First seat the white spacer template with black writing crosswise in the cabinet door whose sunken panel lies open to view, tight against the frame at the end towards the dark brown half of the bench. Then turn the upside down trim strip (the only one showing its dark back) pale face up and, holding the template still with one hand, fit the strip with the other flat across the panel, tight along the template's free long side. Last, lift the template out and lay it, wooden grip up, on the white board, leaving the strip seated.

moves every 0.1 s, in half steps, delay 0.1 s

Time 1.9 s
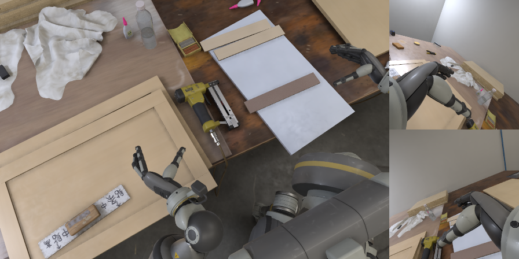C570 R595656357409540508503486599081t513490603i518589604m503590605r489590602l476588586e666702288 L483648296500536593600498500080t513510603i518411604m503411605r489410602l476412586e474682202

hold
L498500501
L494502502497500502500
L484504505490498507500e501500504
L470508507484496512500e502500509
L460512510479494516500e501500512
L450516510473494520500e500500513
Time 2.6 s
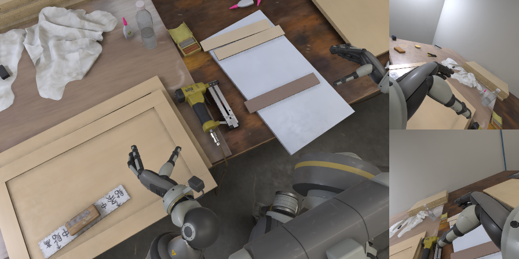C570 R595656357409540508503486599081t513490603i518589604m503590605r489590602l476588586e666702288 L479649297497542591600503502080t513510603i518411604m503411605r489410602l476412586e474682203

L441520512465494524500e501498514
L433526511459494526500e503498518
L428530507452494526500e503498520
L421536502445494527500e503498520
L418540497439494526500e504498522
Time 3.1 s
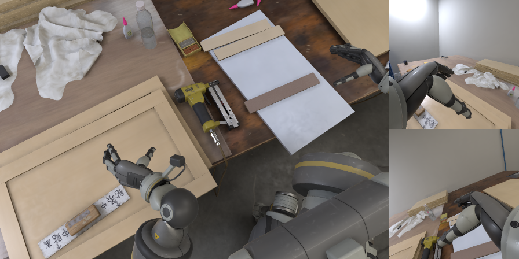C570 R595656357409540508503486599081t513490603i518589604m503590605r489590602l476588586e666702288 L463656299482567572597524502080t513510603i518411604m503411605r489410602l476412586e474681207

L420542490435496524500e505498524
L424544485432498519500e505498524
L424546479429500516500e504496525
L428546474427502513500e504496522
L436542468428504507500e504496522
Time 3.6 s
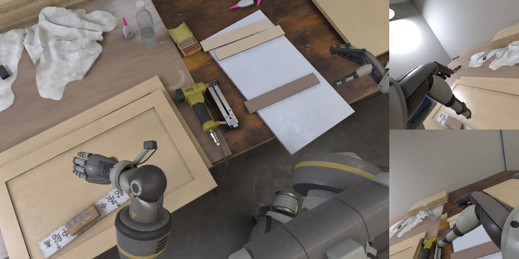C570 R595656357409540508503486599081t513490603i518589604m503590605r489590602l476588586e666702288 L441669294465591522591539484080t513510603i518411604m503411605r489410602l476412586e475681213

L444538465430504503500e505496524
L451536465433504501500e506498521
L459532466438504497500e504498519
L465526466445504494500e505498516
L472522469452504493500e505498514
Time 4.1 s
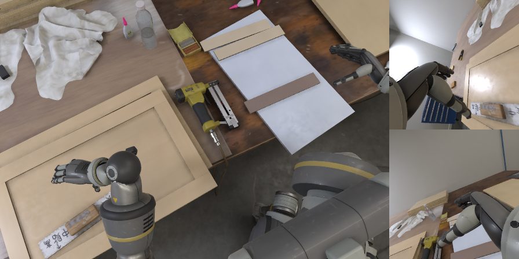C570 R595656357409540508503486599081t513490603i518589604m503590605r489590602l476588586e666702288 L426679283463586465589522460080t513510603i518411604m503411605r489410602l476412586e477680219

L478516474460504493500e506498511
L484514479468504494500e504500509
L489510486478502497500e502500506
L496506491488500497500e501500504
L499500496494500499500
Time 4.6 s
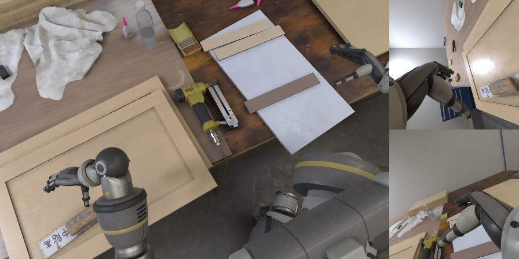C570 R595656357409540508503486599081t513490603i518589604m503590605r489590602l476588586e666702288 L421682276467572439588502453080t513510603i518411604m503411605r489410602l476412586e478679222

hold
hold
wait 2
Li499500500m500504500r500501500
Li498500500m500524497r500515501l500505502
Li496500500m501545480r500540492l502528506
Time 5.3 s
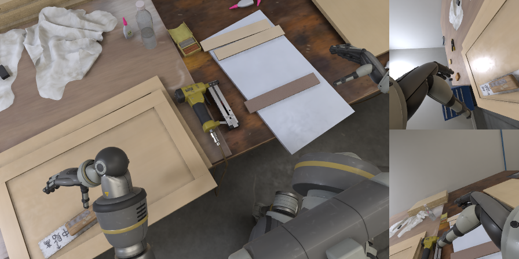C570 R595656357409540508503486599081t513490603i518589604m503590605r489590602l476588586e666702288 L421682275467571437588500453080t513510603i518411604m503411605r489410602l476412586e478679222

Li496500500m501544466r502552467l505550491
Lm501525463r502537454l506547466
Lm500508478l505523460
Lm501502491l501503475
Lm501501497r500499497l500499494
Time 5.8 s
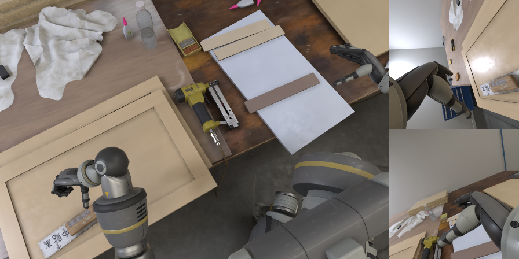C570 R595656357409540508503486599081t513490603i518589604m503590605r489590602l476588586e666702288 L421682275467571437588500453060t513511603i513412604m505463565r491467559l483469559e478679222

Lr500500499l500500498
Ri499500500m500496500r500499500 Lm500500499r500500499
Ri498500500m500476497r500485501l500495502
Ri496500500m501455480r501459492l503472506
Ri496500500m502456466r502448467l506450491
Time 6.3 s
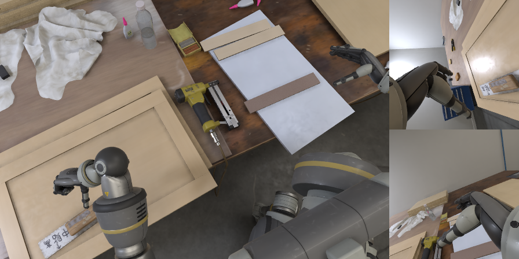C570 R595656357409540508503486599078t513490603i516589604m503572604r490579603l477583588e666702288 L421682275467571437588500453060t513511603i513412604m505464562r491467555l482467551e478679222

Rm501475463r502464458l505453466
Rr501487465l501476462
Rl501496477
Rr500500494l501501493
Rl501500497 L500502500t500499500i500502500
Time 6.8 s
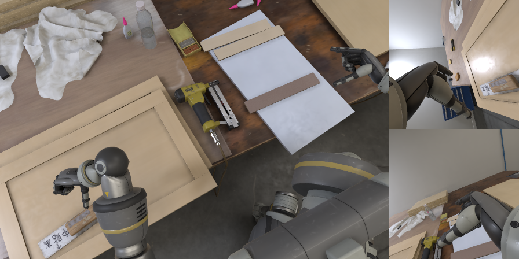C570 R595656357409540508503486599060t513489603i513588604m505537563r491534557l482532553e666702288 L421682275467571437588500453060t513511603i513412604m505464562r491467555l482467551e478679222

L498516494500506500500t500495501i500505501
L495536486502512499500t500492501i500507500
L490560477500518497500t500492501i500507500
Rl500501499 L487574472502524499500t500494500i500506499
L486586468502530499500t500495500i500502499
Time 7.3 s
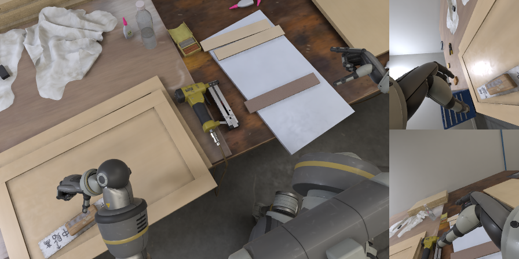C570 R595656357409540508503486599060t513489603i513588604m505537563r492534556l482532551e666702288 L419692272461571441583500445046t513502604i513423606m505464562r491467555l482467551e477685216

L486590465502532499500t500495500i500501500
L486590465502532499500t500492500i500507500l500500499
L489584468502528499500t500499500i500501500e512542426
L491568474502522499500t499500500
L493550480502518499500t500502500l501500500
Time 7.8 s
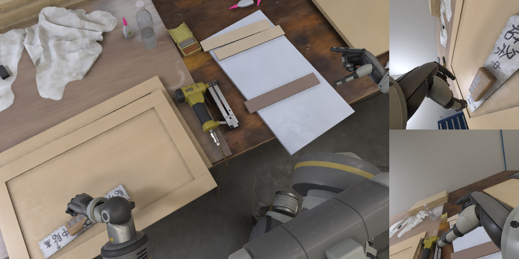C570 R595656357409540508503486599060t513489603i513588604m505537563r492534556l482533550e666702288 L415714264448572455565500424037t513495604i513428605m505464562r491467555l482467550e479700196

L496528491
L496510495500504500500
L500502500
hold
L500500500
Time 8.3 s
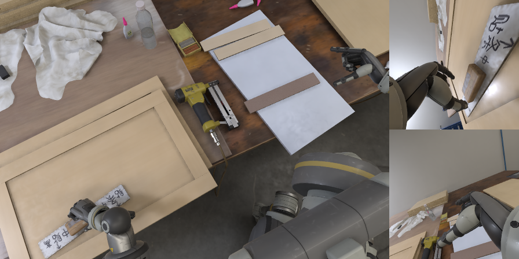C570 R595656357409540508503486599060t513489603i513588604m505537563r492534556l482533550e666702288 L415719262445572459560500420039t513496604i513426605m505464562r491467555l482467550e480703190

hold
L498506501t500499500i500502500
L496524498t500494500i500507500m500500499
L496538498t500499500i500501500m500499500
L496538498t500499500
L498530501m500500501
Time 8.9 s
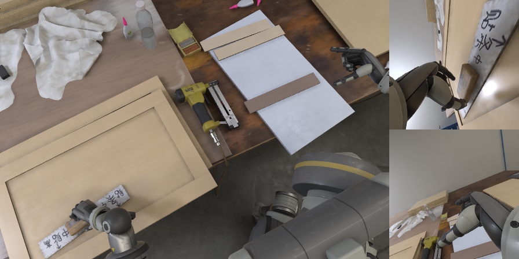C570 R595656357409540508503486599060t513489603i513588604m505537563r492534556l482533550e666702288 L414725262445572458560500420035t513494604i513429605m505463562r491467555l482467550e481705190

L500524500
L500516500
L500508500
hold
hold
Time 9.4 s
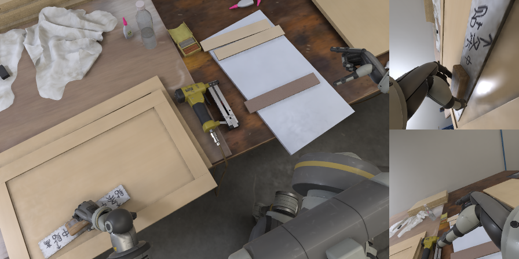C570 R595656357409540508503486599060t513489603i513588604m505537563r492534556l482533550e666702288 L414729262445572459560500420035t513494604i513427605m505463563r491467555l482467550e482707190

hold
Lt500497500i500504500
Lt500495500i500506500
hold
Lt500496500i500499500
Lt500496500
hold
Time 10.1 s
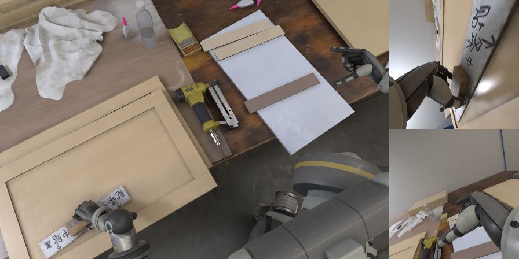C570 R595656357409540508503486599060t513489603i513588604m505537563r492534556l482533550e666702288 L414729262445572459560500420028t513488605i513431605m505463563r491467555l482467550e483707190

Lt500496500
Lt500496500
Lt500496500
Lt499500500i500501500
Lt500493499i500509500m500500499r500499499
Lt501485497i501517498m500500497r500500498l500500498
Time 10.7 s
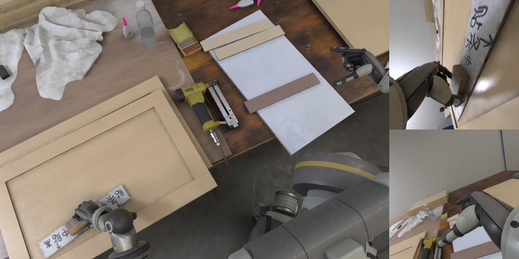C570 R595656357409540508503486599060t513489603i513588604m505537563r492534556l482533550e666702288 L414729262445572459560500420025t513484605i513429605m505463563r491467555l482467550e483707190

Lt502479495i502522497r500500497
Lm500500497l501500498
Lt502478494i502522496m500500497r500500498l501499498
Lr500500498
Lm500500497r500500498l500500498
hold
Lm500500497r500500498l500500498
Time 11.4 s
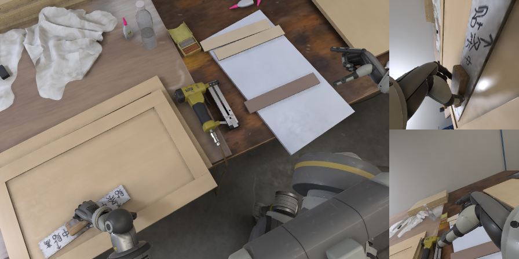C570 R595656357409540508503486599060t513489603i513588604m505537563r492534556l482533550e666702288 L414729262445572459560500420022t513483604i513432605m505463556r492467551l482467546e483707190

R502506506500498497500t500503501i500497501 L500490500
R506518515504494492500t500506501i500493500 L500470500
R512532529505490486500t500508500i500491496 L508454507500504500500t501479494m500499498r500499498l500499499
R517546542506484478500t500510495i500490491 L523452520500516500500
R517554550507482472500t500511490i500496494 L535462534500528500500e493484490
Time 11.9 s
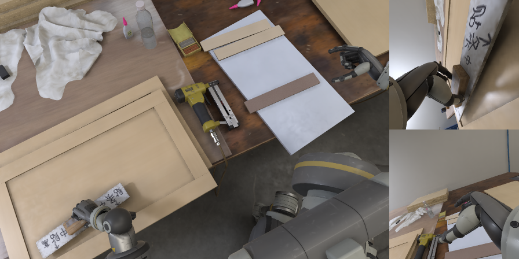C570 R596661361412547505496484599048t513497604i513577603m505537563r492534556l482533550e665703290 L415723263444572460558500419023t514483604i513432605m505463553r492466548l482466544e482706190

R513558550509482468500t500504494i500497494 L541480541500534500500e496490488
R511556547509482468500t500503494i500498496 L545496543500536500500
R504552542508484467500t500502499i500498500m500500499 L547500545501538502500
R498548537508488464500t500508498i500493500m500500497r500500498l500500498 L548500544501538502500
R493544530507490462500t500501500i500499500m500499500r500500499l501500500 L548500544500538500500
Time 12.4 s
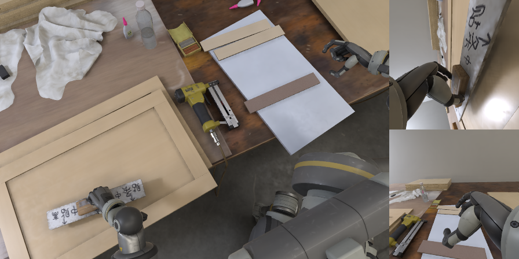C570 R599676373429570495475481595035t513506595i513572596m505537562r492534556l482533550e664702299 L426719275433572480529501404023t514483604i513432605m505462553r492466548l482466544e481704188

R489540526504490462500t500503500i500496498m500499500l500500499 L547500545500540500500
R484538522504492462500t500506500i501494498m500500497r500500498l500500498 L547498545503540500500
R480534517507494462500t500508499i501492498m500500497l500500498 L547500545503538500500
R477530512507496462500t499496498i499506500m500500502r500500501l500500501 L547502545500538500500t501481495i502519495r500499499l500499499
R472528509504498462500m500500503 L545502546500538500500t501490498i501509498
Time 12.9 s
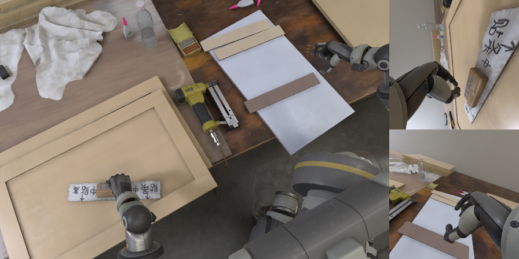C570 R597687379457590495462487592022t513515594i514563594m505536559r492534553l482533548e666693306 L438719287430571505494501400000t514464600i515452602m505462553r492466548l482466543e481704188

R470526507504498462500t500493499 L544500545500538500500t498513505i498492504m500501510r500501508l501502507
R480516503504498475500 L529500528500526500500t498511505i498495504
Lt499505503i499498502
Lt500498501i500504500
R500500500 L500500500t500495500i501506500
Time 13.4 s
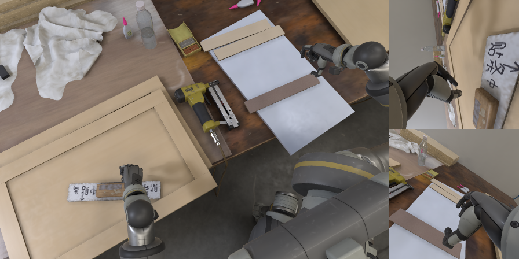C570 R592692380478597497459493591035t513507593i512572594m505536562r492534555l482533550e667684313 L446719295433571520472501404002t513471604i513449606m505463562r492467555l482467550e480703190

Lt500495500i501505500
Lt500495500i501506500
L498500497500498500500t500504500i499497500
L491500492500492500500t500509500i499492500
L482500483500486500500t500512500i499489500
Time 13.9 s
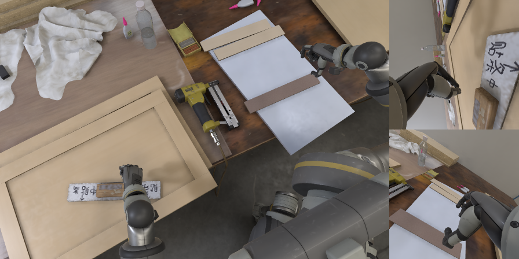C570 R592692380477597497459493591035t513507593i512572594m505536562r492534555l482533550e667684313 L445719295433571520473501404000t513468605i514453606m505463562r492466555l482467550e480703190

L474502475498478501500t500512500i499488500
L470502470498472501500t500512500i500488500
L467502470498472501500t500511500i500488500
L470502473498474501500t500511500i500489500
L475502476500478500500t500511500i500489500
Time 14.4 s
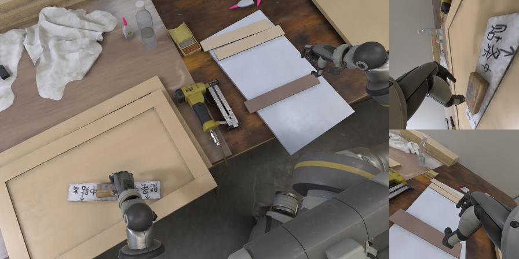C570 R592692380477597497459493591035t513507593i512572594m505536562r492534555l482533550e667684313 L438720288430571504494500400024t513486605i513435606m505463563r492466555l482467550e481704189

L484500485500484500500t500508500
hold
L499500498
hold
hold
L500518500t500498500
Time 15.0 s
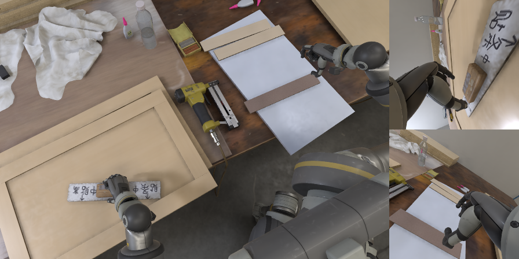C570 R592692380477597497459493591035t513507593i512572594m505536562r492534555l482533550e667684313 L435720285430571497504500400039t512496605i513426606m505463563r492466555l482467550e481705189

L500536500
L500542500t500491500i500507500m500500499r500500499l500500499
L501534502t500499500i500501500m500501500r500499500l499500500
L501526502t500497500i500502500l500499500
L500520500t500504500i500498500m500500501r500500501l500500501
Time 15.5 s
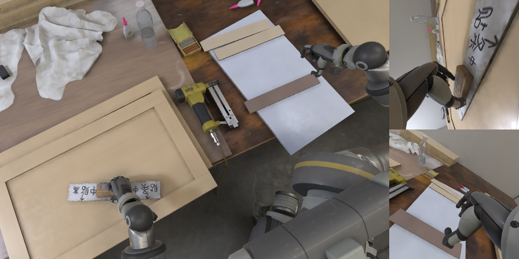C570 R592692380477597497459493591035t513507593i512572594m505536562r492534555l482533550e667684313 L435728285430571497504500400032t513491605i513429606m505464562r492466555l482467550e483709188

Lt500503500
L500504500
hold
Lm500500499
Lt500499500l500500499
Lt500496500i500502500
hold
Lt500496500
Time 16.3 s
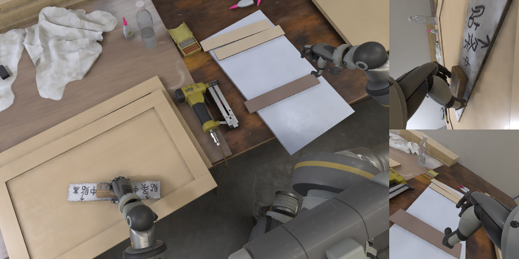C570 R592692380477597497459493591035t513507593i512572594m505536562r492534555l482533550e667684313 L435730285430571497504500400033t513492605i513429606m505463562r492466556l482467550e484710188

Lt500496500i500502500
Li500503500
Lt500496500
Li500503500
Lt500496500i500503500
Lt500497499i500502499
Lt501489498i501510498m500500498r500500498l501500499
Lt501482496i501518497m500500497l501500498
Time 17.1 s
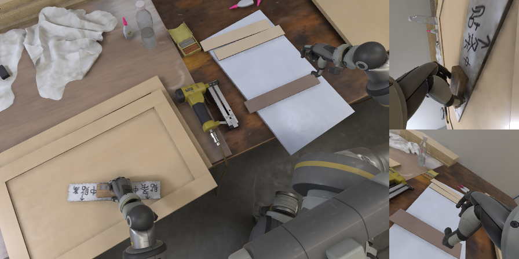C570 R592692380477597497459493591035t513507593i512572594m505536562r492534555l482533550e667684313 L435730285430571497504500400025t513486605i513432605m505463562r492466556l482467550e484710188

Lt501480495i502520496r500500497
Lt501478495i502522496m500500497l501500498
Lr500500498l501500498
Lm500500497r500500498l500500498
Lr500500498l500500498
L500496500
L500478500m500500498r500500498l500499498
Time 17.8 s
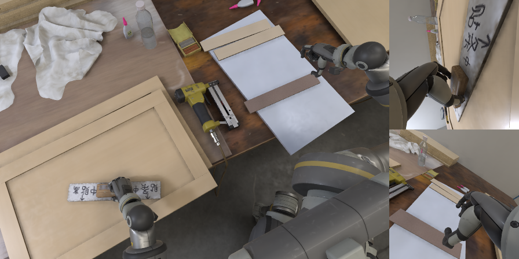C570 R592692380477597497459493591035t513507593i512572594m505536562r492534555l482533550e667684313 L435730285430571497504500400023t513484604i513433605m505463556r492466551l483467545e484710188

L501460502500502500500
L514452512500510500500
L526458525500522500500m500499498r500499498l500499499
L538472537501530502500
L543490540501536502500e491484504
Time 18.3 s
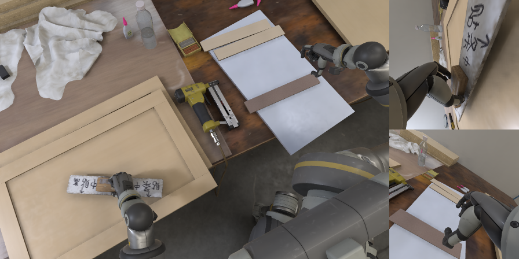C570 R592692380477597497459493591035t513507593i512572594m505536562r492534555l482533550e667684313 L439720289430571505493500400023t513484604i513433605m505463553r492466548l482466543e482706189

L544500542500538503500
L543500540500538503500r499499499l500499500
L544498542500538500500
L545500543500536500500
L544500545501536502500
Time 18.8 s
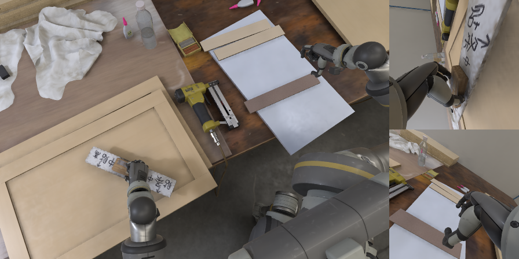C570 R592692380477597497459493591035t513507593i512572594m505536562r492534555l482533550e667684313 L451720301434570529460500408023t513484604i513433605m505462553r491465547l482465543e480702191

L543500543501538502500
L541498541501538502500
L543498543500538500500
L543500543500538500500
L543500543501536502500
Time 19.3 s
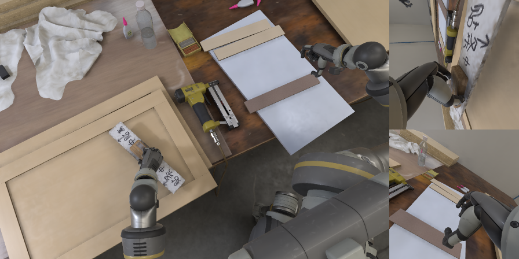C570 R592692380477597497459493591035t513507593i512572594m505536562r492534555l482533550e667684313 L462720313447569550431500428023t513484604i513433605m505462553r491465547l482465543e479699199

L541502541501536502500
L536504538501532502500
L525518526500524500500
L516530515500514500500
L508522507500506500500
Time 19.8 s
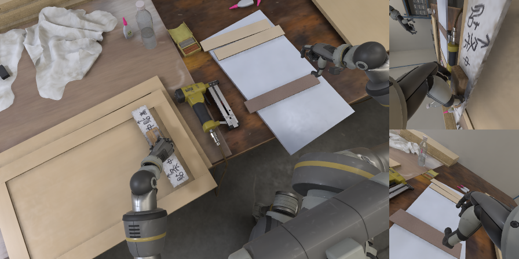C570 R592692380477597497459493591035t513507593i512572594m505536562r492534555l482533550e667684313 L472723323462568563414499449023t513484604i513433605m505462553r491465547l482465543e480700209

hold
hold
hold
L503510500503500500500
L507518502507500502500
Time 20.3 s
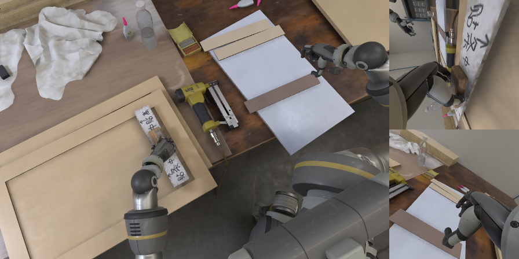C570 R592692380477597497459493591035t513507593i512572594m505536562r492534555l482533550e667684313 L472724323463568563413499450023t513484604i513433605m505462553r491465547l482465543e481701210

L510520503
L508514501
L509510498
L509504496
L508502494
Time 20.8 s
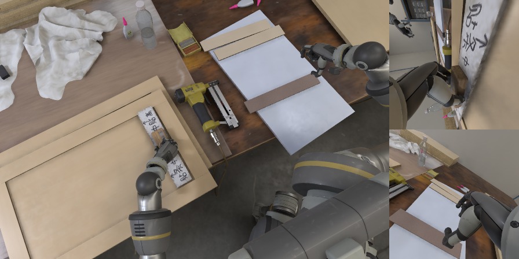C570 R592692380477597497459493591035t513507593i512572594m505536562r492534555l482533550e667684313 L475729324463566565413500450023t513484604i513433605m505462553r491465547l482465543e482705209

L507500492e497496490
L505504496498500497500e496494495
L502504499495500496500
L504506502495500496500
L506506505496500498500
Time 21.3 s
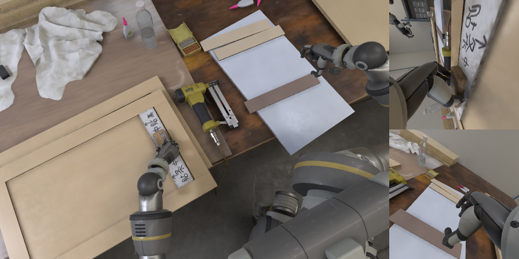C570 R592692380477597497459493591035t513507593i512572594m505536562r492534555l482533550e667684313 L476729323463568564413500450023t512484604i513433605m505462553r491465547l482465543e482704209

L508504507
L508502507
L506502505
hold
hold
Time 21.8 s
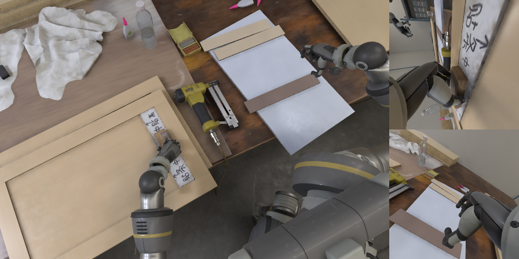C570 R592692380477597497459493591035t513507593i512572594m505536562r492534555l482533550e667684313 L477730324464569563413500450024t512486605i513435605m505462553r491465547l482465543e482704210

hold
L500502503t501488498i501510499
L497500502t500499500i500499500
Lt500501500
L497496500
L498478501t500501500i500499500
L498456501
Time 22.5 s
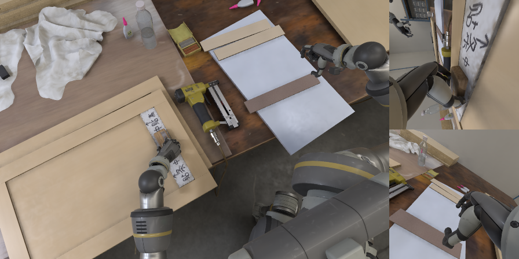C570 R592692380477597497459493591035t513507593i512572594m505536562r492534555l482533550e667684313 L477730324464569563413500450027t513488605i513433606m505462553r491465547l482465543e482704210

L500432500t500505500i500496500
L502416499499500498500t500508500i500493500m500501504r500502502l500500502
L502402503499498496500m500500505r500501505l500502504e483446508
L509398506500494490500m500500505l501503504e484444512
L517400510501490482500m500500505r500500503l501502504e489450516
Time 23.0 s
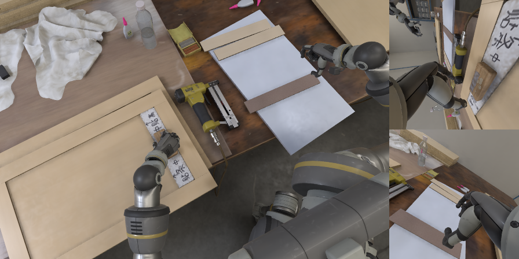C570 R592692380477597497459493591035t513507593i512572594m505536562r492534555l482533550e667684313 L477712324464569563414501450037t512495605i513427606m505463556r491466549l482465545e479695212

L522410513501486474500m500500504r500500502l500500502
L525424516500484470500m500500503r500500502l500500502
L528440517502482469500
L523448510502482469500r500500502
L518448504500484467500
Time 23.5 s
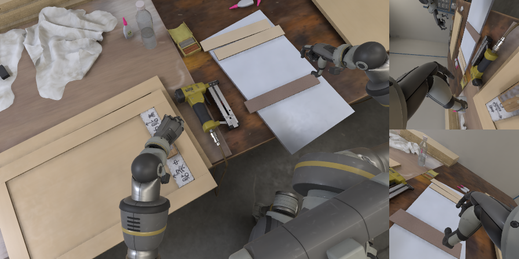C570 R592692380477597497459493591035t513507593i512572594m505536562r492534555l482533550e667684313 L483690328473576559423520439039t513496605i513426606m505463562r491466554l482467549e477685216

L509444496502486466500
R500502500 L500442487504488465500
R494520499501500494500 L492442476504488465500
R487542500502500486500 L487442470502490466500e490486477
R480566503503500480500 L481440464502490466500e490486473
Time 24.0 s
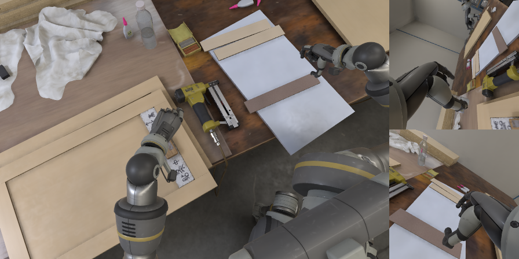C570 R592693380479598497459493591035t513507593i512572594m505536562r492534555l482533550e667684313 L485675326490581558442543431039t513496605i513426606m505463562r491466555l482467550e476682215

R477584502503500478500 L474438459502492463500e491490472
R478598501502500479500 L473440455504492462500e494494469
R481602502501498482500 L469440453504492465500e493494468
R488602501502500486500 L466438448504492465500e493494468
R493594500 L463438445504494465500e495494466
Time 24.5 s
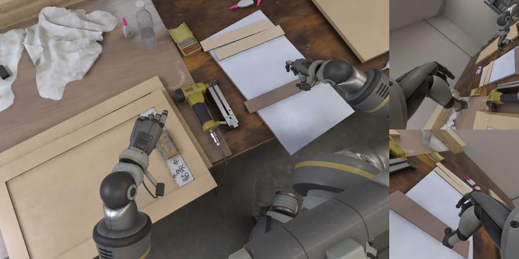C570 R587716381497600499457499590035t513507593i512572594m505536562r492534555l482533550e665684318 L480659314512579560465560428039t513496605i513426606m505463562r491466555l482467550e474679208

R497576500 L461436442505494464500e496492468
R502556499500500500500 L463436441505494464500e496492468
R502530499 L462442443505494466500e497492470
R500510500 L464448449504496469500e498490474
L473456458504496475500
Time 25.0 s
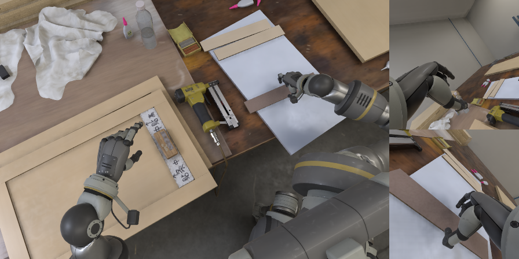C570 R587734381500600500458500591035t513507593i512572594m505536562r492534555l482533550e664688318 L470642299532569565491570430039t513496605i513426606m505463562r491466555l482467550e473677199

L479468468503498480500
L488482484
L495494496500500497500
hold
hold
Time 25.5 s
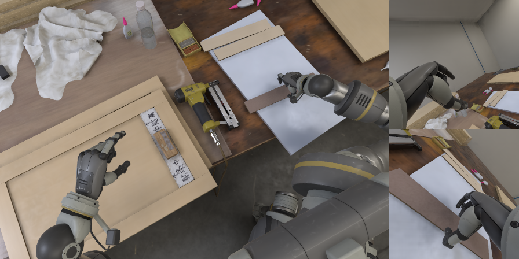C570 R587734381500600500458500591035t513507593i512572594m505536562r492534555l482533550e664688318 L466634293541562567502572431039t513496605i513426606m505463562r491466555l482467550e473676196

hold
Lt500501500i501497500m500501504
Lt500506500i503493500m499496519
Lt500511500i505489500m499476537
Lt500512498i505491499m500456536
Li504493498m501454521
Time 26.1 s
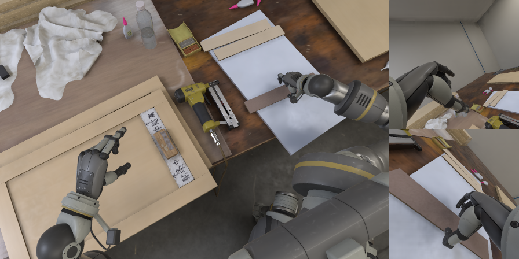C570 R587734381500600500458500591035t513507593i512572594m505536562r492534555l482533550e664688318 L466634293541562567502572431059t512505605i517415606m504451593r491466555l482467550e473676196

Lt500504499m501472505
Lm501486500
Li501496499
hold
hold
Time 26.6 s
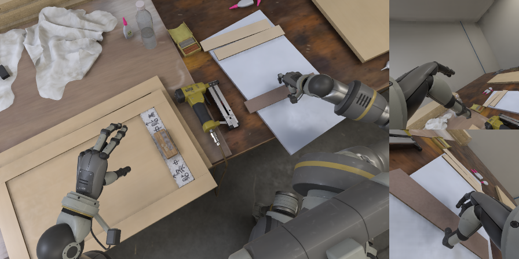C570 R587734381500600500458500591035t513507593i512572594m505536562r492534555l482533550e664688318 L466634293541562567502572431080t512511603i520413605m506410605r491466555l482467550e473676196

hold
R498504501
R498508501
R498510501
R498510501
R498512501
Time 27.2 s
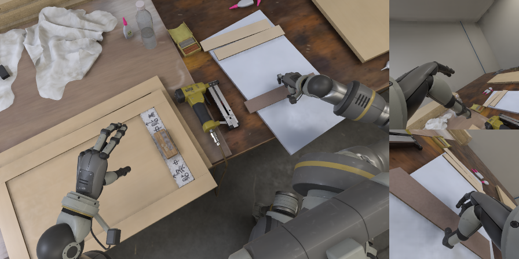C570 R586735381500600500458500591035t513507593i512572594m505536562r492534555l482533550e664689318 L466634293541562567502572431080t512511603i520411604m506410605r491466555l482467550e473676196

R500512500
R500512500
R500512500
R500512500
R500512500
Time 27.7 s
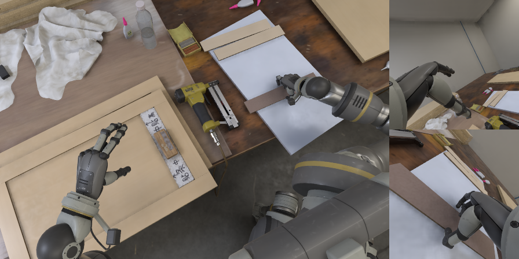C570 R586738381500600500458500591035t513507593i512572594m505536562r492534555l482533550e663690318 L466634293541562567502572431080t512511603i520411604m506410605r491466555l482467550e473676196

R500512500t501500500
R500514500t500499500
R500500500t500500501
Ri501500501
hold
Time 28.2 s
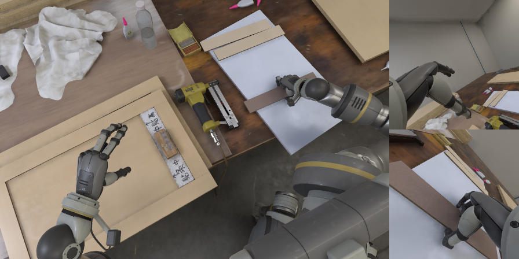C570 R586739381500600500458500591035t513506593i512572594m505536562r492534555l482533550e663691318 L466634292541562567502572431080t512511603i520411604m506410605r491466555l482467550e473676196

Rt501500500
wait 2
R500502500
R500504500t499500500
Rt500500499
Rt500500499
Rt499500500
hold
Rt500502499i500498498
R500506500t500506498i500495498
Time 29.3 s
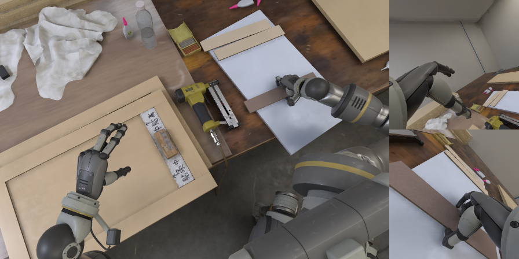C570 R586739381500600500458500591035t513506593i513572594m505536562r492534555l482533550e663691318 L466634293541562567502572431080t512511603i520411604m506410605r491466555l482467550e473676196

R500506500i500495498
R500506500t500501500i500499500
R500508500t501505500i501494500m500500499r500500499l501500499
Rt501509500i502490499m500500497r500500497l501500498
R500510500t501511499i502488498
Rm500500497r500500498l501500498
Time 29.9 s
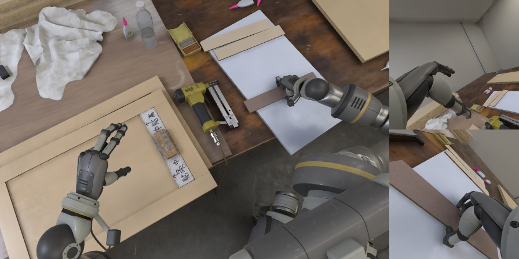C570 R586740381500600500458500591031t513510591i513569592m505537561r492534554l482533549e663691318 L466634292541562567502572431080t512511603i520411604m506410605r491466555l482467550e473676196

R502510499m500500497r500500498l500500498
Rr500500498
Rm500500497r500500498l500500498
hold
Rm500500498r500500498l500501498
Rm500500498r500501498 Lt500494502i500502501m500502500
Lt500490501i500505501m500506500
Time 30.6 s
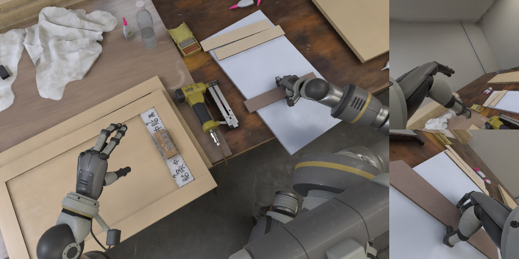C570 R586740381500600500458500591030t513510591i513569592m505537555r492533549l482534544e663691318 L466634292541562567502572431080t512510603i520411604m506410605r491466555l482467550e473676196

R502506499 Lt500488501i500508501m500509500
R502502499m500501499r500501499l500501499 Lt500489500i500509500m500510500
R500494500 Lt500490500i500510500m500510500
R500478500 Lt500490500i500510500m500510500
R500458500t501509499i501491498r499501499 Lt500494500i500510500m500511500
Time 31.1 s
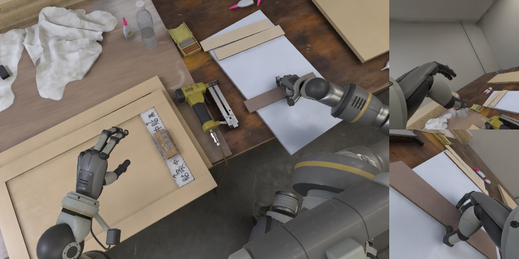C570 R586739381500600500458500591030t513510592i513568592m505538553r492535548l482535543e663691318 L466634293541562567502572431056t512493605i520425605m506424605r491466555l482467550e473676196

R500432500 Lt500496500i500504500m500505500
R499414498500498500500t501512497i501489497 Li500504500m500505500
R490404497498498501500 Lt500497500i500501500m500501500
R481402494494496502500e494462532 Lt501490499i500505500m500505499r500500499l500500499
R463408488485494504500e485464549 Lt500500499i500501500m500501500r500500501l500500501
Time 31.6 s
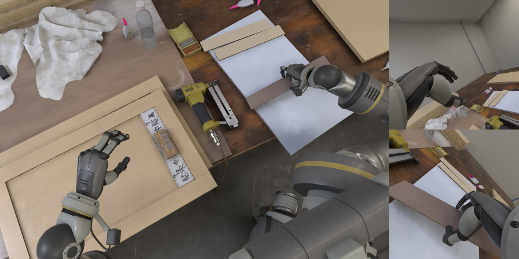C570 R585719381499600499457501590030t514511592i513568592m505538553r491536547l482535543e664685320 L466634293541562567502572431041t513486605i520433606m505433605r491466555l482467550e473676196

R444418482479490506500 Lt500502500i500501500m500501500r500500501
R428436477475486506500
R417454473472486509500
R413466471470486510500 L502504506t500501500
R412472469469484508500 L506508511500500497500
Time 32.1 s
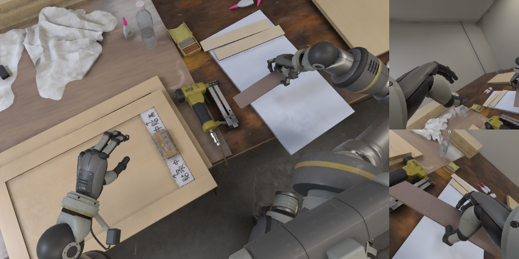C570 R568701374495597478447516583029t514511592i513568592m505538553r491536547l482535543e655678336 L466634293541562567502572431039t513487605i520434606m505435605r491466556l482467550e473676196

R410474470469484508500 L505516516499498496500
R410476470470484510500 L506518518499498496500
R411476472470486510500t499511497i502488496r500501500 L510522523500498493500
R413476471470486510500 L510524527500498493500
R410476470469484508500 L511528532500498493500
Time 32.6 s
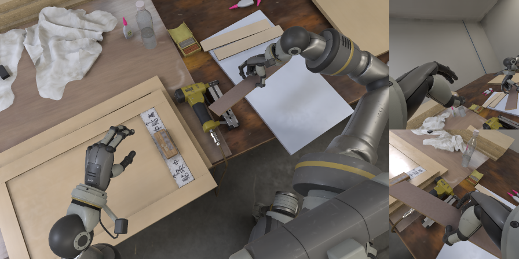C570 R544694365493587450434533568029t514511592i513569592m505538553r491536547l482535543e638674354 L468639298543561567506572431040t512487604i520434606m505435605r491466556l482467551e473678198

R410476470470484510500 L511528532500498490500
R412476469470484510500 L512532533500498490500
R412476469468486511500 L512530533500498490500
R410476470467486510500 L511528532500498493500
R412478469470486510500 L510526530500498493500
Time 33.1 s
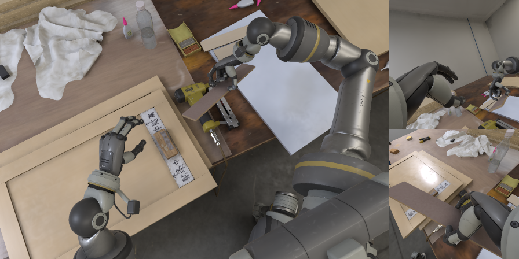C570 R520687356495568427423544546029t513511592i513569592m505538553r491536547l482535543e619668364 L471646306546557568514571431040t512487604i520434606m505435605r491466556l482467551e474683202

R414478469472486509500 L509522526500498493500
R421480472473488508500e424486515 L507518520e500506507
R436484478478490507500 L506514515499500496500e501504504
R454490485485492506500 L505512514e501504504
R476492491492496503500 L504506509500500497500
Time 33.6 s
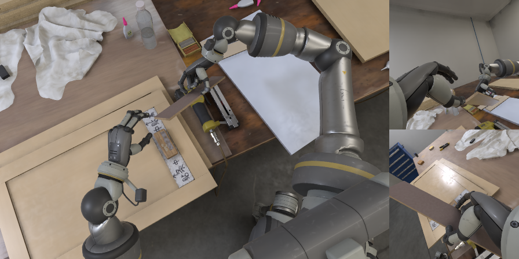C570 R500681348501549413415547525029t513511592i513569592m505538553r491536547l482535543e599663369 L473651312549555568518570431040t512487604i520434606m505435605r491466556l482467551e475686205

hold
hold
hold
hold
L506514508502498499500t500498500i500502500m500502500
L513528518t500495500i500506500m500505500
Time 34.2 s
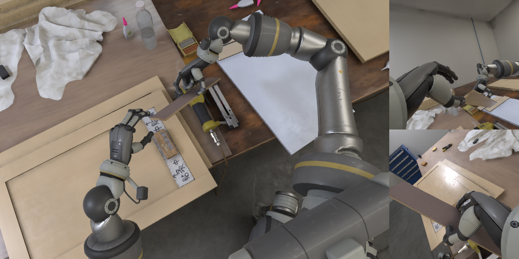C570 R498681347501547412415547524029t513511592i513569592m505538553r491536547l482535543e595663369 L474652313549555568518570431040t512487604i520434606m505435605r491466556l482467551e475687205

L519534526502498496500t500495500
L522534529t500495500i500505500m500505500
L520530527t500498500m500501500
L519524526t501491498i500505499m500504499r500500498l501500498
L517518522t500499500i500500499m500501500r500500499l501500500
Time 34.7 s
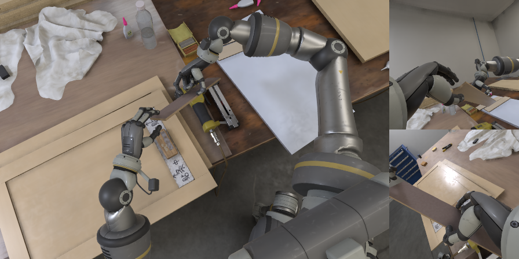C570 R498681347501547412415547524029t513511592i513569592m505538553r491536547l482535543e595663369 L478660319549553569521570432028t513481605i520441606m505441605r491466556l482467551e477692208

L514514519i500499500
L511510514r500500501
L508508511t500501500
L503506508
hold
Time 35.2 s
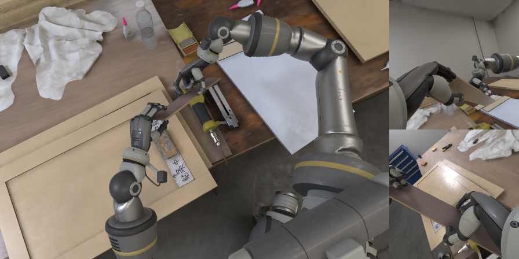C570 R498681347501547412415547524029t513511592i513569592m505538553r491536547l482535543e595663369 L482663324549553569521570432026t513480604i520441605m505442605r491466556l482467550e478694211

hold
hold
Lt500497500i500504500m500503500
Lt500496500i500505500m500505500
Lt500496500i500505500
Lt500496500i500505500m500505500
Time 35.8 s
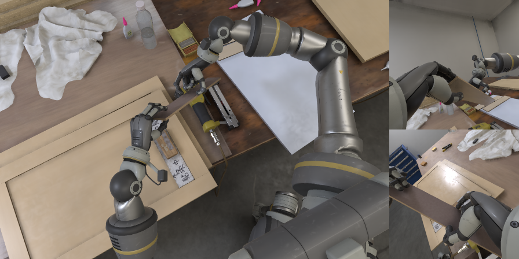C570 R498681347501547412415547524029t513511592i513569592m505538553r491536547l482535543e595663369 L482663324549553569521570432019t513477604i520445605m505445605r492466555l482467550e478694211

Lt500497500i500505500m500505500
Lt500496500i500505500m500505500
Lt500496500i500506500m500505500
Lt500496500i500506500m500505500
Lt500496500i500506500m500505500
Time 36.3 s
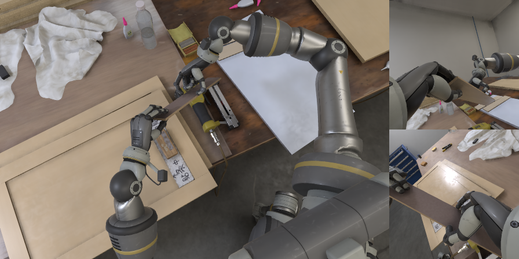C570 R498681347501547412415547524029t513511592i513569592m505538553r491536547l482535543e595663369 L482663324549553569521570432006t513471604i520453606m505453605r492466555l482467550e478694211

Lt500498500i500502499m500505500
Lt501488496i498507497m499505497r500500499l500500499
Lt503476489i496512494m499509494r500500497l500500498
Lt504467482i496514492m499513491
Lm499512492l501500498
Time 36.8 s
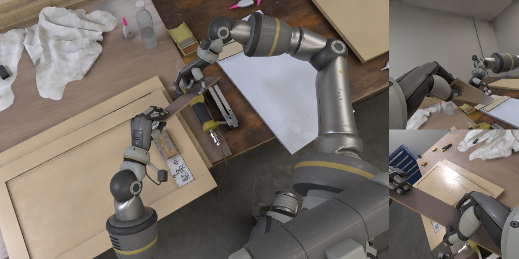C570 R498681347501547412415547524029t513512592i513569592m505538553r491536547l482535543e595663369 L482663324549553569521570432001t513470604i518457606m505457604r492466554l482467549e478694211

Lt505467482i496517491m499514492r500500498l501500498
Lr500500498
Lr500500498l500500498
hold
Lr500500498l500500498
Ll501501500
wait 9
Rt500505499i501493499
Rt499500500i500499500
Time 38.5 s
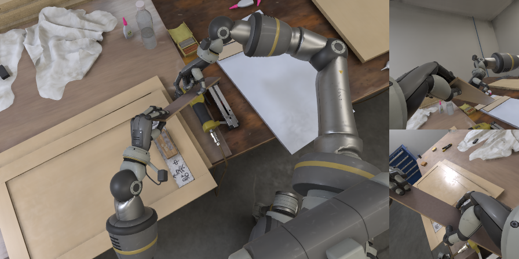C570 R498681347501547412415547524029t513511592i513569592m505538553r491536547l482535543e595663369 L482664324549553569521570432000t513469604i521457606m505456605r492467550l483468546e478694211

Rt500499500i500501501
Rt499499500i500502502
Rt500497501i500503503m500500502r500500501l500500501
Rt500493505i500506506m500500505r500498503l501498502
Rt500490509i499509510m500499506r500498506l500499502
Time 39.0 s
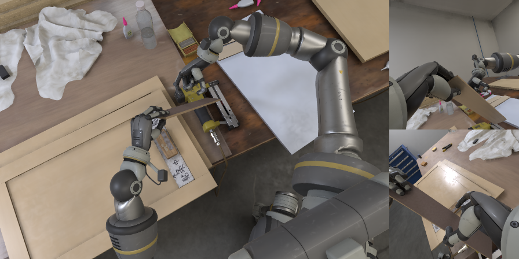C570 R498681347501547412415547524033t513509593i513572595m505538554r491536548l481535543e595663369 L482664324549553569521570432000t512468604i521457606m505455606r492467549l483468546e478694211

Ri500506506m500499506r500499504l501499504
hold
Ri500499499m500500503r500500502l500500502
Rl500500501
R500498503r500500502l500500501
R501494512l500500501
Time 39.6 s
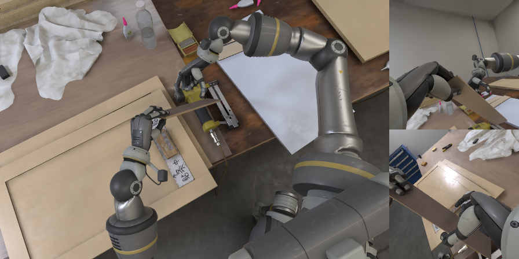C570 R498681347501547412415547524045t513500601i513578602m505537562r491534554l482533548e595663369 L482664324549553569521570432000t512468604i521457606m505455606r492467549l483468546e478694211

R501488524l500500501
R502482529505502504500r500499501
R505482524512508509500
R510484513517512512500l501500501
R511486502521514514500 L502498499
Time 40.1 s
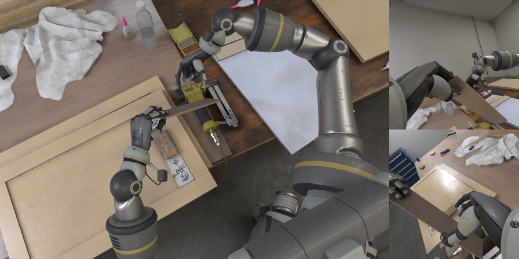C570 R499677353496552414414542529045t513500601i513579602m505537562r491534555l482533549e596662369 L482664324549553569521570432000t512468604i521457606m505455606r492467549l483468546e478694211

R511490494522516513500 L500500500497494492500
R511492494524518512500 L499500498488486481500
R511494494522516513500l500499500 L502498499481478472500e478444464
R511494494520512513500 L502498499475474464500
R508496494516510511500 L502500499471472459500e486442478
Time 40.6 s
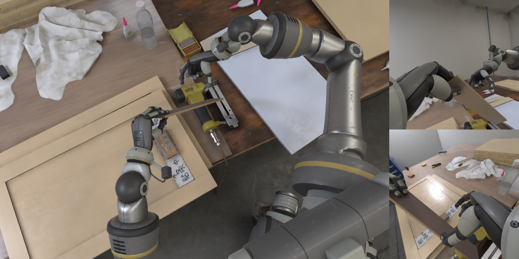C570 R501675352477566428415523548045t513500601i513579602m505537562r491533556l482533550e606664368 L482663324549553570538559429000t512468604i521457606m505455606r492467549l483468546e476688207

R506496495514512509500 L500500500469468456500
R508494494518514511500 L498500501465462451500
R511492494521514512500 L500498500462458446500
R512494493522514513500 L501498502457454440500
R510496493522514513500 L498498501455452437500
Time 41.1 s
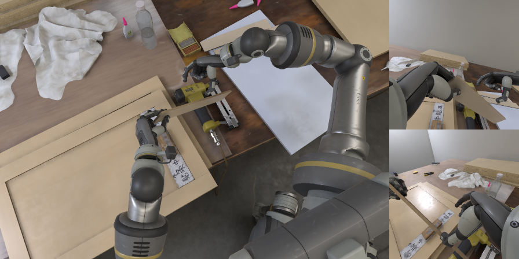C570 R503674351463574444420505560045t513500601i513579602m505537562r491533556l482532550e613666366 L482664324549553569577511437000t512468604i521457606m505455606r492467549l483468546e474675205

R510494493521514514500 L500498500455452437500
R510494493520514513500 L500498500456452435500e510444543
R508496494514512509500 L500500500455452437500
R505498496509508506500 L500500500455452437500
R502500499505504504500 L500500500455452437500
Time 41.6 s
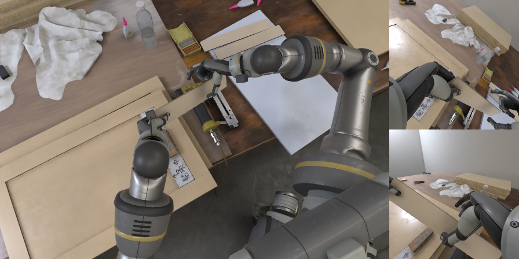C570 R505673350449577462428486568045t513500601i513579602m505537562r491533556l482532550e618668365 L482664324549552569581444485000t511468604i521457605m505455606r492467549l483468546e476662217

L500498500457454440500
L500498500464462452500
L500500500474472465500
L500500500486486481500
L500500500497496492500
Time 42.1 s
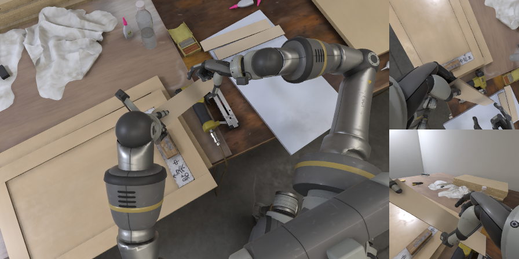C570 R505673350447577464429484569045t513500601i513579602m505537562r491533556l482532550e619668364 L482663324549553569546417530000t511469604i521458605m505455605r492467549l483468546e481655230

L500500500
hold
hold
Rt500499501i500502501
Rt500496502i500506502
Rt500492502i500508502 L500500500500500500500
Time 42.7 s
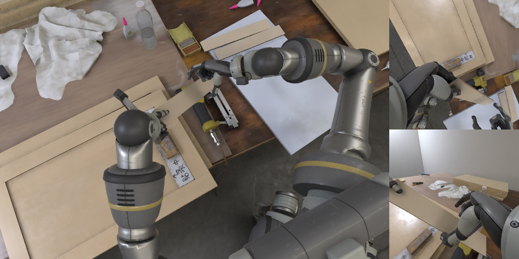C570 R505673350448577464429484569046t513500601i513579602m505537562r491533556l482532550e619668364 L482663324549552570545416531000t511469604i521458605m505455605r492467549l483468546e482655230

Rt501492501i500506501
Rt500495501i500504500
Rt500497500
hold
hold
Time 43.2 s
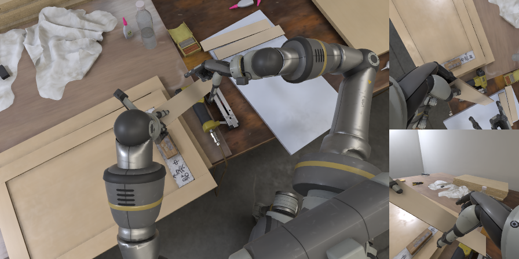C570 R505673350448577464429484569061t513490603i512589604m505537562r491533556l482532550e619668364 L482664324549553569545416531000t511469604i521458605m505455605r492467549l483468546e482654231

R499502498506500501500t500502501i500498501
R496504495511502502500t500506501i500495501
R494506495514504502500t500509501i500492501
R492506496514504502500i500493501
R490512493514502502500t499505500i500493500
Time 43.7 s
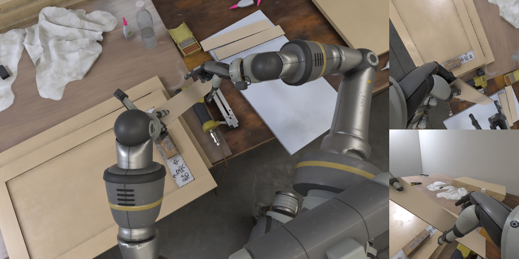C570 R504674350446579469430479569052t513496604i512583605m505537562r491533556l482532550e618668365 L482664324549553569545416531000t511469604i521458605m505455605r492467549l483468546e482654231

R487518492511502502500t499501500i500497500
R484520492t500507501i500493501m500500499r500500499
R487518492t500502500i500499500m500500501r500501500
R489514496t500503500i500496500m501500500
R493512498t501508500i501491500m500500498r500501498l500501499
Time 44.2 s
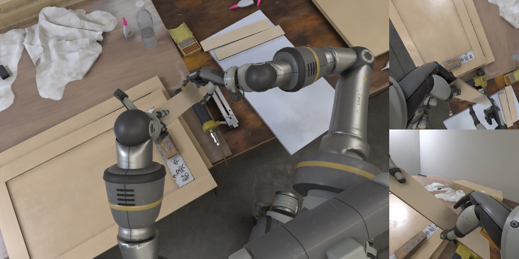C570 R501678348445580476432473568040t512503605i512575606m505537562r491534555l482532550e615667366 L482664324549553569545416531000t511469604i521458605m505455605r492467549l483468546e482654231

Rt500499500i500502500m499500500r500499500l500501500
R499502498m500500501r500500501l500500501
Rr500500501
hold
Ri500499500
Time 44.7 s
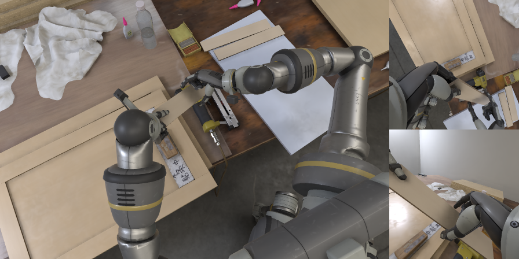C570 R500679347445580476432473568041t512503605i513576606m505537562r491534556l482533550e614667366 L482664324549553569545416531000t511469604i521458605m505455605r492467549l483468546e482654231

Rt500503500i500496500
Ri500496500
Ri500496500
Rt500503500i500496500
Ri500496500
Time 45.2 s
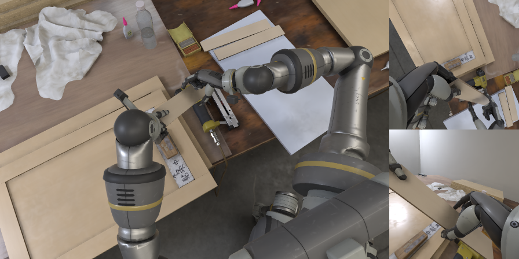C570 R500679347445580476432473568037t512505605i513572605m505537563r492534555l482533550e614667366 L482664324549553569545416531000t511469604i521458605m505455605r492467549l483468546e482654231

Rt500502500i500495500
Rt500503500
hold
Rt501510499i501491499m500500498r500500498l501500498
Rt501517498i501484497m500500497
Rt501517498i502483497r500500497l501500498
Rt501520498i502480497m500500497l501500498
Rr500500498
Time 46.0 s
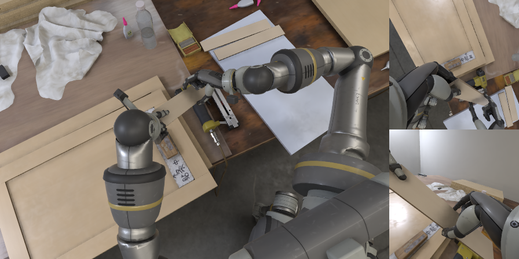C570 R500679348445580476432473568031t512508605i512567605m506537560r492534553l482533548e614667366 L482664324549553569545416531000t511469604i521458605m505455605r492467549l483468546e482654231

Rm500500497r500500498l500500498
Rt501514496i501487496r500500498l500500498
Rt501511497i501490497m500500497r500500498l500500498
Rt499493502i498508503m500500506r500500505l500500504
Rt499493504i498508505
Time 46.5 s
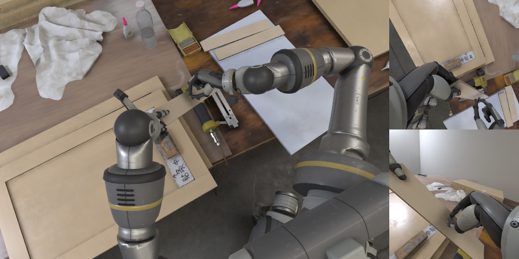C570 R500679348445580476432473568000t514532601i515543601m506537556r492534550l482533545e614667366 L482664324549553569545416531000t511469604i521458605m505456605r492467549l483468546e482654231

Rt499497503i499505504
Rt500503501i500498501
Rt500506500i501494500
Rt500506500i501494500
R503496500t500497500i500504500
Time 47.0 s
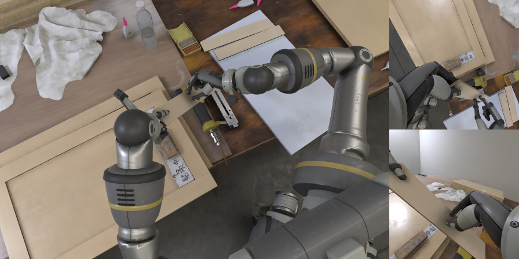C570 R500679348445580476432473568001t513529605i513548606m506537562r492534556l482533550e614667366 L482664324549553569545416531000t511469604i521458605m505456605r492467549l483468546e482654231

R508488504t500492500i499510499
R515478506t500488500i499513499
R522470509t500488500i499513500
R522468509t500488500i500512500
R519474508t500489500i500511500
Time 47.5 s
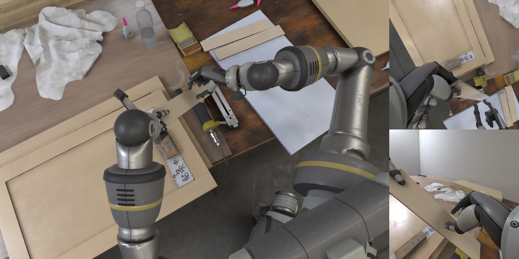C570 R503675349445580476432473568015t513520605i513559605m506537562r492534556l482533550e617668365 L482664324549553569545416531000t511469604i521458605m505456605r492467549l483468546e482654231

R511484504t500489500i500511500
Rt500489500i500511500
Rt500490500i500509500
hold
hold
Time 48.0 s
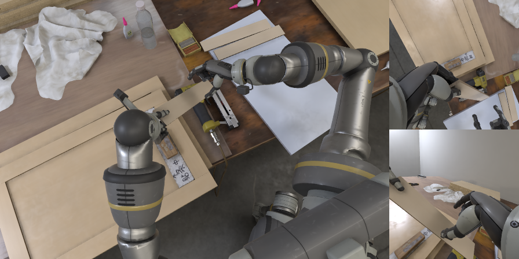C570 R505671350445580476432473568041t513503605i513577606m506537562r492534556l482533550e618668365 L482664324549553569545416531000t511469604i521458605m505456605r492467549l483468546e482655231

hold
hold
hold
R496514498496500505500t500502500i500498500
R488526494492502509500
R484534492492502509500t500508501i500491501m500500498r500500498l500500499
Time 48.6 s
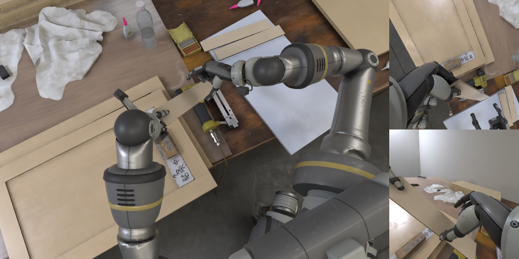C570 R504673349443578475432473569044t513501605i513578606m506537562r492534556l482533550e619668364 L482664324549553569545416531000t511469604i521458605m505456605r492467549l483468546e482654231

R480532490493502508500t500500499i500499500m499500500r500500499l501500500
R481530492t500501500i500498500l501500500
R484524492t500508500i500492500m500500499r500500499l500500499
R487516492498500501500t499500500i500501500m501500500r500500501l500500501
R489512496t500497499i500505499m500500501l500500501
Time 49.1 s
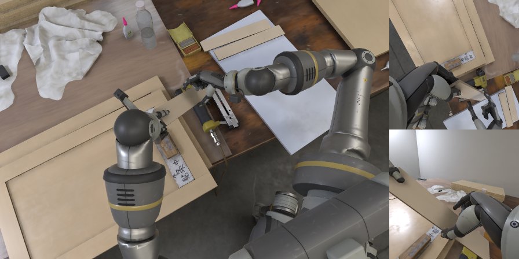C570 R500680347440575472434473570033t513507605i513569606m505537561r492534554l482533549e617669365 L482664324549553569545416531000t511469604i521458605m505456605r492467549l483468546e482654231

R494506499i500507499m500500501
hold
hold
Rt500503500i500498500
R500500500t500507500i500494500
hold
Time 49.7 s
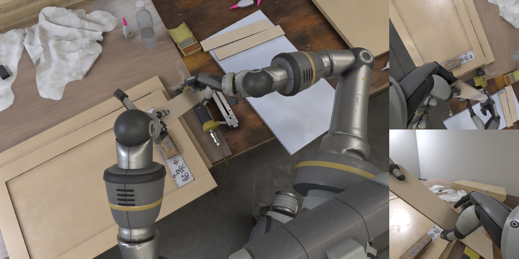C570 R499682347439574472434473571039t513504604i513575605m505537562r492534556l482533550e616668365 L482664324549553569545416531000t511469604i521458605m505456605r492467549l483468546e482654231

Ri500494500
Rt500504500i500495500
Rt500502500i500497500
Rt501510500i501491500m500500498r500500498l500500498
Rt501517498i501484498m500500497
Rt501518498i501482498r500500497l501500498
Rt501518496i502482496m500500497l501500498
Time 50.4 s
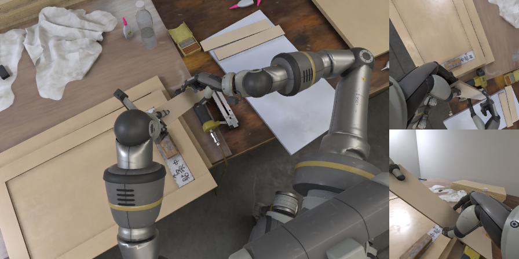C570 R499682347440574472434473571024t513514604i513564605m505537561r492534554l482533549e616668365 L482664324549553569545416531000t511470604i521458605m505455605r492467549l483468546e482654231

Rt500511497i501488497r500500498
Rm500500497r500500498l500500498
Rt500502500i500496499r500500498l500500498
Rt501506499i501493498m500500497r500500498l500500498
Rt501507499i501494499r500500498l500500498
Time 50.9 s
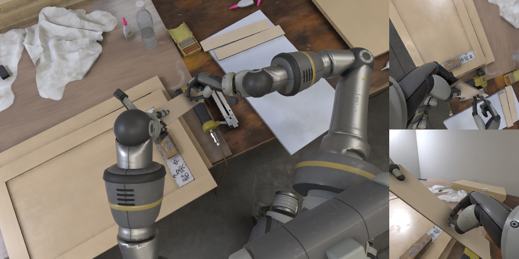C570 R499682347439574472434473571000t514532601i514546601m505537556r492533551l482533546e616668365 L482664324549553569545417531000t511470604i521458605m505456605r492466549l483468546e482654231

Rt501507499i501494499m500500498r500500498l500501498
R503498500t500504499i500497499
R507492502t499491503i498509503m500500502r500500501l500500501
R515482506t499475504i498526504m500500506r500501504l500499503
R523472510t499468503i498533503m500500505r500500504l500499506
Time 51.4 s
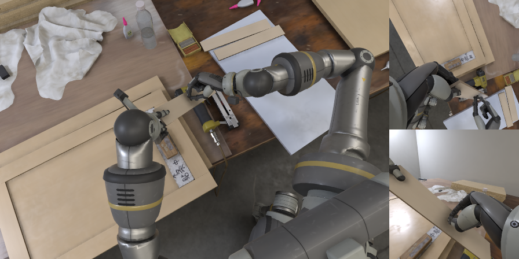C570 R499681347439574472434474571000t514533602i514545603m505537554r492533549l482534544e616668365 L482664324549553569545416531000t511470604i521458605m505456605r492466549l483468546e482654231

R526470511t500475500r500500503
R522474509i500511499m500500504
R514482505r500500502
R505492504
R501498502
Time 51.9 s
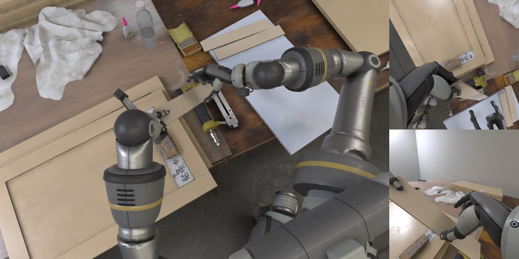C570 R504674349439574472434473571044t513501604i512578605m505536562r492534554l482533550e621670364 L482664324549553569545416531000t511470604i521458605m505456605r492466549l483468546e482654230

Rr500500501
hold
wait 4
R492512493t499503500i500499500
R484522489498502501500t499502500i500498500
R480528487
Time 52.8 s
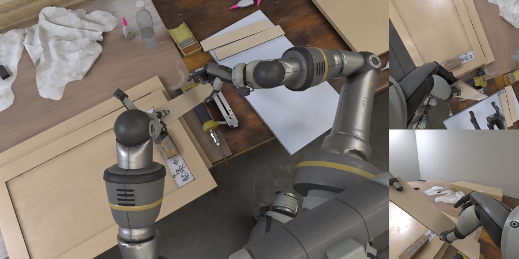C570 R504675349439574472434473571044t513501604i512578605m505536563r492533555l482533550e621670364 L482663324549553569545416531000t511470604i521458605m505456605r492466549l483468546e482654231

R482526489498502501500
R483522490
R485518494
R489514496
R492510496
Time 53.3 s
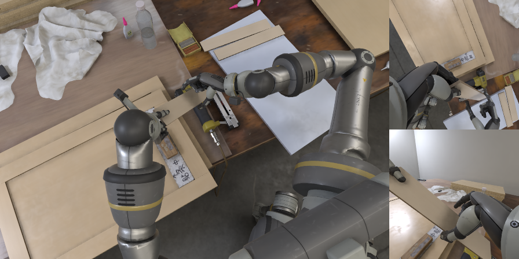C570 R499681346439574472435474572042t512502604i512576605m505536563r492533555l482533550e617669365 L482664324549553569545416531000t511470604i521458605m505456605r492466549l483468546e482654231

hold
hold
hold
R498500501501502502500t500505501i500497500
Rt500506501i500495500
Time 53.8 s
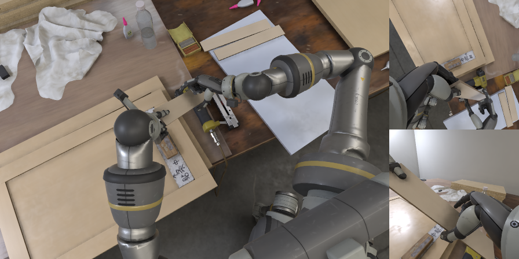C570 R498683346438574472436474572042t512502604i512576605m505536563r492533555l482533550e616668366 L482664324549553569545416531000t511470604i521458605m505456605r492466549l483468546e482654231

R500500500501502502500i500495500
Ri500495500
Ri500495500
Rt500498500i500495500
Rt500501500
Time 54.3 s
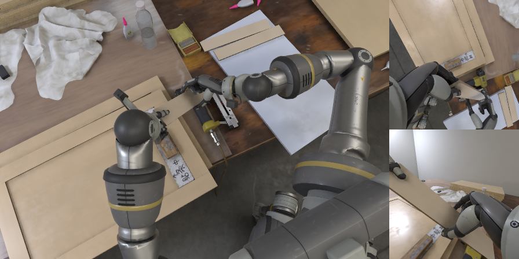C570 R498683346437573473437472572034t512507605i512569605m505536563r492533555l482533550e615668366 L482664324549553569545416531000t511470604i521458605m505456605r492466549l483468546e482654231

Rt501510499i501491499m500500498r500501498l500500499
Rt501519498i502486498m500500497r500500497l501500498
Ri502484498
Rt501520497i502481497m500500497r500500498l501500498 Lt505474488i495512494m499511494l499500500
Rr500500498l500500498 Lt501491497i498504498m500504498l499500500
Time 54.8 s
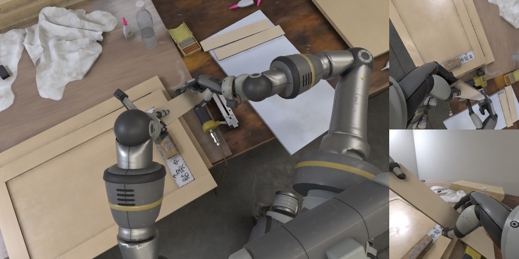C570 R498683346437573473437472572031t513508605i513567605m505536560r492534553l483533548e615668366 L482664324549553569545416531000t511470604i521458605m504456605r492466549l483468546e482654231

Rm500500497r499500498l500500498 Lt501500500i500499500m501500500l501500500
Rr499500498l500500498 Lt501500500m503499500l501500500
Li500499500
Rm500500497r500501498l500501498 Lt500500499i500499500m501499500
Lt500502499i500497500m500497500
Lt501505500i500491500m500492500r500500502l500500501
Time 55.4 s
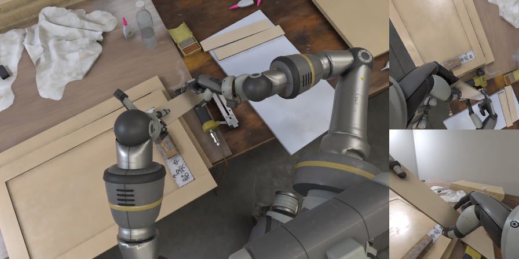C570 R498683346437573473437472572031t513509604i513568605m505537555r492534549l482533544e615668366 L482663324549552570545416531005t511473604i522456605m505453606r492466549l482468546e482655230

Lt501508500i500488500m500490500r500500503l500500503
Rm500501499r500501499l500501499 Lt501505500l500500502
Lt501501500i499495500
Lr500500502l500499501
Li499499500m501500500
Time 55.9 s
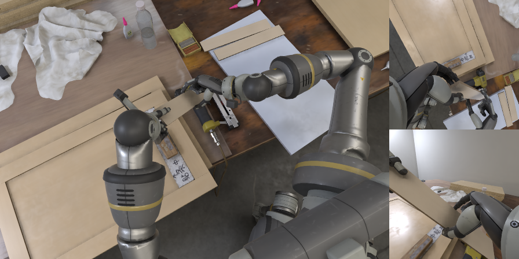C570 R498683346437573473437472572031t512509604i513568605m505537553r492535548l482535543e615668366 L482664324549552570545416531022t512479604i521444605m505443606r492466552l482468548e482655230

Lr500500502
L498498497r500500502l500500501
L489488486
L479476468
L464462449500502503500
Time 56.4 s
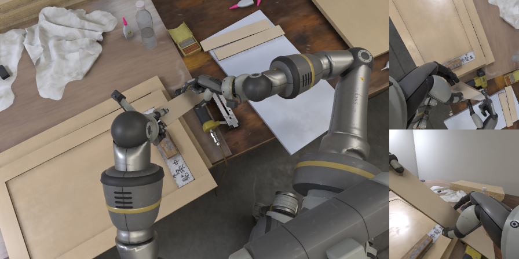C570 R498683346437573473437472572031t512509604i513568605m505538553r492535548l482535543e615668366 L480662322549552570545416531022t512478604i520443605m506443606r492467555l482468549e481654230

L455456441500504507500e487462450
L458462451502510516500e492458453
L465474466502518526500
R497502500502496496500 L473486480502522533500
R493504500505492494500 L476492485502522533500
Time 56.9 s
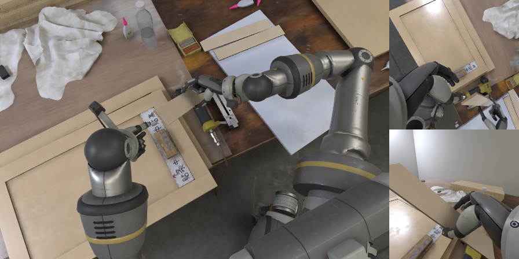C570 R498682346437573473437472572031t512509604i513568605m505538553r492535548l482535543e616668366 L471653310548559566560424525022t512478604i520443605m506443605r492467555l482468550e479647220

R487504500507488492500 L478492487504522532500
R484504499509484488500 L480490487504522532500
R483504500512480486500 L480490487502520533500
R482506499514478485500 L478492487502520533500
R480506500512478483500 L480494487504522532500
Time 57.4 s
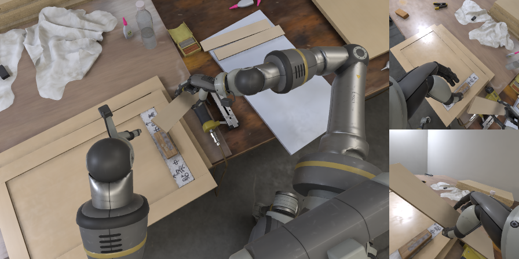C570 R495684346449581472424474560031t512509604i513568605m505538553r492535548l482535543e611666367 L464651307540570558583445509022t512478604i520443605m506443605r492467555l482468550e478645214

R479506498512478483500t502519498r500501499 L485498486503522530500
R479508498512478483500 L489506488501520532500
R479508498512480483500 L494510489502520533500
R478510497514478485500e461492505 L500518490502522533500
R478512494512478486500 L504524489501522532500
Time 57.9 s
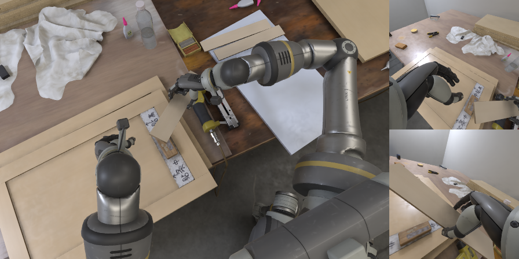C570 R490687345468591474411481541032t513508605i513567605m505538553r492536547l482535543e602662369 L461653303529580553596472490022t512478604i520443605m506443605r492467555l482468550e476647207

R476516491512476486500 L511532492498522531500
R472516489513476488500 L515540494498522531500
R469520486514476489500 L521548494500522533500
R470524483513476490500 L526552495500520533500
R467528480513474490500 L535558496497520532500
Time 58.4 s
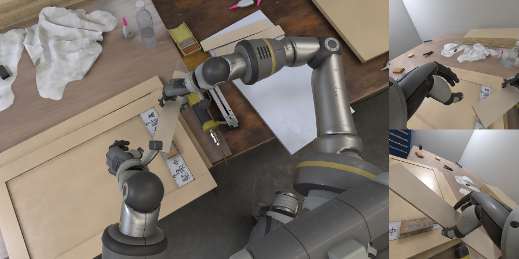C570 R483692342484597480402488518032t513508605i513567605m505538553r492536547l482535543e590660369 L464663301514586548596501470022t512478604i520443605m506443605r492467555l482468550e474653199

R466530475511474492500 L538566497497520532500
R463532471511474492500 L540574497497520532500
R462536469511472494500 L546578498496522531500e494534489
R460538467510472497500 L547578499496522531500e495532494
R459540466510472497500 L547580499497520532500e497538500
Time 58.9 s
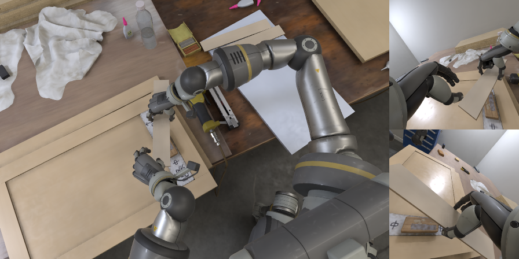C570 R474701335495599488400494492032t513508605i513567605m505538553r492536547l482535543e575658368 L475682300496590544584527452022t512478604i520443605m506443605r492467555l482468550e473662194

R457540460510472497500 L549580498497520532500e500540503
R457544457509472498500 L550580497497520532500e502544506
R456548458507472500500 L549580498495520534500e502546509
R456548458507472500500 L546582498494520532500e504548512
R459544459507474500500 L542586499496518528500e506552511
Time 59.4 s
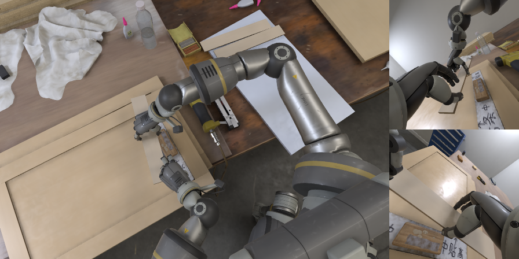C570 R463713325499600495406498466032t513508605i513567605m505538553r492536547l482535543e559660364 L487703300477587544562548437022t512478604i520443605m506443605r492467555l482468550e473673196

R464538462506476501500 L534586499498516524500e507556510
R471530472506482501500 L522576499499510516500e508550504
R478522481503486500500 L507558500e507538500
R489510488 L502530499
L502512499
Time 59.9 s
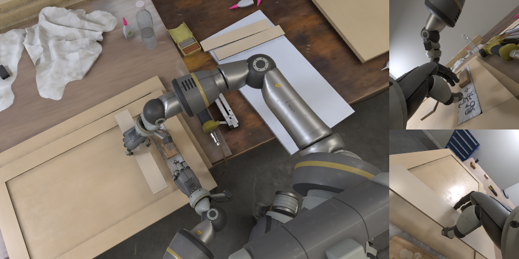C570 R455721317500600499413500450032t513508605i513567605m505538553r492536547l482535543e547665358 L493722300469584545548555432022t512478604i520443605m506443605r492467555l482468550e475686197

L500502500500500500500
hold
R500502500501500502500 L498502501
R508512497504500505500 L498512501
R514522495506500505500 L497524500
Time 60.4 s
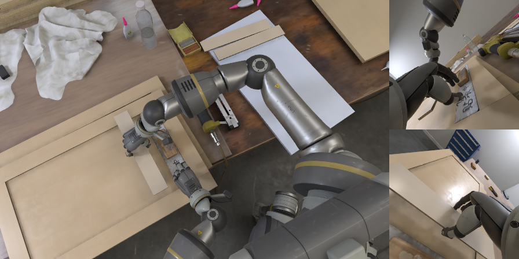C570 R455722317499600500413499450032t513508605i513567605m505538553r492536547l482535543e546665358 L493723300469584545548555432022t512478604i520443605m506443605r492467555l482468550e475687197

R516530495506502505500 L497528500
R512530496504502505500 L498524501
R509526498502500503500 L500518500e501506502
R506522501 L500514500
R501518502501500502500
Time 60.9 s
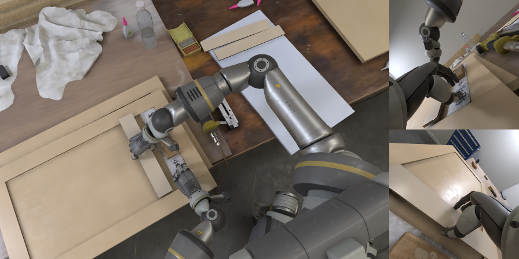C570 R458729316495600504413498450032t513508605i513567605m505538553r492536547l482535543e548666359 L492728300469584545548555432020t513476604i520443605m506443605r492467555l482468550e476691197

R501514502 L498508501t500504501
R502508496
R504502492 Lt500507502
R504500489 Lt500508502
R506498491 Lt500509502
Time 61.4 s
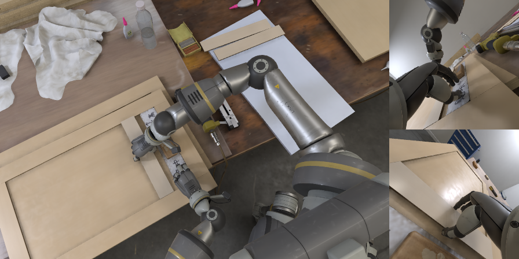C570 R459731315494600505413497450032t513508605i513567605m505538553r492536547l482535543e548667359 L492729300469584545548555432017t513473603i520443605m506443605r492467555l482468550e476691197

R504502495497500500500 Lt500510502
R502502496496500498500t504519497 Lt500510502
R500502497 Lt500511502
Lt500512502
R502502496499500498500 Lt500513502
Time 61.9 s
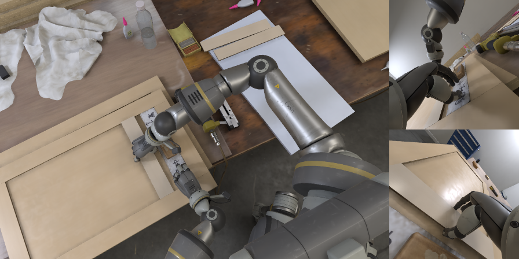C570 R459731315495600503413497451031t511509604i513568605m505538553r492536547l482535543e548668359 L492729300469584545548555432018t513474604i520443605m506443605r492467555l482468550e476691197

hold
Rt506519498 Lt500514502
R500504497 Lt500515502
R500506497
Lt500516502
hold
Lt499517502
hold
R498502501500500500500 Lt499518501
hold
Lt499519501
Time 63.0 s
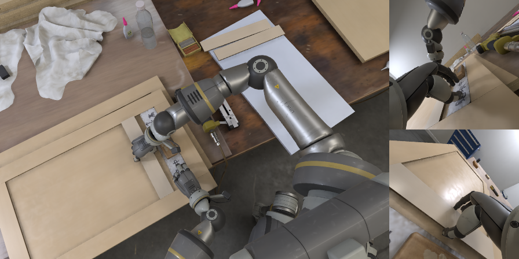C570 R459732315496600503413498451032t512508604i513567605m505538553r492536547l482535543e548668359 L492728300468583545548555432019t513476604i520443605m506443605r492467555l482468550e476691197

hold
R500500500500500500500
Lt499519501
Lt499520501
hold
Rt504519498i501482497
Rt502509500i500491499
Rt500499500i501500500 Lt499519502
Ri500501500
Ri500501500
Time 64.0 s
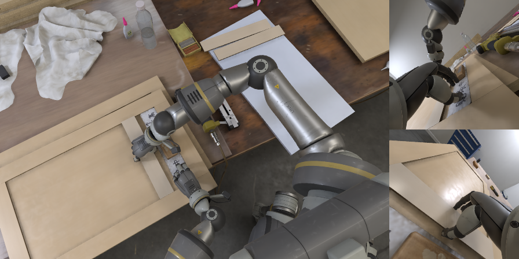C570 R459731315496600503413498451034t512506605i513568605m505538553r492536547l482535543e548667359 L492728300468583545548555432022t513478604i520443605m506443605r492467555l482468550e476690197

Rt501500500i500501500 Lt499519501
R498502501t500499500i500501500
Rt500495500i500505500m500500501r500500501l500500501
Rt500496500i500505500m500499504r500499504l500500502 Lt499519500
Rm500499506r500499503l500499502
Rm500499506r500498505l501498504
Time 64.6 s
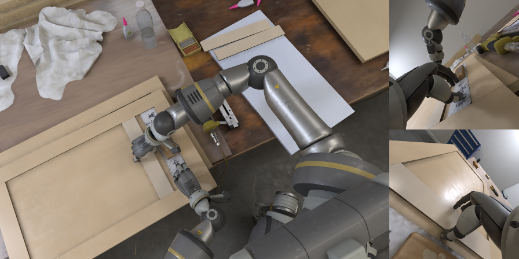C570 R459732315496600503413498451040t513503605i513574605m505537556r492535549l482535544e548667359 L492728300468583545548555432022t513478605i520443605m506443605r492467555l482468550e476690197

R500502500499500498500t500501500m500500505r500500503l500499503
R500502497496498495500t500501500r500500503l500500503 Lt499518501
R499500496497498490500r500500502l500500502
R498498497501500484500m500500501
R496494498507500482500t500501500r500500501
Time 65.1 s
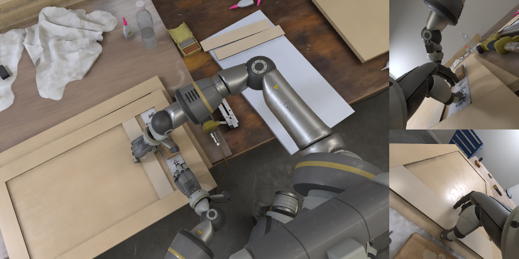C570 R459731314501600502413502450040t513503605i513574605m505536562r492534554l482533549e547668358 L492728300468583545548555432022t513478604i520443605m506443605r492467555l482468550e476690197

R494494499510500480500r500500501l501500501
R496496498508500484500
R499500498504500492500l500500501
Lt499517501
hold
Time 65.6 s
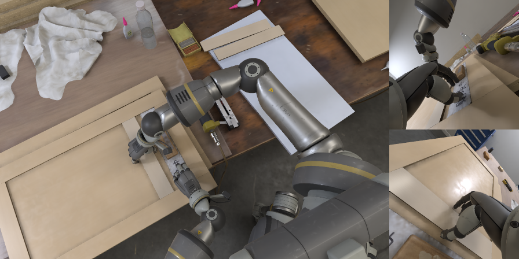C570 R459730314513599508414515451039t513504605i513575605m505536562r492534555l482533550e541665354 L492728300468583545548555432022t513478604i520443605m506443605r492467555l482468550e476690197

R498500501
hold
hold
R497502502
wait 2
R500502500 Lt499517501
R503502500t500503500i500496500
R504502502t500507500i500493500
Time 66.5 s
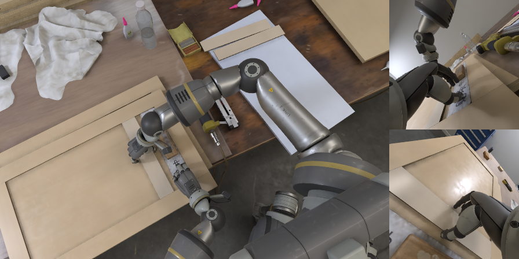C570 R459730314513599508414515451039t513504605i513575605m505536562r492534555l482533550e541665354 L492728300468583545548555432022t513478604i520443605m506443605r492467555l482468550e476690197

R505502504t500509500i500490500 Lt499516501
R505502504t500510500i500489500
R504502502t500509500i500495500
R506502501t500502500i500495500
R506502501t500503500
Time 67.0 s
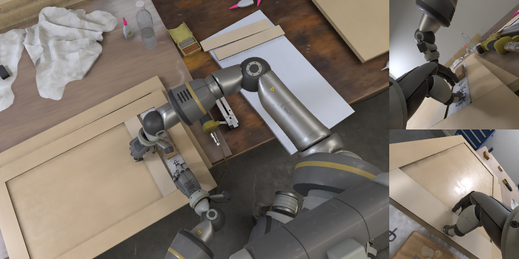C570 R460731315513599508414515451021t513516605i513563606m505536562r492534555l482533550e543664355 L492728300468583545548555432021t513477604i520443605m506443605r492467555l482468550e476690197

R507504502i500496499
R505504504t500509498i500491498m500500499r500500499l500500499
R505502504t501515496i502485496m500500497r500500497l501500498
R505502504t501512497i502487497
R507504502t499494501i499504501m500500502r500500501l500500501 Lt498516501
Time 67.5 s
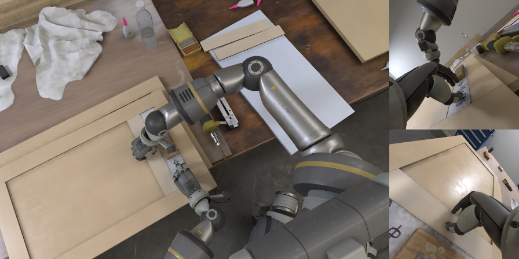C570 R462731315513599508414515451009t513525603i513556604m506536561r492534554l482533549e544664356 L492728300468583545548555432021t513477604i520443605m506443605r492467555l482468550e476690197

R507506502t499489503i499506501m500500502
Ri499506501m500500502
Ri499505501r500500501 Lt498516502
Rt500499500
R501506502502500499500t500499500i499505501
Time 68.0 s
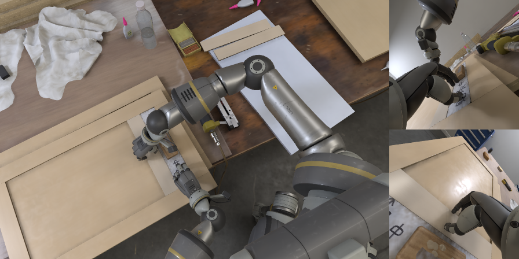C570 R462730315512599507414514451016t513519605i513558605m506536562r492534555l482533550e545664357 L492728300468583545548555432021t513477604i520443605m506443605r492467555l482468550e476690197

R504490502506500501500t500496500i500510501 L499502498
R508470504509500506500t500492500i500514500 L499492498
R512454506514498512500t500490500i500513499 L499476496
R520454510520498517500t500490500e531474514 L496460488t499511500
R526474511524498519500t500493500i500502500 L479446476t501498499e490452467
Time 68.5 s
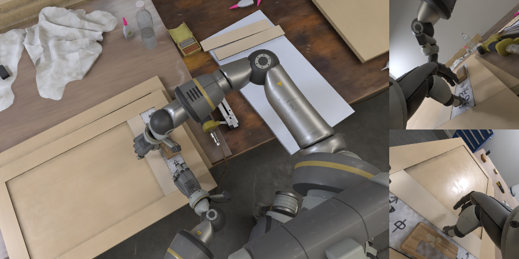C570 R464723317506599516414513451032t512510605i512573605m506536562r492534555l482533550e547660358 L492725299469584545548555432035t511491606i520443605m506443605r492467555l482468550e475689197

R527496512526498521500 L459440466t502489499e490442447
R526504511527496522500 L439442456t501488499e495442426
R526504511528496521500 L431446452t501491499e502446416
R527504512527498522500 L428448451e509450418
R526504511526498521500 L433452455t500498500e513454428
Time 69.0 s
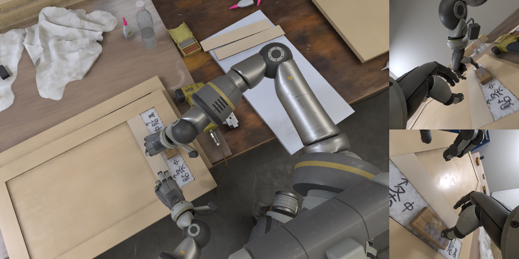C570 R471721321486591539413507451037t512505605i512574605m506536562r492534555l482533550e556658362 L479709289469584545548555431023t513479604i520443605m506443605r492467555l482468550e474676182

R523506510523498518500 L447464463
R518504511520498517500 L460474473
R517504510519498516500 L479486486
R516508508516498515500
R512520506513498510500
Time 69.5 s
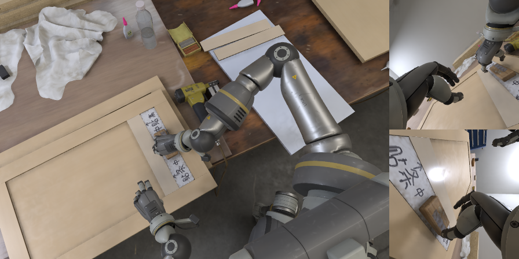C570 R476721324471578555413502451037t512505605i512574605m506536562r492534555l482533550e561661365 L468702281469584545548555431022t513478605i520443605m506443605r492467555l482468550e477667168

R509530506510498507500
R505534504
R503532500
R500526500e489502496
R499520498e489496496
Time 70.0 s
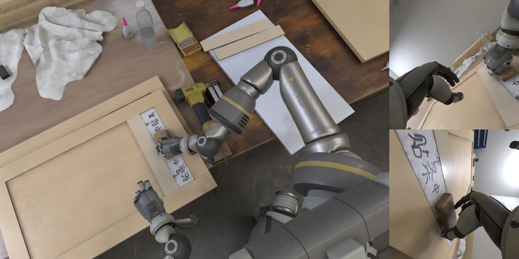C570 R477729325467573559413501450037t512505605i512574605m506536562r492534555l482533550e562666365 L468702282469584545548555431022t513478605i520443605m506443605r492467555l482468550e477667168

Re493496498
hold
hold
hold
R501500502
hold
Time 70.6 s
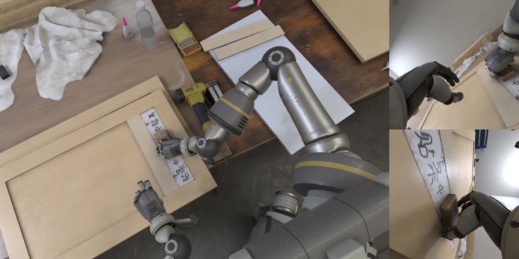C570 R477730325467574559414501450037t512505605i512574605m506536562r492534555l482533550e561665365 L468702282469584545548555431022t513478605i520443605m506443605r492467555l482468550e477667168

R500500500t500504500i500496500
R500496500t500505500i500495500
Rt500505500i500495500
R500498500t500504500i500495500
Rt500503500i500501500
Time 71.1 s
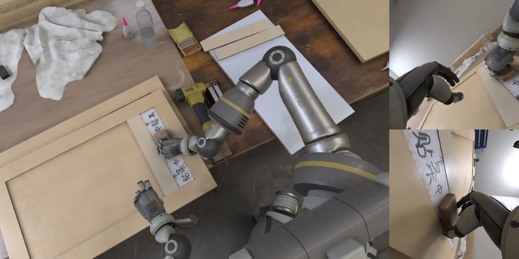C570 R477730325467574559414501450031t513510605i512570605m506536562r492534555l482533550e561665365 L468702282469584545548555431022t513478605i520443605m506443605r492467555l482468550e477667168

Rt500503500i500501500
Rt500504500
Rt500504500
Rt500504500
Rt500504500
Rt500502500i500497500
Rt501510498i501488499m500500498r500500499l500500498
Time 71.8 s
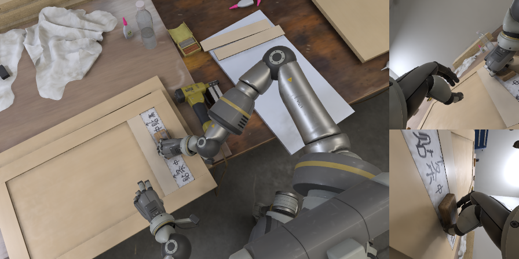C570 R477730325467574559413501450024t513517605i512570605m506536562r492534555l482533550e561665365 L468702282469584545548555431022t513478605i520443605m506443605r492467555l482468550e477667168

Rt501517496i502480498m500500497r500500497l501500498
R502500499t501520495i502479497
Rt501521494i502478496m500500497r500500498l501500498
Rt502521494r500500498
Rm500500497r500500498l500500498
Rr500500498l500500498
Lt500502500i500498500m500498500
R502498499m500500498r499500498l500500498 Lt500505500i500495500m500495500
R502494499 Lt500508500i500492500m500492500
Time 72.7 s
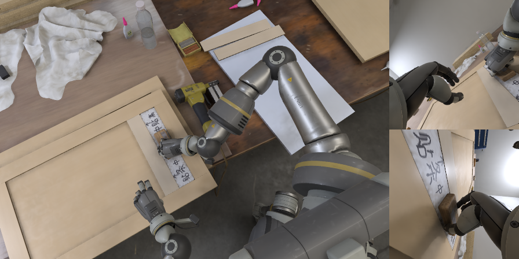C570 R477730325467574559413501450022t512518604i512569605m506536556r492534550l482533545e561665365 L468702282469584545548555431024t513479605i520442605m506442606r492467555l482468550e477667168

R503488500 Lt500510500i500490500m500490500
R503482500m500501498r500501499l500501499 Lt500511500i500489500m500489500
R503470500 Lt500511500i500489500m500489500
R503452500 L500500500
R508430504
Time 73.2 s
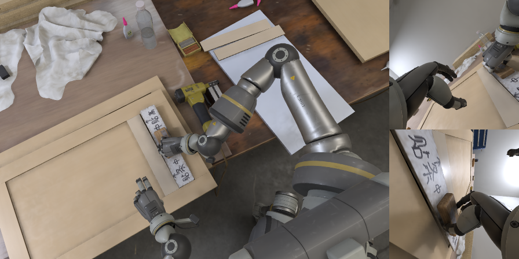C570 R478725325467574559414501450022t513518604i512569605m506537553r492535548l482534544e562663365 L468702282469584545548555431055t512494605i520426605m506426606r492467555l482468550e477668168

R519416508i502477496r500501499l500501499
R542420523500498500500
R565434536500494500500
R583460547500492500500
R593482553500492500500
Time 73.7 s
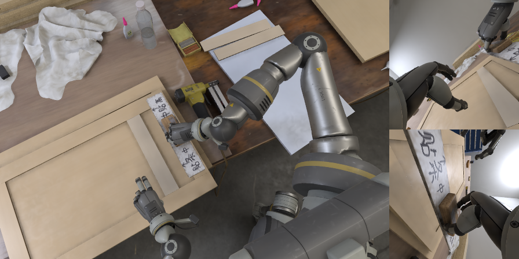C570 R488706331465573558415501447022t513518604i512569605m506537553r492536547l482535543e578655368 L468702282469584545548555431060t512497605i520424605m506424606r492467555l482468550e477668168

R595496553500492500500
R595500553500492500500
R595500553500492500500
R597500555500492500500t500520495e641582441
R597500555500492500500
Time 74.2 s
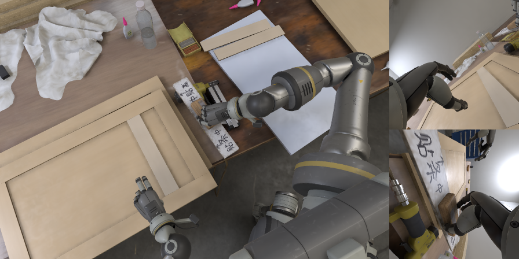C570 R513705345460573555419500441022t513518604i512569605m506537553r492536547l482535543e618672365 L468702282469584545548555431060t512497605i520424605m506424606r492467555l482468550e477668168

R597502555502492499500
R597500555502492499500
R597500555502492499500
R595500553500492500500
R595500553500492500500t500522494i503479496
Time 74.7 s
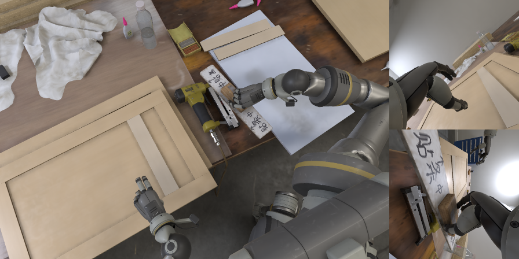C570 R539705360456573552424501436023t513517605i512568605m506537553r492536547l482535543e647687343 L468702282469584545548555431060t512497605i520424605m506424606r492467555l482468550e477668168

R594500555500492500500
R594500555500492500500
R595502553500492500500
R595504553502492499500e515510466
R589516551502492499500e512506473
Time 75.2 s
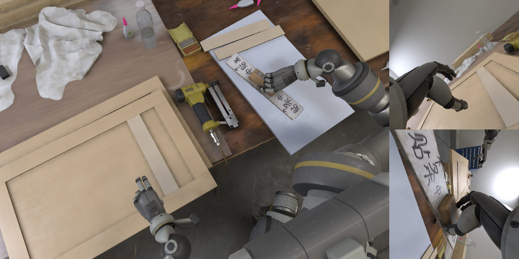C570 R564705374452573549428500430023t511517604i513568605m506537553r492536547l482535543e658695326 L468702282469584545548555431060t512497605i520424605m506424606r492467555l482468550e477668168

R581530547500494497500
R565550536499494498500
R546562528t503521494
R529568516500498500500
R514566509
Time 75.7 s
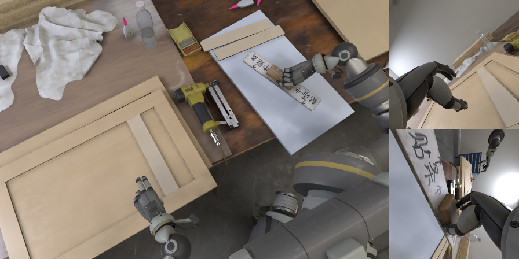C570 R582717384450573546432500427023t512517604i513568605m506537553r492536547l482535543e659699320 L468702282469584545548555431060t512497605i520424605m506424606r492467555l482468550e477668168

R505560504
R503552500e497512492
R502542499e501506492
R499534498
R500526500
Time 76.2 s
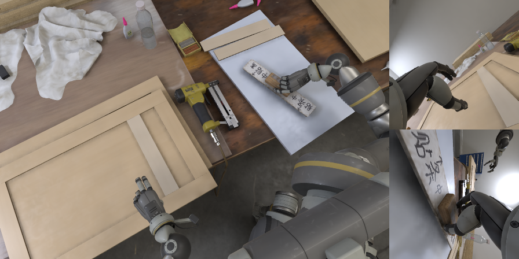C570 R583731385450573546432500426023t513518604i513568605m506537553r492536547l482535543e658704318 L468702282469584545548555431060t512497605i520424605m506424606r492467555l482468550e477668168

R502522499
hold
R500502500
hold
hold
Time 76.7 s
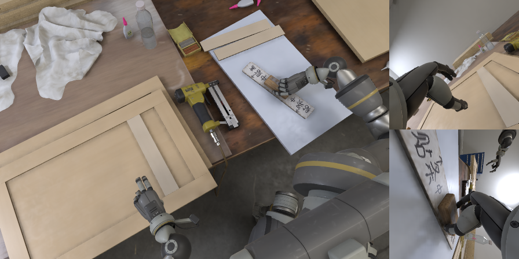C570 R583735385450573546432500426023t513518604i513568605m506537553r492536547l482535543e658705317 L468702282469584545548555431060t512497605i520424605m506424606r492467555l482468550e477667168

Rt502516496i501484497
Rt500506499i500494500
R500500500t499500500i500501500
Rt499499500
hold
Rt500499500i500501500
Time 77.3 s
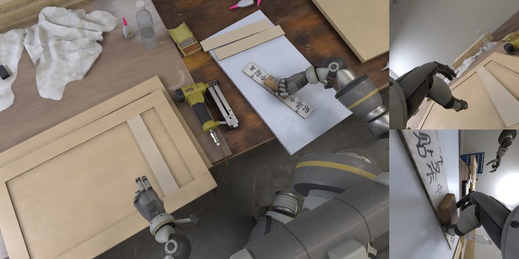C570 R583735385450573546432501426026t513515605i513571605m506537553r492536547l482535543e657705317 L468702282469584545548555431060t512497605i520424605m506424606r492467555l482468550e477667168

Rt500497500i500502500
Rt500491500i500507500m500499503r500500501l500499502
Rt500487500i500509500m500500505r500497503l500499503
Rt500487500i500510500m500500506r500499505l501498503
Rt500491500m500500505r500499503l501499504
Ri500502500m500500504r500500502
Ri500499500m500500503r500500502l500500503
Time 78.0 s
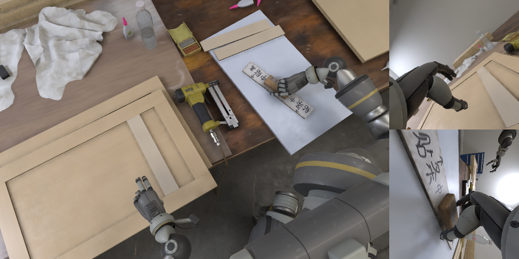C570 R583735385450573546432501426047t512500605i513583606m506537559r492534552l482533546e657705317 L468702282469584545548555431060t512497605i520424605m506424606r492467555l482468550e477667168

Ri500498500
R500498500i500498500r500500502
R500482500r500500502l500500501
R499462498
R501440492
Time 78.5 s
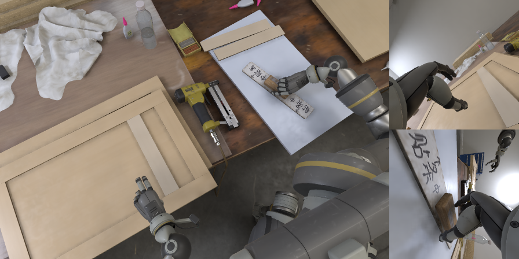C570 R583732385450573546432500426048t513498605i513581606m506537562r492534555l482533550e658705317 L468702282469584545548555431060t512497605i520424605m506424606r492467555l482468550e477667168

R504426482
R508420467
R511420452e522474473
R512426443e523472468
R511436444
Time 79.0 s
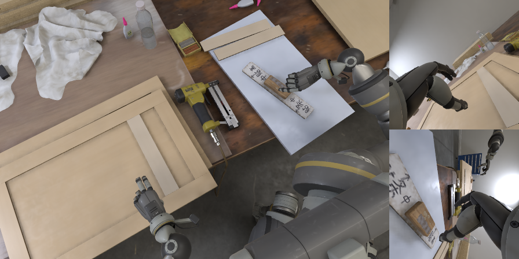C570 R585712377451573546432501427048t513498605i513581606m506537562r492534555l482533550e662699314 L468702282469584545548555431060t512497605i520424605m506424606r492467555l482468550e477668168

R509450456
R506462468
R502480483
R501494494
hold
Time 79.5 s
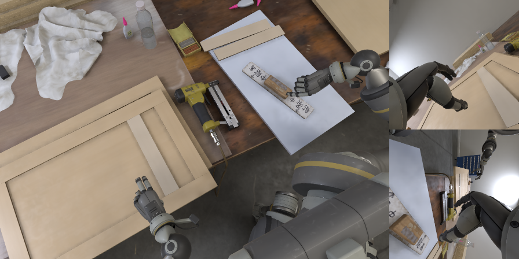C570 R586702368450573546432501426048t513498605i513581606m506537562r492534555l482533550e665696308 L468702281469584545548555431060t512497605i520424605m506424606r492467555l482468550e477668168

hold
hold
hold
hold
hold
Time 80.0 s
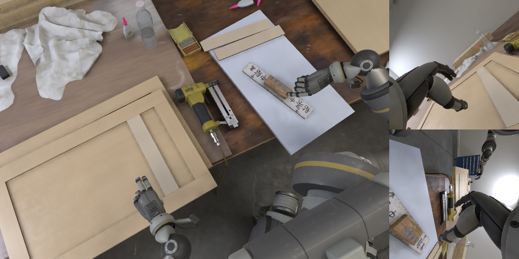C570 R586702368450573546432500426048t513498605i513581606m506537562r492534555l482533550e665696308 L468702282469584545548555431060t512497605i520424605m506424606r492467555l482468550e477668168

hold
hold
hold
hold
hold
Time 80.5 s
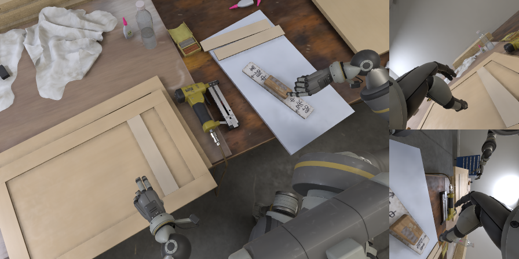C570 R586702368450573546432500426048t513498605i513581606m506537562r492534555l482533550e665696308 L468702282469584545548555431060t512497605i520424605m506424606r492467555l482468550e477668168

done
